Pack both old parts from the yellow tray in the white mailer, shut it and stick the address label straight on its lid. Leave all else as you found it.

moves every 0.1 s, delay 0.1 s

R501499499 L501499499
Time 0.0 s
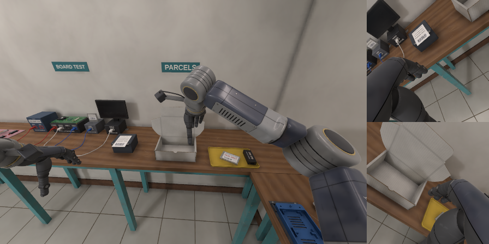C527 R508569359500600500504500600096t515488623i521606624m504606625r487607622l472604602e575548305 L405587322500600500496500400096t515512623i521394624m504394625r487393622l472396602e377586243

B503502502
B512509508
B523518515
B532526521
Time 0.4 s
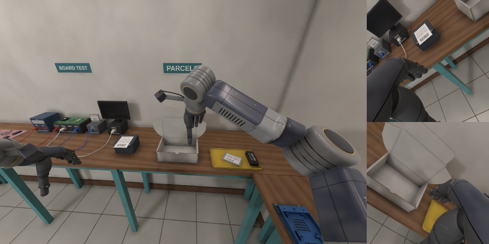C527 R508568359500600500504500600096t515488623i521606624m504606625r487607622l472604602e575548304 L404586323500600500496500400096t515512623i521394624m504394625r487393622l472396602e378586244

B540532526
B544536529
B546537530
B544536529
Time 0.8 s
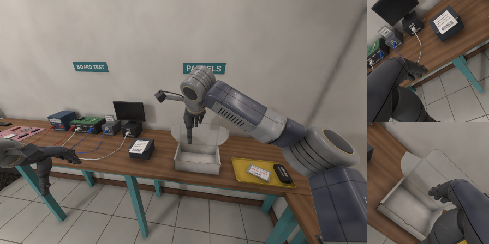C527 R508569359500600499504500600096t515488623i521606624m504606625r487607622l472604602e577548301 L405587322500600500496500400096t515512623i521394624m504394625r487393622l472396602e380586242

B540533527
B533527523
B525519517
B514511510
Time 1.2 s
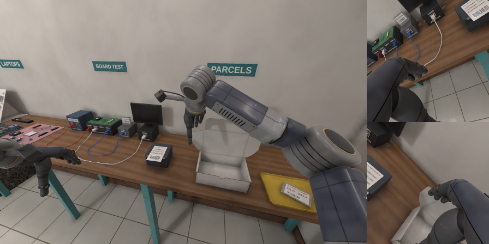C527 R508569358501600499504501600096t515488623i521606624m504606625r487607622l472604602e577547303 L405587322501600500496500400096t515512623i521394624m504394625r487393622l472396602e379586242

hold
hold
R502499497
hold
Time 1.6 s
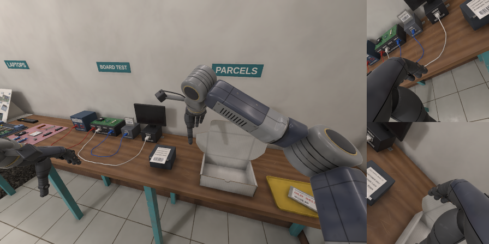C527 R508568358500600500504500600096t515488623i521606624m504606625r487607622l472604602e575548306 L405586322500600500496500400096t515512623i521394624m504394625r487393622l472396602e377586244

hold
hold
hold
hold
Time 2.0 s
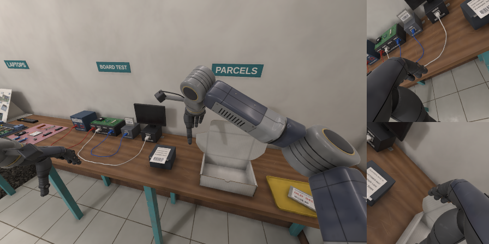C527 R508569359500600500504500600096t515488623i521606624m504606625r487607622l472604602e575548305 L405587322500600500496500400096t515512623i521394624m504394625r487393622l472396602e378586243

hold
hold
R511504497500502500500t500505501i500495501m500495500r500495500l500497502 L509498503501502500500t500494501i500506501m500507500r500507500l500505503
R523509494500504500500 L520497507502503500500t500489501i500512501m500512500r500512500l500509505
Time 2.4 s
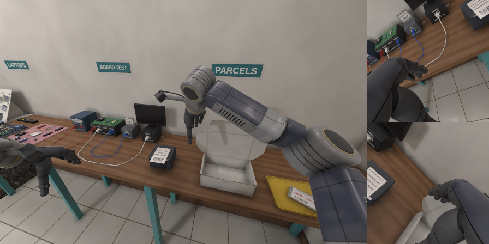C527 R510569358500600500505500600096t515489623i521604625m504605625r487605622l472604603e576548305 L406587323500600500495500400096t515511624i521396625m504396625r488395622l472397603e378586244

R537515492500506500500t500505501i500494501m500495500r500495500l500497502 L532495512503505499500t500488501i500514501m500512500r500512500l500509504
R546519490500508500500t500505500i500496500m500495500r500495500l500496502e538513487 L540493516504507499500t500487500i500511500m500512500r500512500l501510504
R550521489500508500500t500505501i500498500m500499500e540513483 L544493517504508499500t500488500i500511500m500512500r500512500l501508503
R549521488500508500500t500515502i500494501m500497500e539516481 L545493518504508499500t500488500i500511500m500512500r500512500l500513502
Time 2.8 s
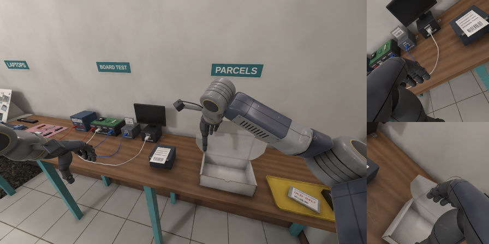C527 R528577355500600500516500599087t515497624i521597625m504599625r488598622l472599605e592554299 L422584330502600505485505401066t515494624i521413626m504412625r488412622l473409609e378584255

R549520488500509500500t500504501i500498500e536516479 L544493518505507499500t500488500i500511500m500512500r500512500l500513501
R549520488500509500500t500510501i500494501m500496500e535517476 L544494518505507499500t500489500i500511500m500512500r500512500l500510499
R549521488500508500500t500493498i500503499m500499500e532517474 L545494517504508498500t500491500i500505500m500505500r500505500l500502499
R549521489500508500500e531516471 L544493518504508498500t500498500i500504500m500504500r500504500l500503500
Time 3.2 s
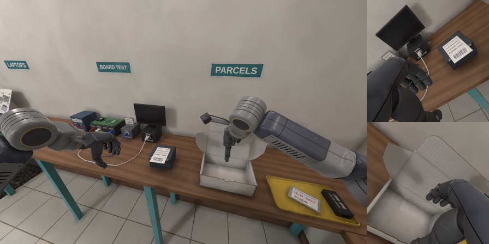C527 R550587350500600501529500596074t515505626i521593626m504596625r488598622l472598606e608562289 L442581339505599511474512404039t515480624i521426626m504426625r488426622l473423609e382580270

R549521489500509499500 L544493518505508499500t500501500i500501500m500501500
R549521489500509499500i500501500 L544493518505507499500t500496499i500505499m500503499e516493531
R549521489500509500500t500499500 L544494518505507498500t500498500i500501500m500501500e518491529
R549520488500508500500 L543493518505508498500t500494499i500503499m500502499
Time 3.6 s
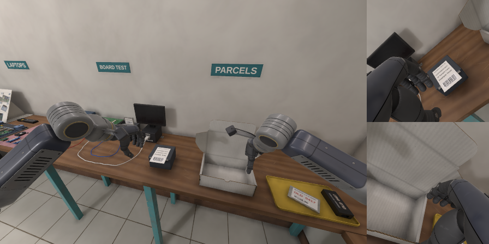C527 R574598345500600501544499590085t515497624i521597625m504596625r488598622l472598606e620570274 L464578349509598518462520410034t515478624i521429625m504428625r488428622l473425609e389576284

R548520488500508500500e516515466 L542493517505508499500t500501500i500499500m500500501
R548521489500509499500e514514466 L540494516504507499500t500501500
R548520489500509499500e511514467 L531495513503505499500
R549520489500508500500e508516467 L520497508503504499500
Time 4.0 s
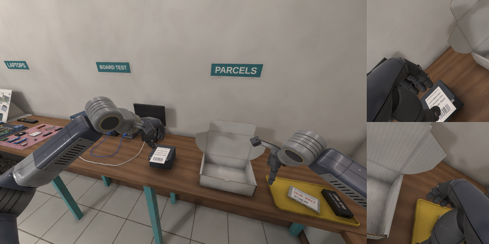C527 R593606341501600500554499584085t515497624i521597625m504596625r488598622l472598606e626576258 L479576356511597521454524415034t515478624i521429625m504428626r488428622l473425609e399573295

R548520488501508500500e506514467 L509498503
R547521488501509499500
R548520489500509499500
R545519490500508500500e500511479
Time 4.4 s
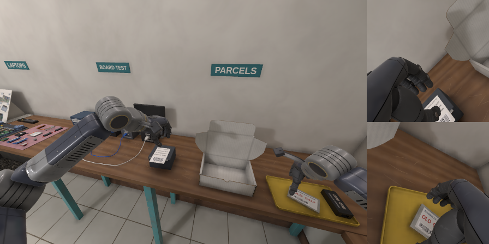C527 R615616336501600501564499577085t515497624i521597625m504596625r488598622l472598606e628583244 L481576357512597523452526416034t515478624i521429625m504428626r488428622l473425609e400573296

R536515491500506500500e500507483
R524510493500505499500e500505489
R512504497
hold
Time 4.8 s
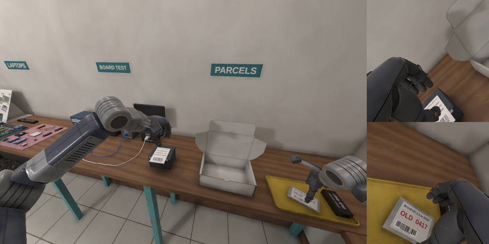C527 R627621334501600501570499572085t515497624i521597625m504596625r488598622l472598606e628586239 L481576357512597523453526416034t515478624i521429625m504428626r488428622l473425609e400573296

R499499499
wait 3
R498499499 L499499498
R498498499
hold
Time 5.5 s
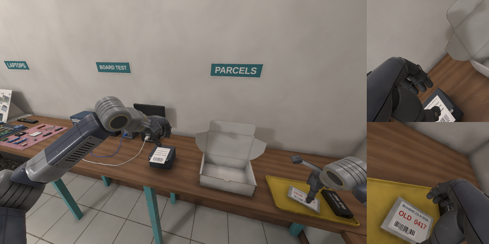C527 R627621334501600501570499572085t515497624i521597625m504596625r488598622l472598606e628586239 L481576357512597523453526416034t515478624i521429625m504428626r488428622l473425609e400573296

hold
hold
R499509500
R499519501
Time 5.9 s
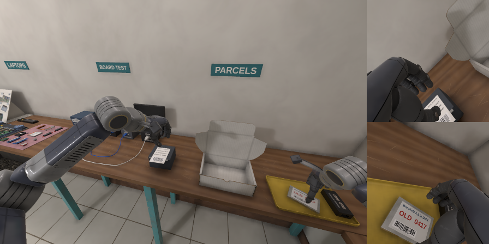C527 R627622334501600501570499572085t515497624i521597625m504596625r488598622l472598606e628587239 L481576357512597523453526416034t515478624i521429625m504428626r488428622l473425609e400573296

R499521501 L499500499
R499519500501499500500t500505500i500496500m500496500r500496500
R499516499t500513500i500488500m500488500r500488500l501493503e498506498
R499512499t500513500i500488500m500488500r500488500
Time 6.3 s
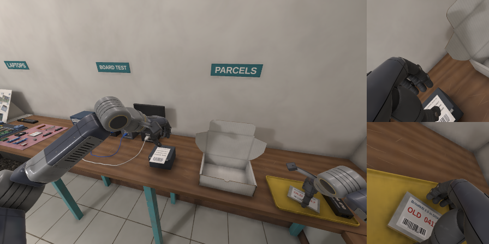C527 R626631334501600501569498573074t515503624i521591626m504591625r488592622l472597606e626591238 L481576357512597523453526416034t515478624i521429625m504428626r488428622l473425609e400573296

R500506499t500512500i500489500m500488500r500488500l500492503
Rt500504500i500501500m500501500r500497500l500493501
Rt500511500i500498500m500500499r500499500
Rt501519499i500495500m500499499
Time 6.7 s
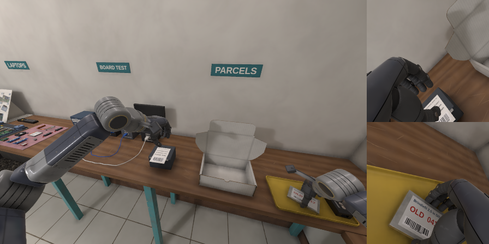C527 R627632335501600501569498572066t515507624i521587625m504588625r487587622l473586609e627592238 L481576357513597523453526416034t515478624i521429625m504428626r488428622l473425609e400573296

Ri500493500m500496499
Rt501520499i500491500m500494500l500498500
Ri500490500m500493500
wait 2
R500501499
R500491499
R499479499500500500500
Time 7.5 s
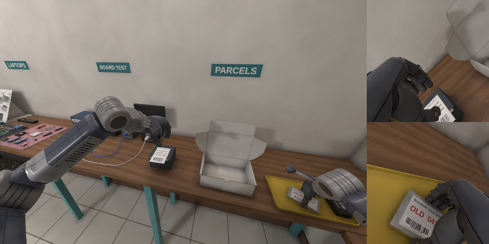C527 R627631334501600501569499572065t515507624i521587625m504587625r487587622l473584609e627591238 L481576357512597523453526416034t515478624i521429625m504428626r488428622l473425609e400573296

R494467501500499500500
R486461502500496500500e505479510
R472464506500491500500e504480513
R459471510500488500500e502485518
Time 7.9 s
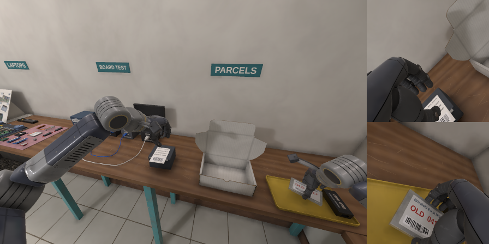C527 R620616336501600501564499577065t515507624i521587625m504587625r487587622l473584609e628583242 L481576357512597523453526416034t515478624i521429625m504428626r488428622l473425609e400573296

R452479512500487500500e499489525
R450484514500487500500e497491529
R449489516500489500500e494493534
R450492517500491500500e492493536
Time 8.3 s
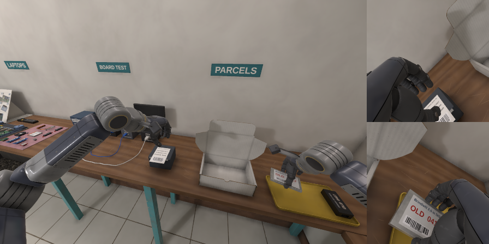C527 R595609343501600501547499589065t515507624i521587626m504587625r487587622l473584609e627579254 L481576357512597523453526416034t515478624i521429625m504428626r488428622l473425609e400573296

R450496518501492500500e489494537
R450498519501493500500e484494541
R450499519500494500500e482493541
R450499519500494501500
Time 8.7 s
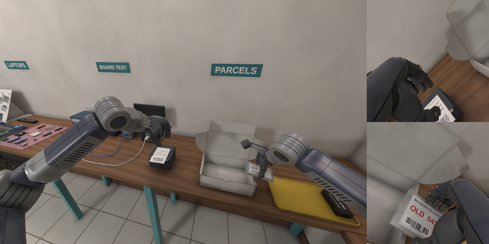C527 R576608351501600501538499592065t515507624i521587626m504587625r487587622l473584609e621576271 L481576357512597523453526416034t515478624i521429625m504428626r488428622l473425609e400573296

R449498519500494501500
R450499518500494500500e473495537
R451499518501494500500e470493535
R453499518501494500500e470497531
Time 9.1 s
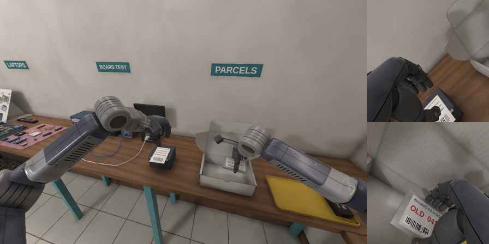C527 R554608359500600501529499596065t515507624i521587626m504587625r487587622l473584609e609574288 L481576356512597523453526416034t515478624i521429625m504428626r488428622l473425609e400573296

R463499514501495500500e474498524
R475499509t499519498e481498516
R488499503500499501500e490499508
R497499500
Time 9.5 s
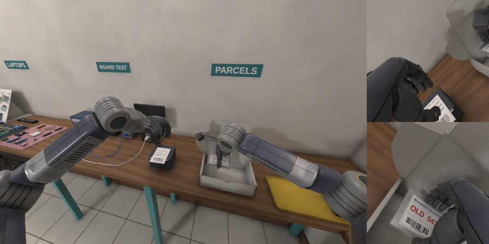C527 R542608364500600501525499597065t515507624i521587625m504587625r487587622l473584609e601573295 L481576356513597523453526416034t515478624i521429625m504428626r488428622l473425609e400573296

hold
hold
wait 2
R501499498
hold
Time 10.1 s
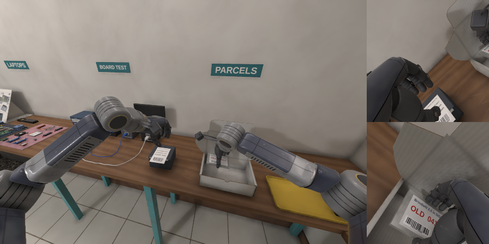C527 R542608364500600501524499597065t514507624i521587626m504587625r487587622l473584609e601573295 L481576356513597523453526416034t515478624i521429625m504428626r488428622l473425609e400573296

R501499499t501519499i499490500
hold
hold
hold
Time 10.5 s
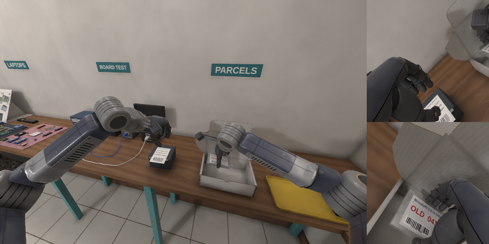C527 R542608364500600501525499597065t515507624i521587626m504587625r487586622l473584609e601573295 L481576356513597523453526416034t515478624i521429625m504428626r488428622l473425609e400573296

R500510499
R500523499500500499500
R501534499
R500538499e501519496
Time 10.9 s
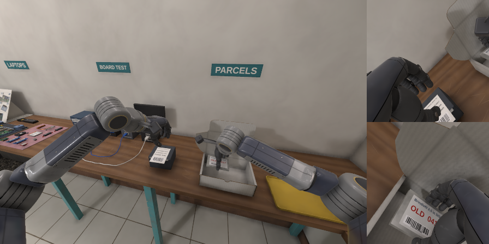C527 R542615364500600501524499597065t515507624i520587626m504588625r487586622l473584609e601578294 L481576356513597523453526416034t515478624i521429625m504428626r488428622l473425609e400573296

R500534498501500500500e501516496
R500526498e500513497
R500519499e498510499
R500513500t501514499i500492500m500495499
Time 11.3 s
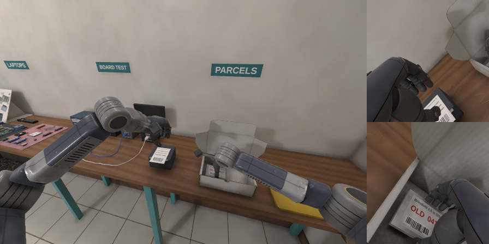C527 R542631364501600502524498597065t515508624i520587626m504588626r487586622l473584609e601584293 L481576356513597523453526416034t515478624i521429625m504428626r488428622l473425609e400573296

R500506499t500505500i500497500m500498500r500499500
Rt500499500i500501500m500501500r500501500l500501500
Rt500498500i500502500m500502500r500503500l500503500
Rt500497500i500503500m500504500r500504500l500504500
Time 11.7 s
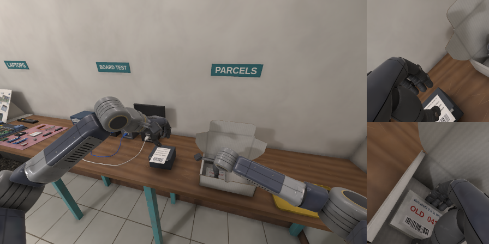C527 R542632364501600502524498597069t515505624i521589626m504589625r487588622l472586609e601585293 L481576356513597523453526416034t515478624i521429625m504428626r488428622l473425609e400573296

Rt500496500i500504500m500504500r500505500l500504500
Rt500495500i500504500r500505500l500508498
Ri500502500m500502500
hold
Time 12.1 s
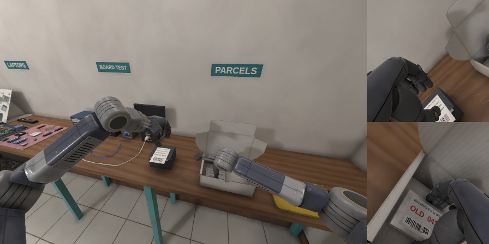C527 R542632364501600502524498597078t515500624i521593626m504593626r487594622l472595607e601585293 L481576356513597523453526416034t515478624i521429625m504428626r488428622l473425609e400573296

hold
R500498499
R500489498
R500477498
R500462497e501480504
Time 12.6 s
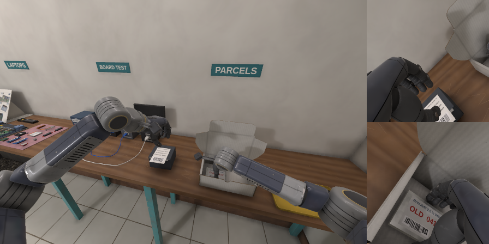C527 R542629364500600502524498597078t515500624i521593626m504593626r487594622l472595607e601583293 L481576356513597523453526416034t515478624i521429625m504428626r488428622l473425609e400573296

R501453495500499499500t500505500i500497500m500496500r500496500l500492502e501476504
R512458491501493498500i500491500m500495500r500495500e513481492
R527469487502486496500t500505500i500496500e526487478
R540483483503481495500t500505500i500496500m500495500r500495500e536496463
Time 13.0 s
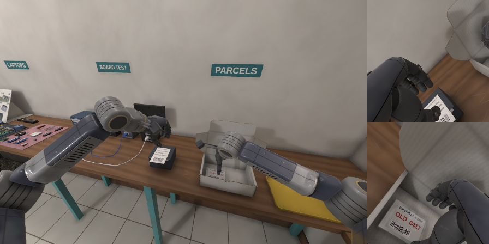C527 R548610361504600504514496599068t515504624i521587626m504589626r487589622l472587609e608575289 L481576356513597523453526416034t515478624i521429625m504428626r488428622l473425609e400573296

R546494481503478494500t500505500i500497500m500495500r500495500l500499500e538506453
R549500481503477493500t500503500i500499500m500499500e535511447
R549501481504476493500t500509500i500495500m500498500e529510445
R548500481504476493500t500503500i500499500
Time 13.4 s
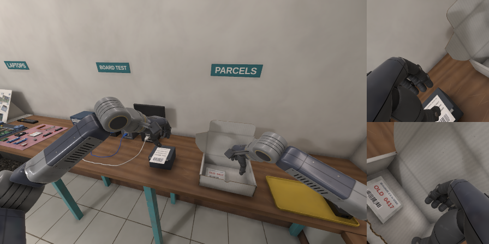C527 R569609353511599512478491597060t515510624i521584626m504586626r487585622l472586609e623578266 L481576357513597523453526416034t515478624i521429625m504428626r488428622l473425609e400573296

R548499481503476493500t500508500i500496500m500496500
R549499480503476493500t500497500i500501500m500499500
R550501481504476493500
R549502482504478493500e501513469
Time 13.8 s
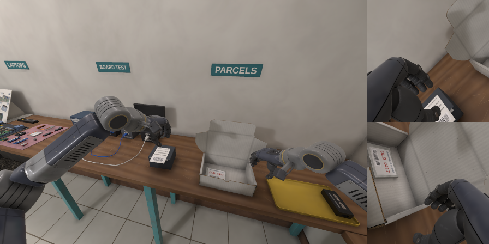C527 R591609345514596522444489582056t515512624i521583626m504583626r487585622l472586609e628584245 L481576357512597523453526416034t515478624i521429625m504428626r488428622l473425609e400573296

R549503482503479493500e500508476
R550504483502481494500
R550507484502483495500
R550509485502485495500
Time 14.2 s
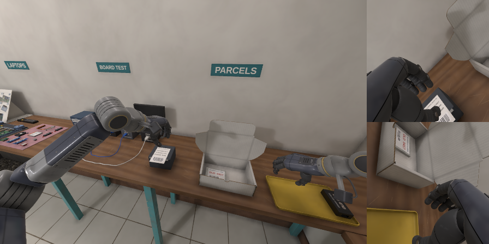C527 R614611339515594531422492562058t515510624i521583626m504583626r487585622l472586609e627589237 L481576357512597523453526416034t515478624i521429625m504428626r488428622l473425609e400573296

R550509486502486495500e500500499
R549509486502487495500e501496503
R549509486502488495500e502493508
R549509486502488496500e502491513
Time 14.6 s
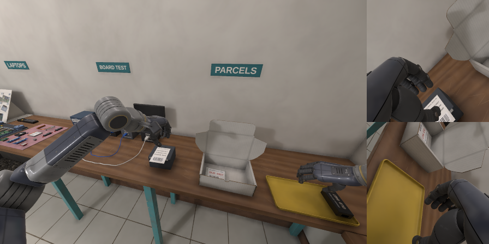C527 R634615333514592536412494547058t515510624i521583626m504583626r487585622l472586609e627588237 L481576357512597523453526416034t515478624i521429625m504428626r488428622l473425609e400573296

R547508487502488496500e502488518
R537507489501490496500
R525504493500494497500
R512501496500497498500
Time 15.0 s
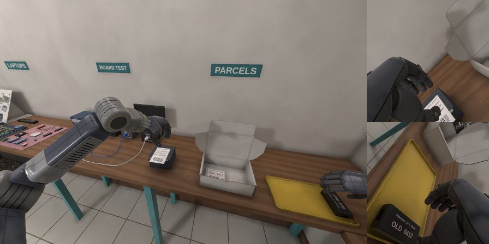C527 R652619329511591541405498532058t515510624i521583626m504583626r487585622l472586609e628584244 L481576357512597523453526416034t515478624i521429625m504428626r488428622l473425609e400573296

hold
hold
hold
hold
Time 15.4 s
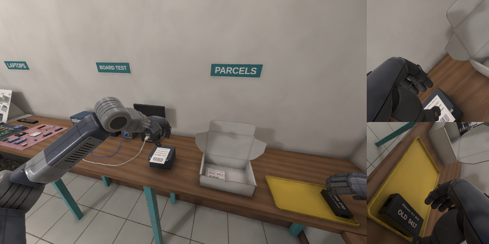C527 R654619328512591541405499530058t515510624i521583626m504583626r487585622l472586609e628584245 L481576357512597523453526416034t515478624i521429625m504428626r488428622l473425609e400573296

hold
hold
R498499499
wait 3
R499509500
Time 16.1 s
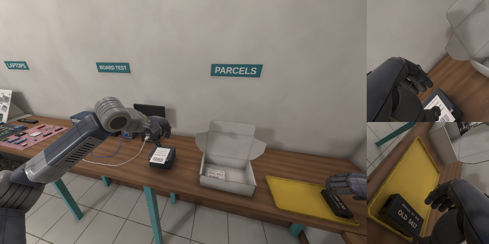C527 R654619328512590541405499530058t515510624i521583626m504583626r487585622l472586609e628584245 L481576357512597523453526416034t515478624i521429625m504428626r488428622l473425609e400573296

R499518500
R499521500
R499519500t500504500i500496500m500495500r500496500l500495500
R499516499t500512500i500488500m500488500r500488500l500487500
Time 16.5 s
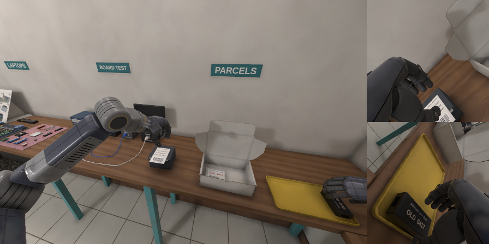C527 R654627329512591541405499530058t515510624i521583626m504583626r487585622l472586609e627588245 L481576357512597523453526416034t515478624i521429625m504428626r488428622l473425609e400573296

R499512499t500512500m500488500r500488500l500487500
R499506499t500511500i500487500m500491500r500488500l500488500
Rt501501499i500498499m500499499r500494500l500496500
Rt502508499i500496499m500498499
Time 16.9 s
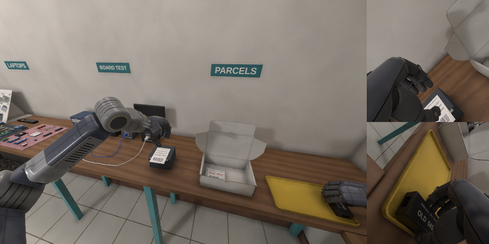C527 R654631329512590541405499530040t514518625i521573626m504573626r487570622l472570609e626590246 L481576357512597523453526416034t515478624i521429625m504428626r488428622l473425609e400573296

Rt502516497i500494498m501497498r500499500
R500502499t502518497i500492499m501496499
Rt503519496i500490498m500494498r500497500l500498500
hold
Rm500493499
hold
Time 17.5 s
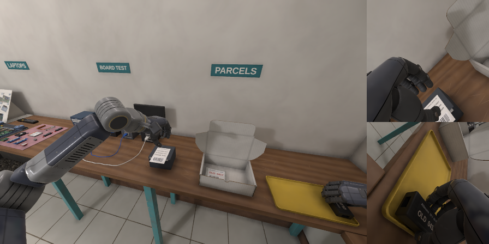C527 R654631329512590541405499530039t515519624i521573625m504573626r487570622l472569609e626590245 L481576357512597523453526416034t515478624i521429625m504428626r488428622l473425609e400573296

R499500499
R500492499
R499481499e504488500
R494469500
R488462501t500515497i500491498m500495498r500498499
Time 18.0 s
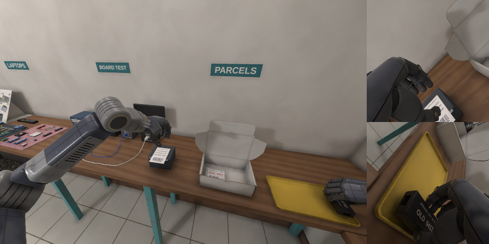C527 R653624329512591541405499530039t517519624i521573625m504573626r487568622l472568609e627586244 L481576357512597523453526416034t515478624i521429625m504428626r488428622l473425609e399573296

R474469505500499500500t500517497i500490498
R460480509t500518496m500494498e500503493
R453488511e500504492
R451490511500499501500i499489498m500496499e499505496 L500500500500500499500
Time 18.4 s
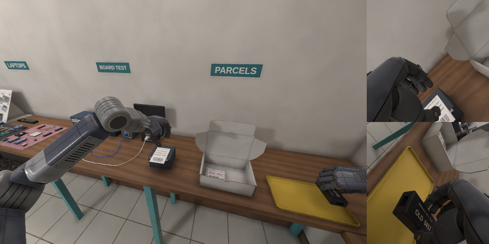C527 R638614333512591541405499530037t516520624i522574626m504571625r487566621l472568609e628586241 L481576357512597523453526416034t515478624i521429625m504428626r488428622l473425609e400573296

R451491511e498507500 L503503506502499496500
R451492511501499500500e499504503 L506508515503498493500
R451492512e499502506 L511514526505497489500
R451492513500499500500e499501511 L516518534507496485500
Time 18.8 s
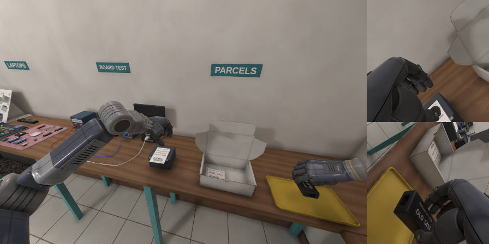C527 R613610339511591541404499528037t516520624i521574626m503572625r487566621l472568609e627588242 L486580366524593529460537416035t515478624i521429625m504428626r488428622l473425609e402580297

R452493514e499499515 L519520536509496484500
R453494515500499500500e498498518 L519520538509495483500
R453496516501498501500e497497521 L519519538509495483500
R453497517t500516497i499487498e496497524 L520520538509495483500
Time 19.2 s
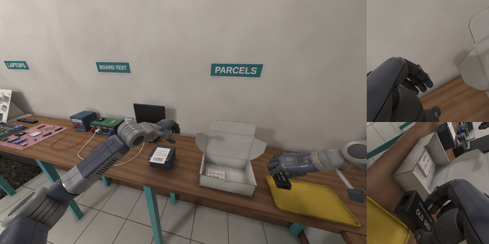C527 R595609345510591541404499527037t516520624i521574626m503572625r487566621l472568609e626587249 L494588382541582540475553419035t515478624i521429625m504428626r488428622l473425609e410596297

R454498518500499500500e495496527 L521520537509495483500
R454499519500499500500e493495530 L523518535508496485500
R455498520501499500500e491494531 L530512529505497490500
R457498518501499500500e490494530 L534505520503498495500
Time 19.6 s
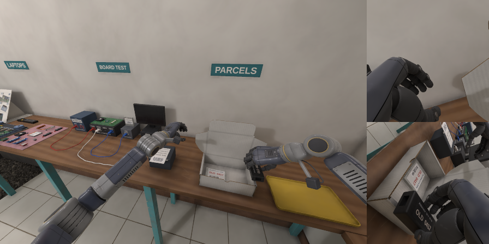C527 R575609354510591541403499525037t515520624i521574626m503572625r487566621l472568609e624584261 L506595398554567550491564424035t515478624i521429625m504428626r488428622l473425609e424607299

R467498513500499500500e491496524 L530501508
R478498508e493497517 L521499500
R488498503 L511498497
hold
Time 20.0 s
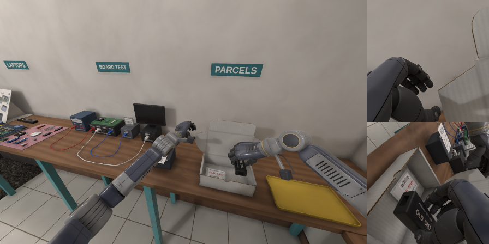C527 R564608358509591541403499525037t515520624i521574626m503572625r487566621l472568609e620582269 L516595400555566552493565425035t515478624i521429625m504428626r488428622l473425609e433607302

R499499499
hold
hold
Re494515504
Re488529507
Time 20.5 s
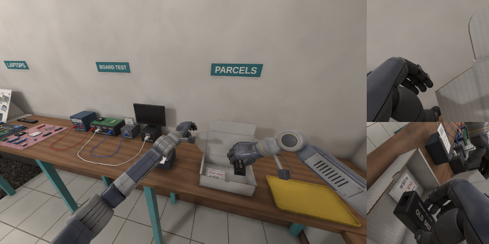C527 R564609359509591541403499525037t515520624i521574626m503572625r487566621l472568609e619585270 L516596400555566552493565425035t515478624i521429625m504428626r488428622l473425609e433608302

Re484532510
Re482531510
Re481529510
R499498499e479526510
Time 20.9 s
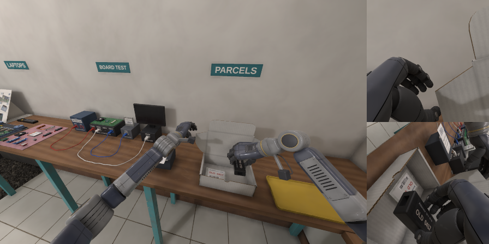C527 R564609359509591541403498525037t515520624i521574626m503572625r487566621l472568609e612599273 L516596400555566552493565425035t515478624i521429625m504428626r488428622l473425609e433608302

Re477524511
Ri499487497m501497500e482517508
hold
hold
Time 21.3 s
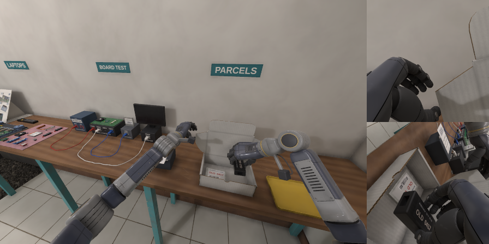C527 R564609359509591541403499525037t515520624i521574626m504572625r487566621l472568609e605607276 L516596400555566552493565425035t515478624i521429625m504428626r488428622l473425609e433608302

R499509499
R499521499t502526493i499482495m501494499
R500531499t503537487i499476492m501491497
R500534499501499500500
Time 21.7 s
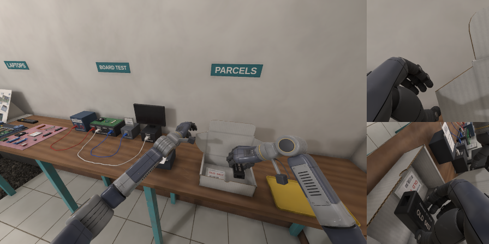C527 R564618359509591541403499525037t515521624i521574626m504572626r487566621l472568609e603612273 L516596400555566552493565425035t515478624i521429625m504428626r488428622l473425609e433608302

R500529499t504539486i499474492m501488497r500498500l500498500
R499520499t504538486 L500499498
R499514499i498473492 L501499492
R499511499 L503500485
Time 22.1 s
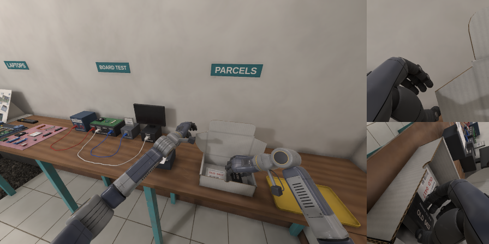C527 R564628359509590542403498524036t515521624i522574626m505572626r487564621l472567609e601618269 L516596398555566552493565425035t515478624i521429625m504428626r488428622l473425609e433609301

R500508499 L504501480
R500505499 L505502478
L510501477
Rt505539485 L515500477500500500500t505502501
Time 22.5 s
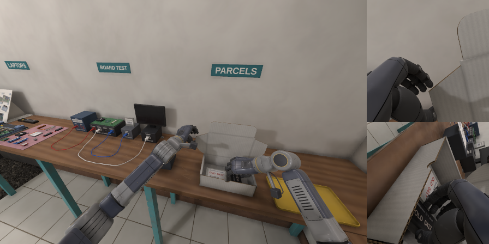C527 R564629359509590543403498524036t515521624i521573626m504571625r487564621l472567609e601619269 L518596390554566552493566425033t510476623i521429625m504428626r488428622l473425609e434614298

L520500478500497500500t507503501
R500505499498500500500 L520500480500495500500t507503501
L519500483500494499500t506502501
L515500488500494499500t505506500i500495500m500496499r500496500l500496500
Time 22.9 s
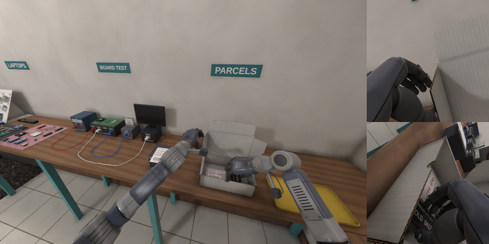C527 R564629359508590543403497524036t515521624i521573626m504572625r487564621l472567609e600619269 L525596382551565556498566425035t515479624i521429625m504428626r488428622l473425609e442620295

L502500498500499500500t504510500i500492500m500492499r500493500l500493500
Rt504530491i499480495m501491498 L488499508500505500500t504511500e483493505
R499503500t501511498i499493499m500497500 L477498515500507500500t503509500m500496500r500496500
R499501500t500499500i500501500m500501500r500501500l500501500 L475496517500506500500t501506500
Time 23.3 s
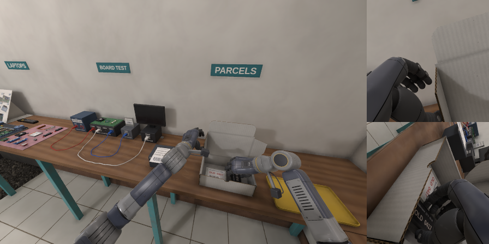C527 R564628359508590543403498524038t515520624i521574626m504572625r487564621l472567609e600618269 L520595386554565553494566425054t519490624i521421625m504421625r488421622l473419609e437617296

Rt500498500i500502500m500502500r500503500l500503500 L480486508t499502500
R500499499t500497500i500503500m500504501r500504500l500504500 L486475496500501500500t497497500
R500490498t500497500i500504500m500506501r500505500l500505500 L490470490t497495500
R499478498t500492499i500506499m500510500r500512500l500514500 L493469489
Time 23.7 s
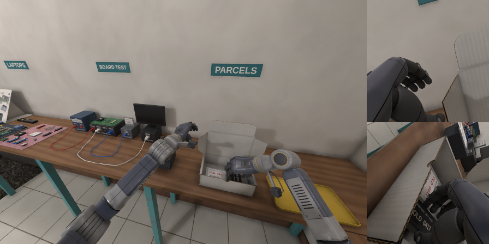C527 R564625359509590542403498524046t515516625i521578626m504577626r487570621l472572609e601617270 L514585384555566552493566425052t516487624i521421625m504421625r488420622l473419609e430612298

R499465498t500495500i500504500m500506500r500512500e509480512 L499470488503502501500e494484509
R500457498499502501500t500498500i500501500m500502500l501508500e511476514 L507472488506503504500
R504461496498507508500t500495500i500506500m500505500r500510500l501508500e507485508 L516477489509505506500
R508471495498513514500e503498498 L524482490511506507500
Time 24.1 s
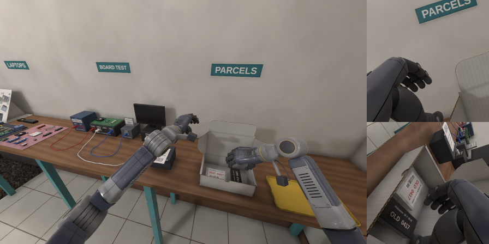C527 R565611358506591540404494528056t515511624i521582626m504582625r487582621l472585610e605610274 L518575380554564555486571431051t515486624i521421625m504421625r488420622l473419609e430606302

R512481495497517518500t500496500e500507491 L527485491511506507500
R512489494496518520500t500499500e498513487 L528486492511506507500
R512492494497519521500 L527488493512506507500
R511492494499519520500 L528489495511506507500
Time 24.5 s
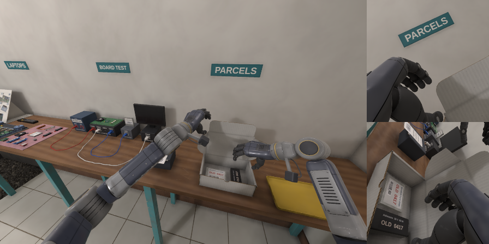C527 R570604355486592536425466557064t515507624i521586626m504586625r487587621l473589609e604615269 L532568377552560561469580448051t515486624i521421625m504421625r488420622l473419609e434600306

R511494496504519517500 L529493500508505505500
R509497497509519514500 L529498505506503503500
R507500499515517510500 L525504510
R505501500518516505500 L520509511
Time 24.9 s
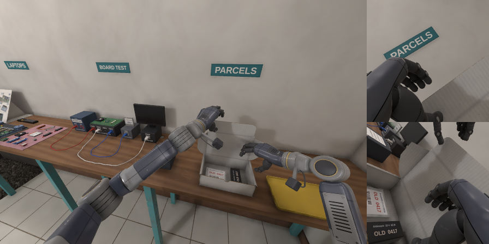C527 R573603355480583552448446567064t515507624i521587626m504586625r487587621l473589609e595628258 L543568380551558564464582455051t515486624i521421625m504421625r488420622l473419609e442597309

R504502501519516503500 L512513508
R503503501520516504500 L505516504
R502503501519516504500 L500517502501500500500
R502503502517514503500 L499517501503500500500t500496500i500504500m500504500r500504500l500503500
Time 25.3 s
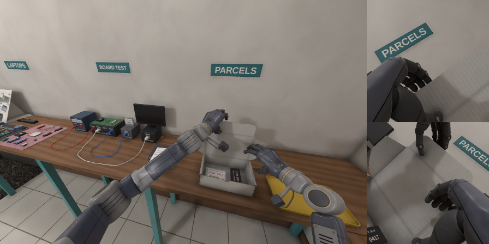C527 R576604357494560579470423556064t515507624i521587626m504586625r487587621l473589609e577640246 L547576383551557564464582456051t515486624i521421625m504421625r488420622l473419609e446601308

R503508505512510501500 L499511500509501499500t500495500i500505500m500505500r500505500l500504500
R503513507506505500500 L500506499516501499500i500505500r500505500
R502514507503502500500 L500504498520501499500t499499500i500501500m500499500r500505500l500505500
R501512506 L500504499522501500500t500485497i500508499m500502499
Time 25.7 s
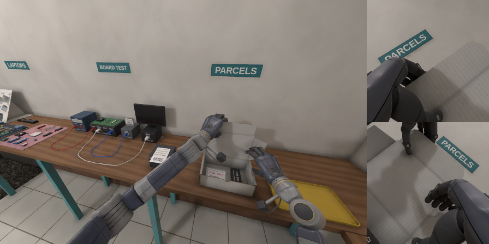C527 R578609361500553585475418551062t515509624i521587626m504586625r487587621l473589609e569642241 L547577383553539575465591478046t517484625i520422625m504424625r488427622l472424609e450612302

R500507504 L501505505520501500500t501470492i500516497m500506498
L502507511516500500500t501461487i500522496m500510498
Rt501494500 L504512517510500500500t500472490i500518496m500506498
Rt501493500 L505515522t499485495i500516497m500507499r500506500l500506500
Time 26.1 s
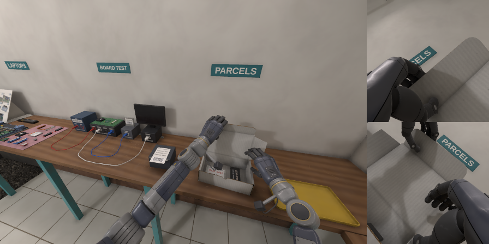C527 R578609362500553585475418551059t515512624i521587626m504586625r487587621l473589609e569642242 L548579388554524581464593496008t519456618i520433623m504433623r488428622l472426609e461620295

Rt501492500 L503518521t497503503i500509499m500504501r500508500l500508500
Rt501491500 L502521516t498507504i500504500m500501501r500505500l500505500
Rt501490500 L500526507t500503501i500500499m500498500r500497500l500497500
Rt501489500 L498529499t502495497i500502499m500499499r500496500l500496500
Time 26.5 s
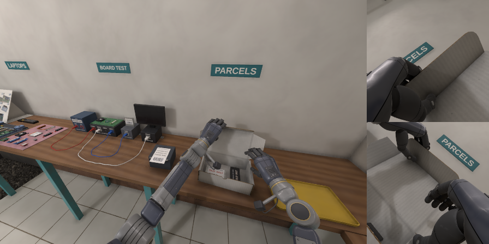C527 R578609362500553585475418551059t515512624i521587626m504586625r487587621l473589609e569642242 L549587394554522581465594497013t518458619i520427625m504433624r488432622l472430610e467619293

Rt501488500 L498529493t502495497i500506498m500499499r500495500l500495500
Rt501488500 L499527491t501499498i500508498m500501498r500496500l500496500
Rt501487500 L500520494t500503500i500506498m501502498r500495500l500495500
Rt501486500 L500509500t500505501i501504499m501502498r500495500l500494500
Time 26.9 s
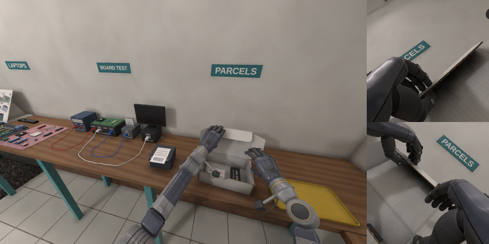C527 R578609362500552585475417551060t515511624i521587626m504586625r487587621l473589609e569642242 L549594391554522581465594497014t519456617i520427624m504427624r488427622l472425610e468624289

L500495503t498525506i501492501m501491501r500488500l500487500
Rt502485499 L500483504t497533506i501484501m500484501r500487500l500487499
Rt502484499 L500472499t497527505i501481501m500485502l500492499
R501503500t502484498 L498469492t498515502i501486500m500495501
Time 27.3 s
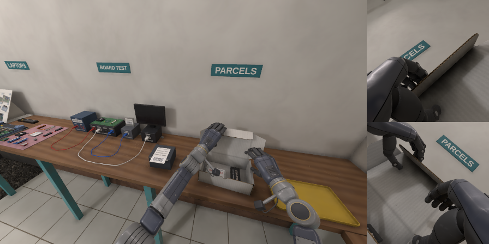C527 R578609362500552585475417551060t515511625i521587626m504586625r487587621l473589609e569642242 L549588391554524581464593496059t516486624i521412625m504413625r488414622l472411609e466622291

R503497498t501483498 L494473481t498508501i500499500
R507490495499499501500t501482498 L491481469t499505500i500506500m500502500
R517484493499497504500 L489490457t500502500i500507500
R526480493500495507500t499503500 L488496450500500500500t500499500
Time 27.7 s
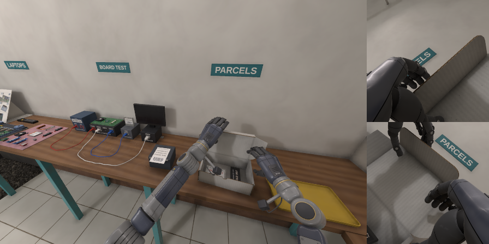C527 R582605360497553585476417551077t516495623i521587626m504586625r487587621l473589609e572641243 L545580378554524581464593496066t515494625i521412625m504413625r487413622l472411609e456625289

R536481495500494510500t499511501e532489510 L489503452495500501500t500499500e467510490
R542483500500492511500t499511501 L492510459489501503500e465500499
R538485512500493510500t500507501 L497519474483502504500e471490510
R531487525500495507500t500503500 L503525487478502506500e479481519
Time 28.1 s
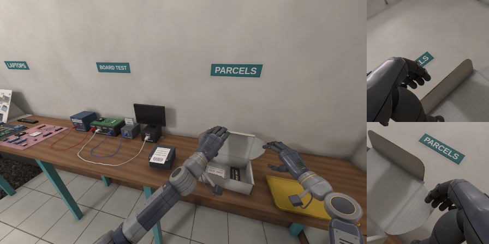C527 R598598362480552583484414549066t515506624i521587626m504586625r487587621l473589609e587635249 L542585361554538575461590482065t515493625i521413625m504413625r488413622l472411609e442626288

R521491534500497504500 L504528494475502507500
R512494537 L504526495476502506500
R506495530500501500500 L502521495480501505500
R503496520 L502515496486501504500
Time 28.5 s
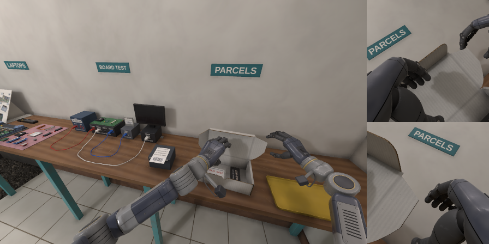C527 R605595376475551582486414549064t515507624i521587626m504586625r487587621l473589609e595627260 L544598357550566556453575454065t515493625i521413625m504413625r488413622l472411609e438618295

R501498509 L501507497493501502500
hold
hold
L499499499500500500500
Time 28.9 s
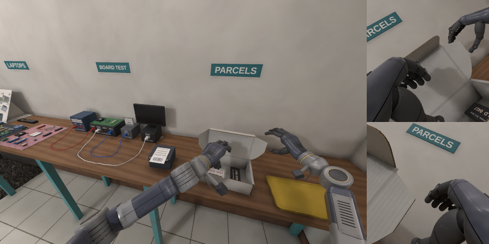C527 R606594379476551583486414549064t515507624i521587626m504586625r487587621l473589609e596626262 L544600357549570551451571449065t515493625i521413625m504413625r488413622l472411609e438616297

hold
hold
Re496501504
Re490503508
Re488504510
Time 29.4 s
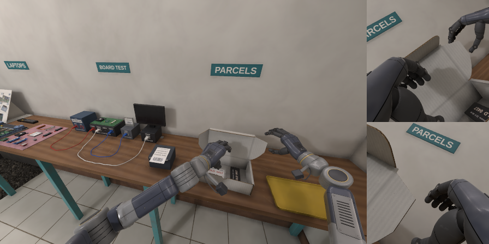C527 R606595379476551583486414549064t515507624i521587626m504586625r487587621l473589609e594626264 L545600357549571551451571449065t515493625i521413625m504413625r488413622l472411609e438616297

Re489503509
hold
hold
hold
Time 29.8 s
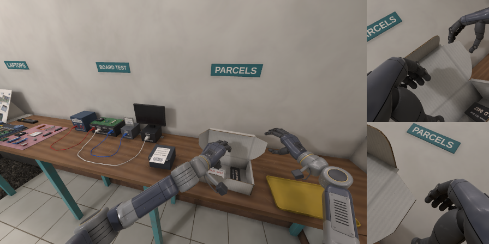C527 R606595379476551582486414549064t515507624i521587626m504586625r487587621l473589609e591627266 L545600357549571551451571449065t515493625i521413625m504413625r488413622l472411609e438616297

L501505505498502502500
L503512513495504505500
L504519520493506508500
L505524522493507509500e496465521
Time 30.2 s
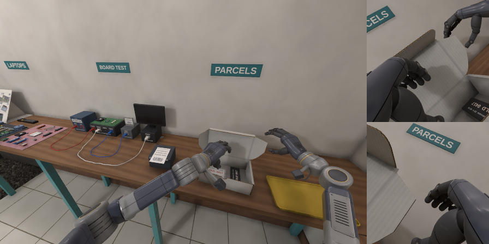C527 R606595379476551583486414549064t515507624i521587626m504586625r487587621l473589609e591627266 L546605362547577543443563448065t515493625i521413625m504413625r488413622l472411609e437609302

L503531520494506506500e499475514
R498499499 L502535515496504503500e502491505
R493500499499503500500 L502532508e504502500
R487500499498505500500 L501526503500500501500e504508497
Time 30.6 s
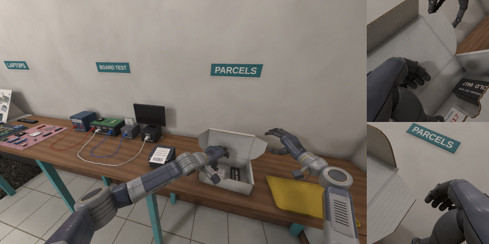C527 R605595379477552583487414550064t515507624i521587626m504586625r487587621l473589609e590628265 L548620369544583535436556448065t515493625i521413625m504413625r488413622l472411609e437603305

R485499499497505500500 L499520500
R485499499498505500500 L499514499
R486496496 L499508499
R487495493500501500500
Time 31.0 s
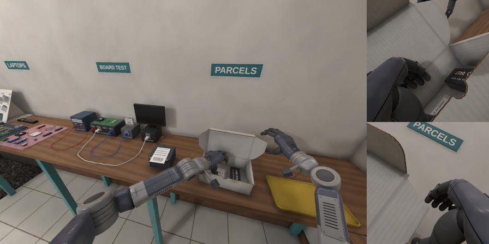C527 R599594379483554582491416553064t515507624i521587626m504586625r487587621l473589609e588630264 L548625369543583535436556448060t515488624i521413625m504413625r488413622l472411609e438606305

R488493490 L500506500t500506500
R487491487 Lt500508500
R484489486 Lt500509500
R482489488t503502501 Lt500510500
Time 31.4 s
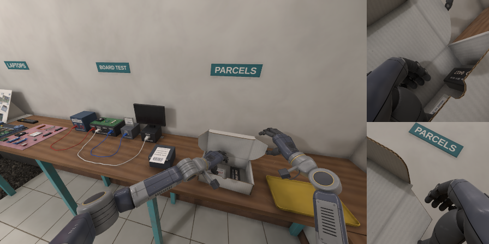C527 R594591373484554583491416553066t511505624i521587626m504586625r487587621l473589609e585633261 L548625369543583535435556448059t515487624i521413625m504413625r488413622l472411609e438605305

R480489491t505503501 Lt500511500
R477489493t506504501 Lt501512500
R476491494t507505501 Lt501513500
R477493495t506505500 Lt501514499
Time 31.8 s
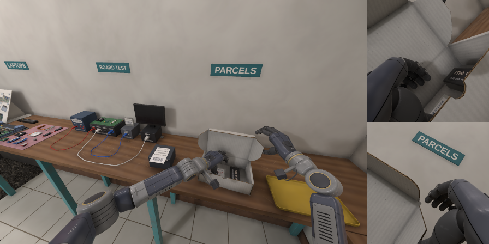C527 R585587370483554583491416553066t514506625i521587626m504586625r487587621l473589609e583634260 L548625369543583535435556448059t515488624i521413625m504413625r488413622l472411609e438605305

R479496497 Lt501515499
R483497500t505504500 Lt501516499
R496498500 Lt501516500
R509499499 Lt501517499
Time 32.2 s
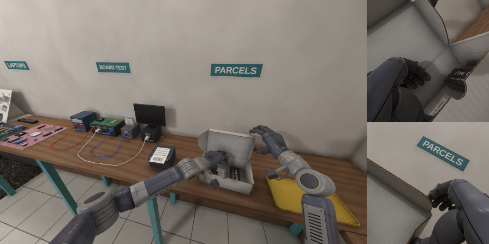C527 R580586369483554582491416553064t516508624i521587626m504586625r487587621l473589609e581635260 L548625369543583535435556448061t515489624i521413625m504413625r488413622l472411609e438605305

R519501500 Lt501517499
R524503502 L498505498t501518499
R521504504 L497495496t501518499
R515503503t499499500 L496483494
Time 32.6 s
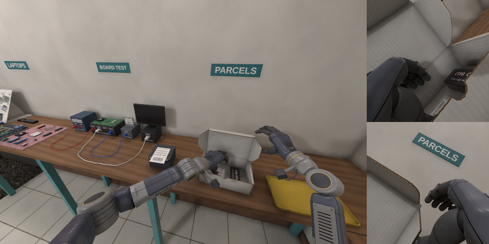C527 R590588371483554582491416553061t519510625i521587626m504586625r487587621l473589609e584633260 L547623368543583535435555448072t516501624i521413625m504413625r488413622l472411609e438605305

R508501501t497498500 L495465491t501511498
L493451489501500498500t500494500
Rt498498500 L481453492503500495500t499488501e480487501
L466462499506499492500t499489501
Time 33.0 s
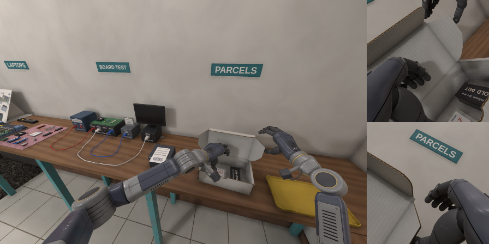C527 R592588371483554582491416553063t516508625i521587626m504586625r487587621l473589609e585633261 L541605366547580538438560450069t516497624i521413625m504413625r488413622l472411609e432601306

L455473506508499489500
L449482510509499487500t500497500
L448485512510498487500
L453485514510499487500
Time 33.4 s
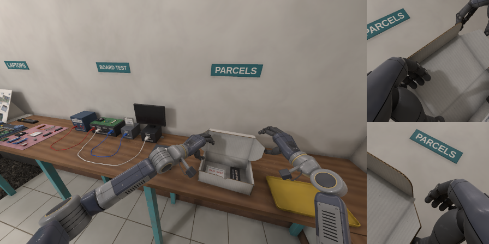C527 R592588371483554582491416553064t516508625i521587626m504586625r487587621l473589609e585633260 L523597370558565549451576457065t515493624i521413625m504413625r488413622l472411609e415605296

L471486526507499490500
L490487540504499494500
L508487545503500497500
L517487544e529449530
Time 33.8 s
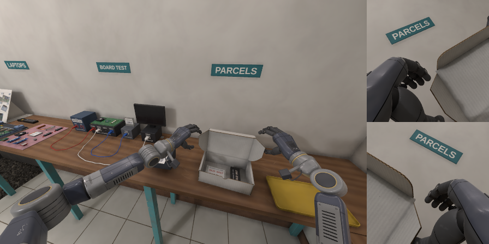C527 R592588371483554582491416553064t516508625i521587626m504586625r487587621l473589609e585633260 L517591386564555554460584463065t515493624i521413625m504413625r488413622l472411609e411584302

L521490527
L519494510
R499498498500500500500 L511498501
hold
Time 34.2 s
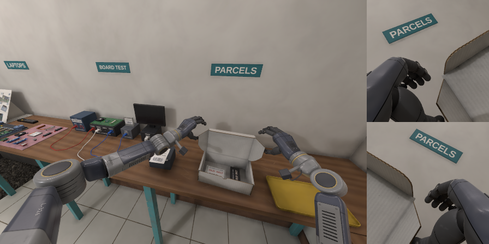C527 R592588371483554582491416553064t516508625i521587626m504586625r487587621l473589609e585633260 L524588394564554554460584463065t515493624i521413625m504413625r488413622l472411609e420577308

hold
hold
hold
hold
R492499497501500500500 L505499492501500500500
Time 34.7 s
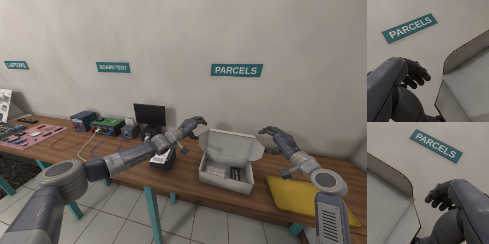C527 R592588371483554582491416553064t516508625i521587626m504586625r487587621l473589609e585633260 L524588394564554554460584463065t515493624i521413625m504413625r488413622l472411609e420578308

R484499494502500499500 L509499485502500499500
R479498493502500499500 L511499481502499499500
R477498493502499499500 L512498480503499499500
R478500494503499499500 L513499481503500499500
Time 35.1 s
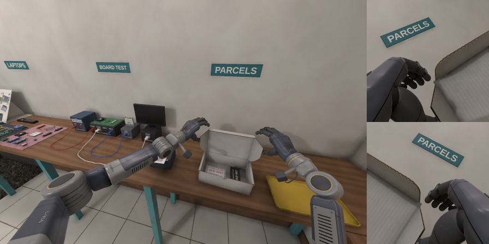C527 R584587368483552584490415551065t514507624i521587626m504586625r487587621l473589609e581635258 L529587387564552557461586466065t514493624i521413625m504413625r488413622l472411609e423596305

R479502493504500499500 L512501481503500498500
R482508485508500498500 L505508477508500497500
R487514476513499496500 L495514473514500495500t503498501
R489517472515499495500t503501500 L490517471516500494500
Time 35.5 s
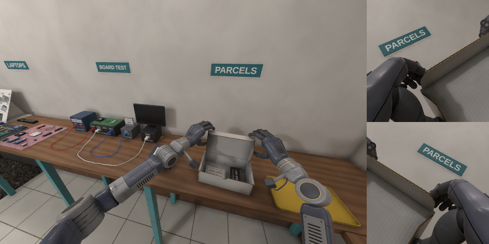C527 R577590364485544588487410542064t513507624i521587626m504586625r487587621l473589609e572641249 L531590379565544561464589474065t513493624i521413625m504413625r488413622l472411609e426612296

R490517472513500495500t504501500 L491517471513500496500t504499501
R491515474503500496500t503501500i499500500r500497500l500499500 L491515473504500501500t504499500
R492512475491500498500t502505500i500498500m500498500r500495500l500495500 L492512475494500507500t502497500i500503500m500501500r500506500l500506500
R492510477484500499500t501510500i500495500m500497500 L492511477488500510500t501492500i500506501m500503500
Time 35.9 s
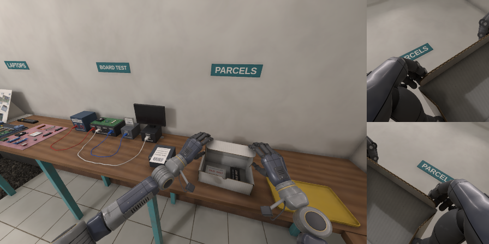C527 R573596352487535593481407533065t514507624i521588626m504587625r487585621l473588610e560644238 L527596368566535567465593485065t514493625i521412625m504413625r488413622l472411609e423622286

R493510479482501500500 L493510479486500511500t501491500
R495511481481502500500t501506500i500496500m501496500r500497500l500498500 L494511481485499511500t501496500i500504500e506511490
R496512483481502500500i500496500m501495500r500496500l500496500 L494512483484498512500t501496500i500505500m500504500r500503500l500502500e509510493
R496513485481502502500t500491500i500502500m500501500r500505500l500503500 L494513484484498511500t500507500i500498500m500498500r500495500l501495500e507504499
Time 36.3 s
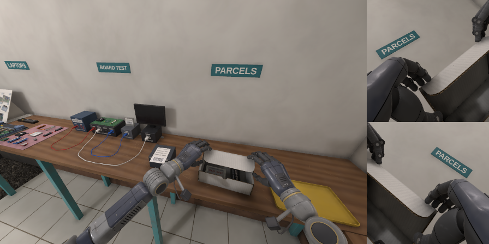C527 R571602343489559580481420557053t515516624i521584626m504585625r487581621l473583609e559644237 L524601359557559557451581466055t515486625i521416626m504415625r488419622l472417609e425627281

R496513486482503503500t500491500m500503500 L495514486484497509500r500494500e504500503
R496512488484503503500i500504500 L496512488486497507500
R499509491488502502500l500502500 L495509492489498506500i499498499m500499500l500499500
R509502494496500500500l500502500 L489503500496500503500i499499499
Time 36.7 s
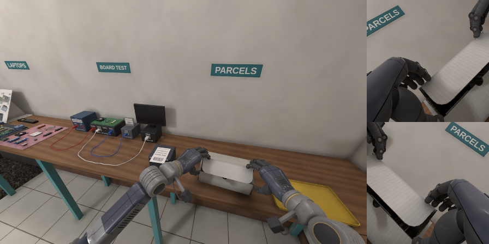C527 R569608336489577563487436576065t515508624i521587626m504588625r487586621l473587609e562644239 L521608353547576544444564448064t515492625i521413626m504412625r488414622l473412609e426626282

R519496495503499499500l500502500 L483496508504501499500m500501500
R522494496506499498500m500499500 L480493511507501498500i500501500
R520494496506499498500i500499500m500499500 L481494510506501498500m500501500
R513496497504499499500 L489497506m500501500
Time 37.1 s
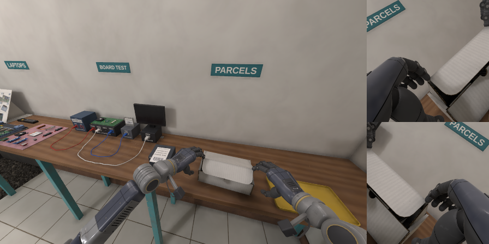C527 R578606335490574566484433573065t515507624i521587626m504587625r487586621l472589609e563643239 L513606357548574548444568452065t515492625i521413625m504413625r488414622l473412609e420625280

R504498499502500499500
L499499499
hold
R501500500t500504500i500496500m500496500r500495500l500498500 L500497500t500497500i500505501m500504500r500504500l500505500
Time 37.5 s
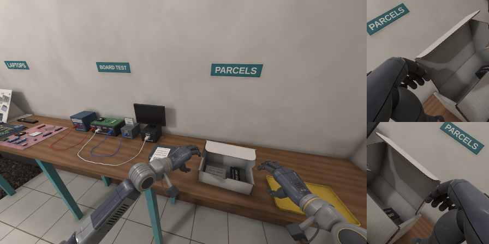C527 R579606334491573568484432571065t515507624i521587626m504587625r487586621l472589609e563643239 L512606357548573548444568453064t515492625i521413625m504413625r488414622l473412609e419625279

R506502508497497501500t500505500m500495500l500497500 L502490504496497500500t500489500i500511501m500511500r500511500l500511500
R513505518494495502500t500505500i500495500m500495500r500495500l500497500 L504482508491494501500t500492500i500505500m500502500r500505500l500505500
R521510528491493503500t500500501i500499500m500499500l500496500e543487525 L506475512488492501500t500500499m500502500r500502500l500501500
R527512536488490504500t500509499i500495499m500497499l500496500e551480531 L506471514487490501500t500497500i500503500m500504500r500503500l500502500
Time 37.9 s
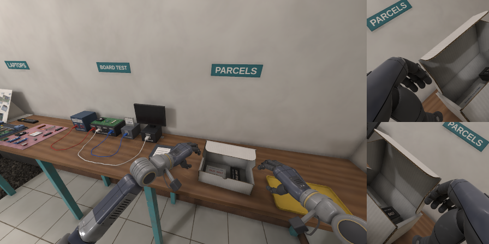C527 R583608340486577562481436575055t515512624i521582626m504582626r487581621l473585610e574641247 L513601360545578543447563443049t515484625i521421626m504419625r488421622l473420609e423619289

R531513540487489504500t500503500i500497500m500498500r500499500l500499500 L506469514486490501500t501489498i500508499m500505499
R529513541487489503500t501510499i500494500m500496500l500499500 L507469513486490501500t502474495i500515498m500507499
R524514542487490503500t500498500i500500501m500499500 L514469511486490501500t500497500i500502500m500502500
R514516543489491503500i500501500 L522471508487491501500t499509502i500496501
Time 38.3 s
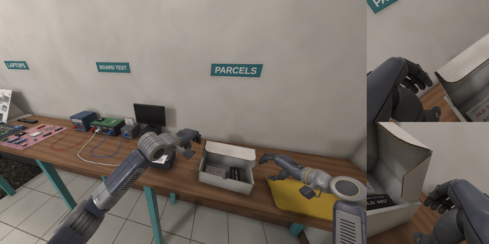C527 R595615358472587541471451582044t515519624i521577625m504579625r487580621l473582610e594627263 L516588366538587532456547423025t516469622i521431624m504426625r488424622l473422609e431603304

R494518538493494502500 L534479500491493501500e533465522
R475519529497498501500 L544488492496496501500m500499500e535474515
R471516517 L548495487499499500500t500502500e536483509
R476511507 L548498485
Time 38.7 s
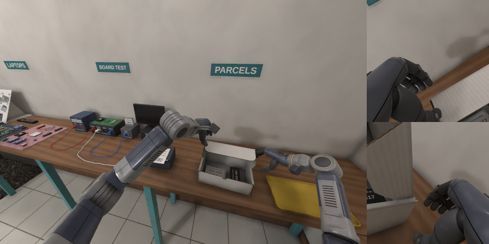C527 R589624373466589530466459585049t515515624i521579625m504579625r487580621l473582610e593622272 L536580364535591524463536415042t515482625i521425626m504425625r488424622l473422609e447590312

R482506498 L548499485
R487504493 L546501485
R492502494 L536506486
L523513487
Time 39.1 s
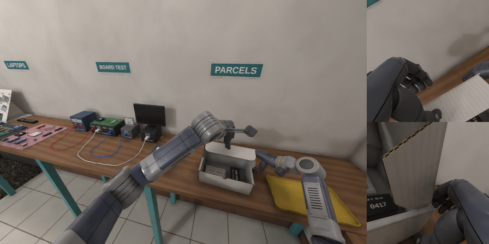C527 R584626372467589531467458584049t515515624i521579625m504579625r487580621l473582610e590625270 L554581359535591524462537415042t515482625i521425626m504425625r488424622l473422609e462587312

R498499499500499500500 L509519489
L499523489501499499500e495516496
L494524487503499498500e487521495
L493524485506499497500e485525493
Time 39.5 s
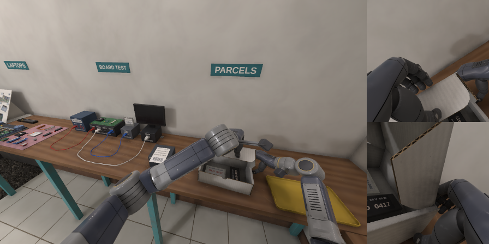C527 R584626372466589531466458584049t515515624i521579625m504579625r487580621l473582610e590625270 L558589354535590526464538415042t515482625i521425626m504424625r488424622l473422609e461594310

L493523484508498496500e486527491
R499499498 L493521485509498495500
L495518490511497494500
R499499498 L496516495513497493500t500499500
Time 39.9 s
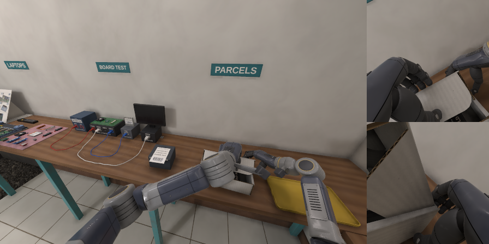C527 R584626371466589531466458584049t515515624i521579625m504579625r487580621l473582610e590625270 L555599348541582540470554421043t515483625i521425626m504424625r488424622l473422609e455606305

R499499498 L499514502511498494500
R499500498 L502512509507498496500m499501501
L503511512502499499500r500500499
R499499499 L503510512498500501500t500498500
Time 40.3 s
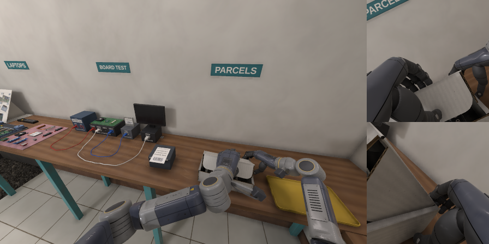C527 R584626371466589531466458584050t515515624i521580625m504579625r487580621l473582610e590626269 L556604351545574550476564427043t515482625i521425626m504424626r488424622l473422609e453613301

L502511509493502504500
L501512504488503506500e502486509
L500510501487503507500m501502499r500500501
L500509500489502506500t500498499
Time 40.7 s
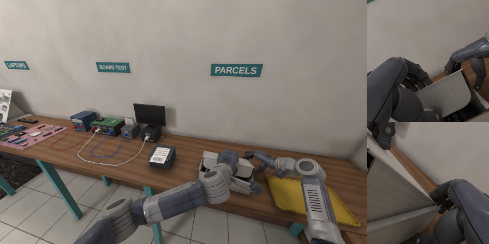C527 R584626371466589531466458584050t515515624i521580625m504579625r487580621l473582610e590626269 L557609353541583539470552420044t515483625i521425626m503423626r488424621l473422609e454608304

L500507500494501503500
Lt500495499r500501500
Ri500498500 Lt500496500i500501500m500501500r500503500l500503500
Lt500492499i500504499r500506500l500506500
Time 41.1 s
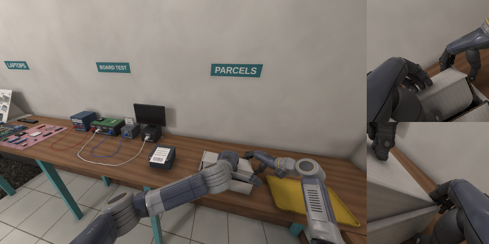C527 R584626371466589531466458584050t515515624i521580625m504579625r487580621l473582610e590626270 L557611353538587532466546418046t515485624i521425626m504423625r488424622l473423609e455607305

Lt500491499i500504499m500502500r500502500l500505500
Le495488507
Lr500502499e491476513
Le491472514
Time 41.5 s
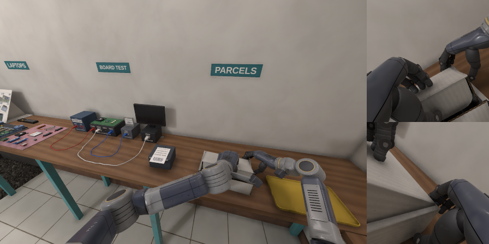C527 R584626371466589531466458584050t515515624i521579625m504579625r487580621l473582610e590626269 L557611353538587533466546418043t515484624i521427625m504423625r487424622l473428609e453602308

Le492470513
Lr500501500e494470511
Le496472509
Ri501498500
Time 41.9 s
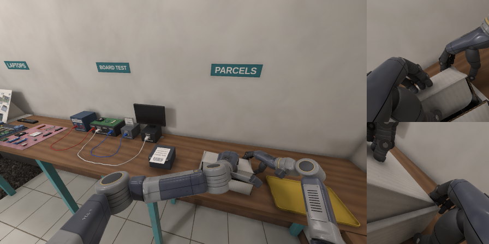C527 R584626371466589531466458584050t515515624i521580625m504579625r487580621l473582610e590626269 L557611353538587533466546418043t515483624i521427625m504423625r487424622l473428609e450589313

hold
Lm500503500
hold
Ri500498500
L499501497t501493499
L497499492502500499500
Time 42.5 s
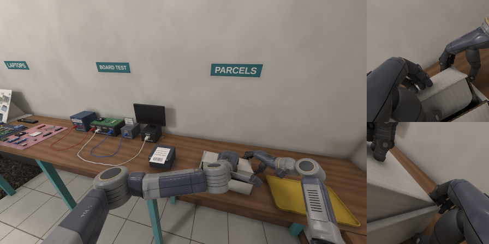C527 R584626371466589531466458584050t515515624i521579625m504579625r487580621l473582610e590626269 L557611353538587532466546418043t515483624i521427625m504423625r487424622l473428609e450588313

L494497486505499497500
L493495482506498496500t500496500m500503499
L493495481506499496500t500499500i500501500m500502499r500501500e495508497
Ri499500500 L494500482506499497500t499503501i500497501m500501500r500500499l500498500e495508497
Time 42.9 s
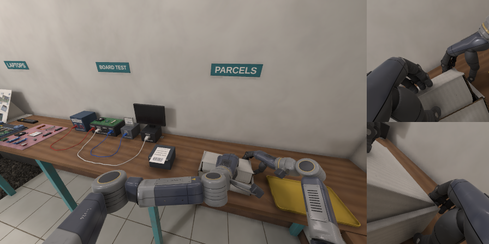C527 R583626371466589530466458584049t515515624i521578625m504579625r487580621l473582610e590626269 L555609347541582540470554421038t516478624i521428625m504424625r487424622l473428609e447592311

R499499499i500501500 L495507485504499498500r500500499l500494500
L496516490i500497500r500501500l500495500
L498520494501500499500i500499500
L499517497m499504500
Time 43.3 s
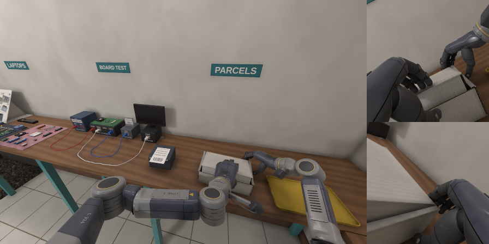C527 R583626371466589531466458584049t515515624i521579625m504579625r487580621l473582610e590626269 L553615343543579544472558423044t515482625i521424625m504423626r487424621l473423609e446597309

L499513498i500501500e499505498
L499511498
R500497500 L498506497m500504499
R503490503 L496495492
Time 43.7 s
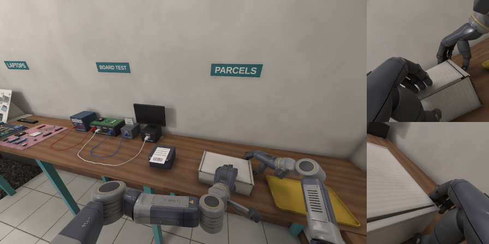C527 R584625371466589531466458584049t515515624i521579625m504579625r487580621l473582610e590626269 L553619342543579544472558423043t515482625i521425626m504424626r487425622l472423609e445599308

R506482505 L492484488t500495500i500505500m500503499l500505500
R505477505 L482476489503500500500m501500500
R501472503500498499500 L470477493506499499500t500495500i500506500m500499500l500505500e474494500
R493463501500496500500 L459486502509499498500t500499500i500501500m500501500l500504500e460498494
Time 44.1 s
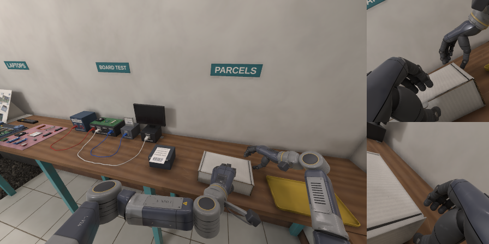C527 R586616373466589530465458584049t515515624i521579625m504579625r487580621l473582610e594620274 L545611338543576548473562426034t515477625i521430626m504426625r487425622l472427609e439597309

R487459499500495500500 L452496509511499498500t501488497i500506498m500504499r500502500e450505485
R488466497500495500500 L450499512512499498500t500497500i500502500m500505500r500505500e447506479
R492478497500496500500 L450500512513499498500m500504500r500505500e448505474
R496489499 L450500512513499498500t500499500i500500501m500501500r500505500e450504469
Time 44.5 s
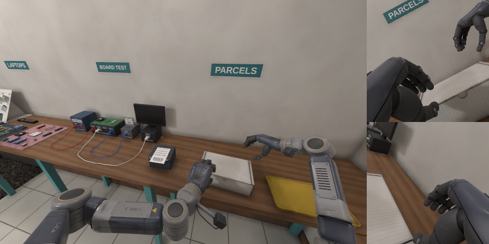C527 R582602373464589528459459581049t515515624i521579625m504579625r487580621l473582610e597613279 L524609344544565562476575438026t515472624i521433625m504430625r487429622l472430609e416600300

L450500512512499498500t500501500i501500500m500502500
R499500499 L450499513512499498500i501500500
L450499513512498498500i500499500e464506458
L450501513512498499500e470504458
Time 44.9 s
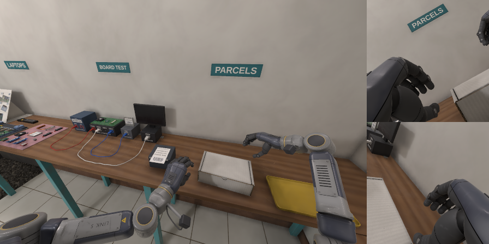C527 R581601373464589527459459581049t515515624i521579625m504579625r487580621l473582610e597613280 L502609350544551574480586453025t515473624i522433625m504432625r487432622l472430609e397602281

L451502513512497500500e476504460
L452506513510494501500e483503467
L454510513509491503500
L459513512507488505500
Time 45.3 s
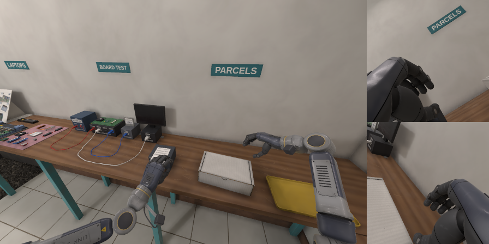C527 R581601373464589527459458581049t515515624i521579625m504579625r487580621l473582610e597613280 L480611356537539585481592466026t515473624i521432625m504432625r487432622l472430609e389604266

L466515510504486506500
L475513508502488506500
L483509506501491504500
L492504502501495502500
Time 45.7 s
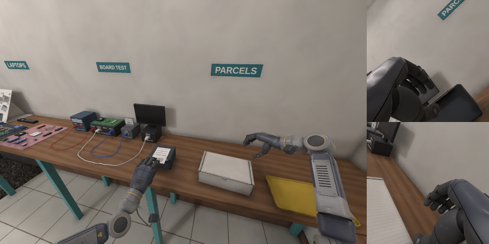C527 R581602373464589527459459581049t515515624i521579625m504579625r487580621l473582610e597613280 L467617361517537591480592466026t515473624i521432625m504432625r487432622l472430609e389607262

hold
hold
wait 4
R501499499 L500499500
hold
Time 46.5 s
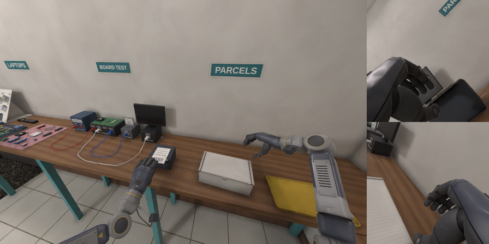C527 R581601373464589527459459581049t515515624i521579625m504579625r487580621l473582610e597613280 L467617361517537591480592466026t515473624i521432625m504432625r487432622l472430609e389608262

hold
hold
L501500505t500496500i500505500m500504500r500505500l500505500
L502500512
L502500514t500496500i500506500m500505500r500505500l500505500
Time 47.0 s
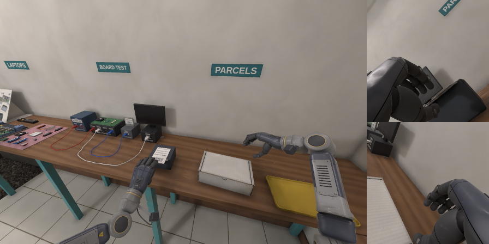C527 R582601373464589527459459581049t515515624i521579625m504579625r487580621l473582610e597613280 L468617364517537591480592466020t515470624i521436626m504435625r487436622l472434609e390608264

L502499512t500496500i500506500m500505500r500505500l500505500
L502499510i500506500m500505500r500505500l500505500
L501499508t500496500i500506500m500505500r500505500l500506500
L501500504t500496500i500506500m500505500r500505500l500506500
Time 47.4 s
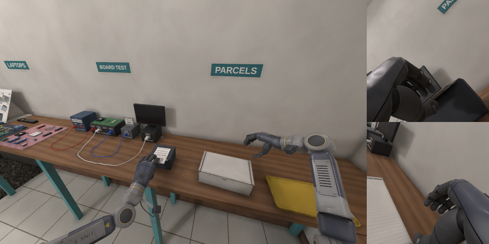C527 R581601373464589527459459581049t515515624i521579625m504579625r487580621l473582610e597613280 L469617369517537591480592466009t515466624i521443626m504441625r487441622l472440609e392608267

L500499501t500496500i500506500m500505500r500505500l500506500e500496505
Lt500496500i500505499m500505500r500505500l501505500e499496503
Lt500496500i500501499m500505500r500504500
L500500499t500498499i500504499m500500499r500506500l500505500
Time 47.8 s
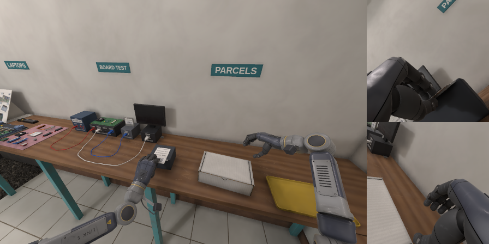C527 R581602373464589527459458581049t515515624i521579625m504579625r487580621l473582610e597613280 L469617369517537591480592466001t515463625i521447626m504448625r487448622l473447609e392607268

Lt500494498i499506498m500499499
Lt501490496i499509497m500500499
L500498499
L500489501t501490497i499509497m500502500r500501500
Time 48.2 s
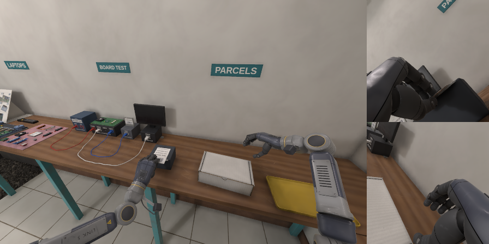C527 R581602373464589527459459581049t515515624i521579625m504579625r487580621l473582610e597613280 L469617369517537591480592466000t515461624i521447626m504448624r487452622l472451609e392607268

L501479504
L502471506r501502499
L503466506i500509497m500501499r501502499e497485512
L509467504500501500500
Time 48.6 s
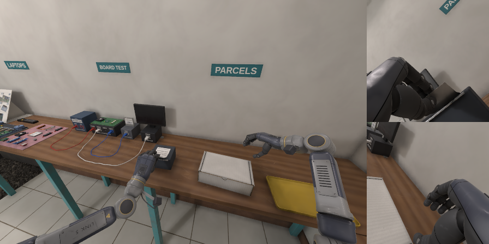C527 R581602373464589527459459581049t515515624i521579625m504579625r487580621l473582610e597613280 L469608372517537591480592466000t515459624i521449626m504448625r488453621l472451609e391603272

L517470502i499508497m500502499
L532480497500502500500i499507497e513494526
L545490492e522500531
L551496490501502500500m501503498e529506531
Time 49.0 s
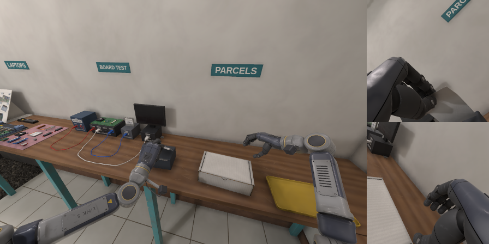C527 R582601373464589527459459581049t515515624i521579625m504579625r487580621l473582610e597613280 L480597372519538591479592466000t515460624i521449626m504447625r488454621l472451609e396600282

L553499488501503500500e533508529
L553501488500503500500e536508528
L552501488500503500500e539507526
L552501488500503500500e541506524
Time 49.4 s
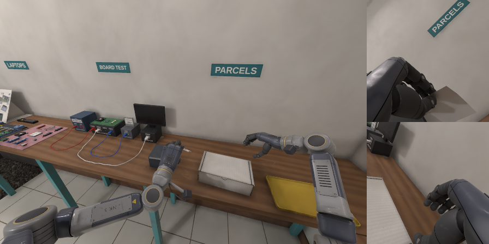C527 R581602373464589527459459581049t515515624i521579625m504579625r487580621l473582610e597613280 L507597367523538590477592467000t515460624i522449626m504447624r488454621l472451609e412603295

L552500489500503500500e543505521
L553500488500503500500e545504518
L552500488501503499500e546501516
L551500488501503499500e546499513
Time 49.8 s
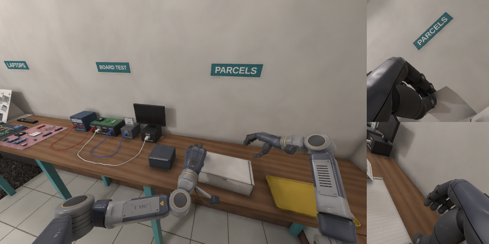C527 R581601373464589527459459581049t515515624i521579625m504579625r487580621l473582610e597613280 L528597363526538589476592468000t515460624i522449626m504447624r488454621l472451609e432605303

L549500489500503500500e545498509
L539500490e536498505
L525499493e525498503
L512499496
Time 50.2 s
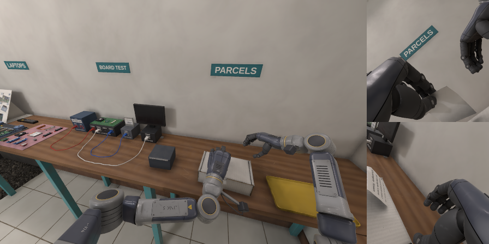C527 R581602373464589527459458581049t515515624i521579625m504579625r487580621l473582610e596613280 L549598358529538588475592469000t515460624i522449626m504447624r488454621l472451609e448604306

R498499499 L502499498500501500500
hold
hold
hold
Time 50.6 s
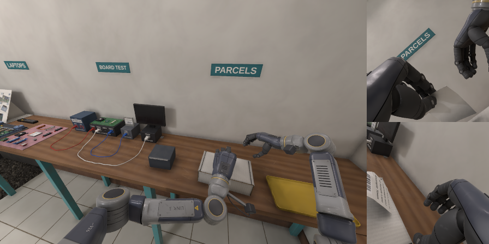C527 R581602373464589527459459581049t515515624i521579625m504579625r487580621l473582610e597613280 L550598358530538588475592469000t515460624i522449626m504447624r488454621l472451609e448604306

hold
hold
L498499500
Lt502492497m500504498
hold
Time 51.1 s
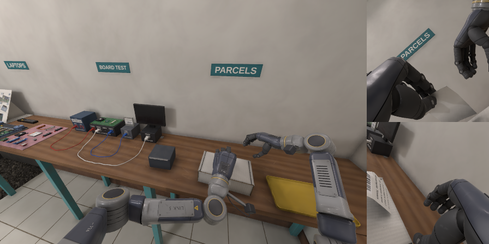C527 R581602373464589527459458581049t515515624i521579625m504579625r487580621l473582610e597613280 L550598358530538588475592469000t515460624i522449626m504447624r488454621l472451609e448604306

hold
L499501498499497495500
R497499499 L499503498498494491500
R488502501 L500506498497493490500
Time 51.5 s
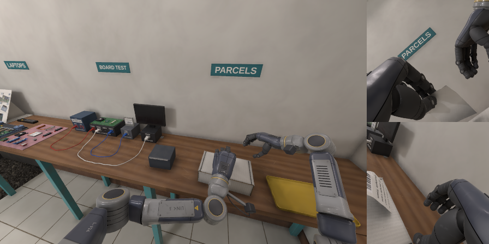C527 R581602373464589527459458581049t515515624i521579625m504579625r487580621l473582610e597613280 L550598358528537588482593467000t516460624i522449626m504448624r488454621l472451609e451606305

R478505504 L499508499497493490500
R469506506 L498513497499495494500
R463507507501501500500e489507502 L497515495
R460509508 L497515493500500500500
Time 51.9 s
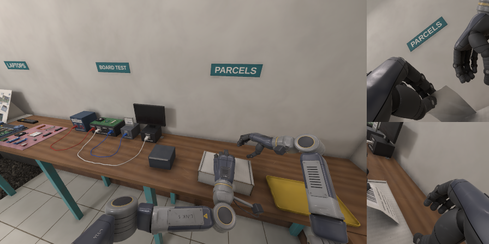C527 R568605376464589528459458581049t515515624i521579625m504579625r487580621l473582610e592616280 L549604357526537589494593464000t516460624i522449626m504448624r488454621l472451609e455610302

R462509508 L496513493
R465509507 L497513492
R470510505 L498512493
R482513503 L499507496
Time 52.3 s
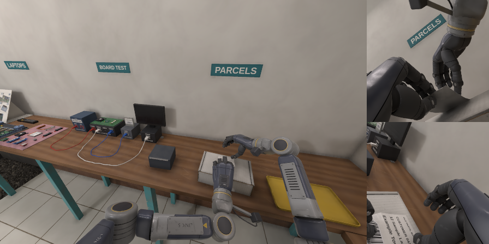C527 R555609379464589528459458581049t515515624i521579625m504579625r487580621l473582610e586619281 L548609355526537589494593463000t516460624i522449626m504448624r488454621l472451609e454614300

R493513501 Lt502494498i499505498m500502499
R499508499 Lt501498500i500502500m500501500
R499505498500500499500 L499499499t500501500i500499500m500499500r500499500l500499500
Lt500502500i500498500m500498500r500497500l500497500
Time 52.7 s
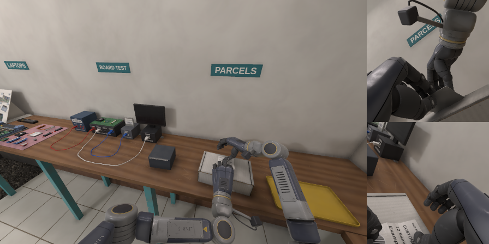C527 R552613380465589529459458581046t516518624i521579625m504579625r487580621l473582610e585621281 L548611355526537589493593463000t515461624i522449626m504447625r488454621l472451609e454614300

Rt499495501 Lt500503500i500496500m500496500r500496500l500496500
R499503500 Lt500504500i500495500m500495500r500495500l500495500
Rt499494501 Lt500509500i500489500m500492500r500490500l500486500
Rt499493501 Lt500510500m500494501r500487501l500488500
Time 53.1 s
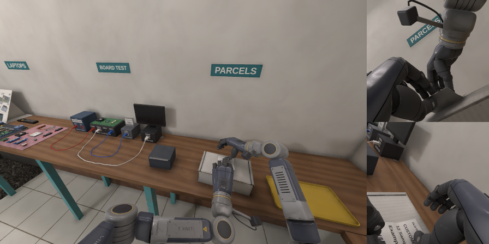C527 R552613380465589529459458581046t516518624i521579625m504579625r487580621l473582610e585621281 L548611355526537589493593463006t515465624i522444626m504443624r488449621l472446609e454614300

Lt500509500m500496501r500491500l500492500
Rt499492500 Lt500506500r499494500l500497500
L499499499499500500500t500504500m500499500e500497503
Rt498491500 L500499499496500501500
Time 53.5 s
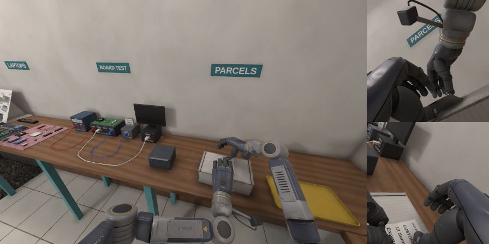C527 R552612380465589529459458581047t516517624i521579625m504579625r487580621l473582610e585621281 L548611355526537589493593463023t515475624i522436626m504438625r488437621l472435609e454613301

L500499500492500502500t500500501
Rt498491500 L499499500488500503500t500498501
L499499500486500504500t500497500
Rt498490500 L499499500486500505500t500497500
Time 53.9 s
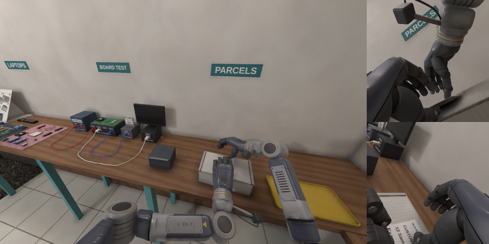C527 R552612380465589529459458581048t515516624i521579625m504579625r487580621l473582610e585620281 L548611355524553581489585448023t515475625i522436626m504437625r487436621l472434609e454612301

L500498500486500504500t499498500
L500498499488500503500t499498500
Rt498490501 L499499498491500503500
Rt498489501 L497499493495500502500e500496502
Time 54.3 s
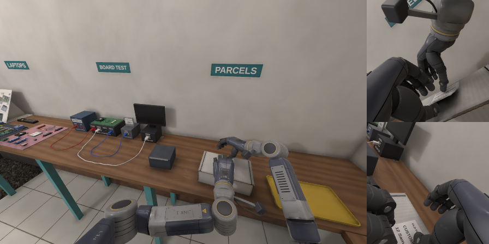C527 R552612380465589529459458581048t515516624i521579625m504579625r487580621l473582610e585620281 L548612354521567571485574435020t515471625i522436626m504437625r487436621l472434609e456611302

L496499488e497499501
L494499488t500498500
R500505499499500500500t498488500 L494500486t500503500i499496500m500495500r500496500l500495500
L490499482t500507500i499492500m500491500r500491500l500491500
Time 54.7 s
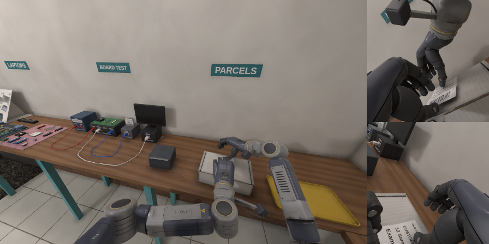C527 R552612380465589529459458581048t515516625i521579625m504579625r487580621l473582610e585620281 L547611350520569569484572433019t515471625i522436626m504437625r487436621l472434609e455611302

R500504498 L484498480501502500500
R499497495t498487499 L471494490501505500500i500496500e464505496
R497490490 L459490502502508500500e445502494
R493492482 L452488508503510500500e434499488
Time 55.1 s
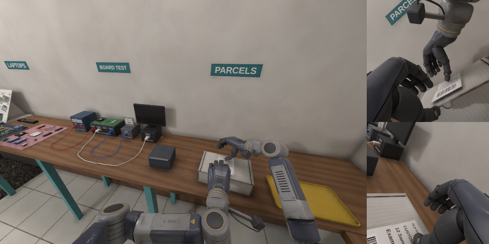C527 R551610378465589528459459581058t513505624i521579625m504579625r487580621l473582610e585620281 L534609345525568569480573435034t515478625i521429626m504428625r487427621l472426609e439614299

R491500475t501505500 L450487508503511500500e431494482
R494507482t502509500 L450486508502511500500e433488477
R497511493t502509500 L453487509502510500500e438484474
R499509498t501505500 L463491507502507499500e453484477
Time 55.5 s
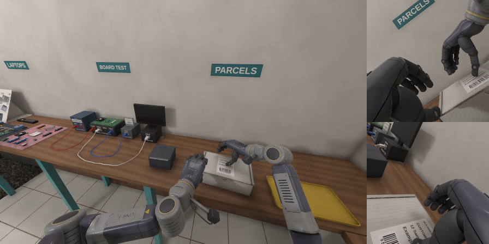C527 R549612371465589529460458581053t514511624i521579625m504579625r487580621l473582610e585625276 L516604348535565567471576442035t515478625i521428626m504428625r487427621l472425609e411610290

R500505499t501503501 L475495505501505499500
R499495497 L487497503
R497488492
R494490482t500499500
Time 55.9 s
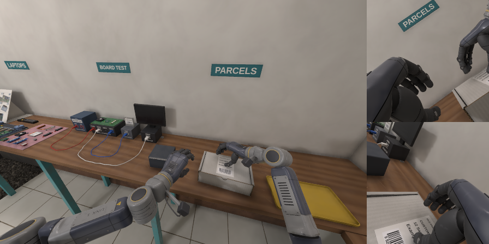C527 R549611370465589528459459581049t515515625i521579625m504579625r487580621l473582610e585625276 L507602350540564566468577445035t515478625i521428626m504428625r487427621l472425609e402606284

R492499475
R494508481
R497513492
R499509499
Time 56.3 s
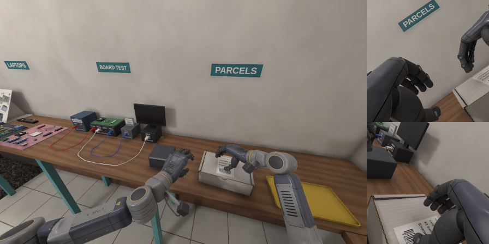C527 R546612362465589528460458581050t515514625i521579625m504579625r487580621l473582610e583630270 L507602350540564566468577445035t515478625i521428626m504428625r487427621l472425609e402606285

R500502500
R500492500
R503481498500501500500t499498500
R515475489501505500500t500499500e511493502
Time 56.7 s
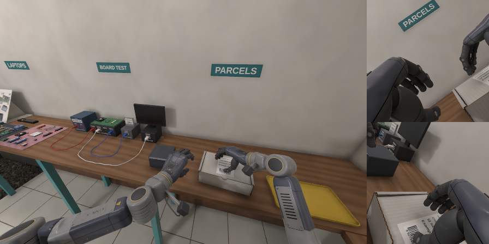C527 R546611362465589528459459582049t515515625i521579625m504579625r487580621l473582610e584628272 L507602350540564566468577445035t515478625i521428626m504428625r487427621l472425609e402606285

R529476479500509500500
R539480474500512501500
R543484472500513500500
R544487472500513500500
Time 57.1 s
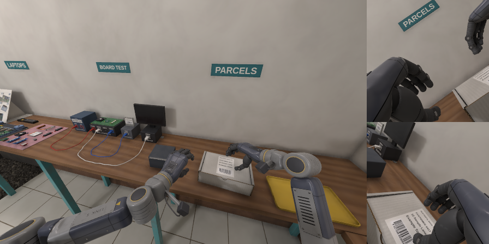C527 R560601353469589534472458586050t515514624i521579625m504579625r487580621l473582610e588628267 L507602350540564566468577445035t515478625i521428626m504428625r487427621l472425609e402606285

R542488473500513500500
R533490478500511500500
R522492485499507500500
R511496492499503500500
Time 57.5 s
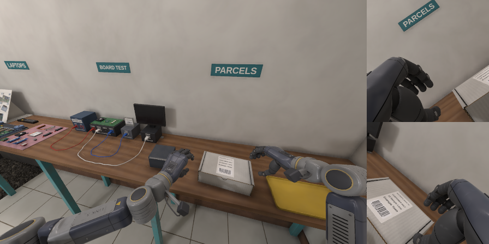C527 R578596343476589539489458590050t515514624i521579625m504579625r487580621l473582610e591629263 L507602350540564566468577445035t515478625i521428626m504428625r487427621l472425609e402606285

hold
hold
hold
hold
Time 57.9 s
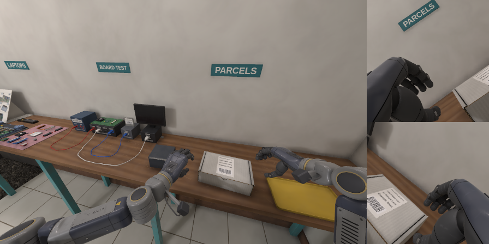C527 R579596342476589538490458590050t515514624i521579625m504579625r487580621l473582610e591629262 L507602350540564566468577445035t515478625i521428626m504428625r487427621l472425609e402606285

hold
hold
hold
hold
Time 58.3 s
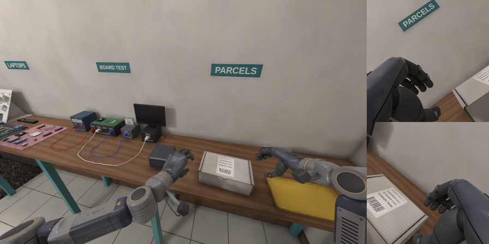C527 R579596342476589538490458590050t515514624i521579625m504579625r487580621l473582610e591629262 L507602350540564566468577445035t515478625i521428626m504428625r487427621l472425609e402606285

hold
hold
hold
hold
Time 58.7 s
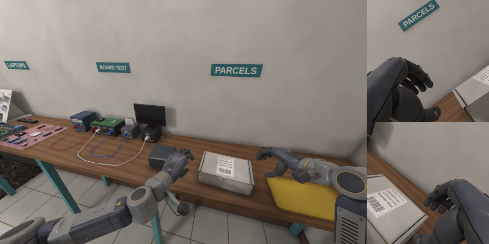C527 R579596342476589538490458590050t515514624i521579625m504579625r487580621l473582610e591629262 L507602350540564566468577445035t515478625i521428626m504428625r487427621l472425609e402606285

done
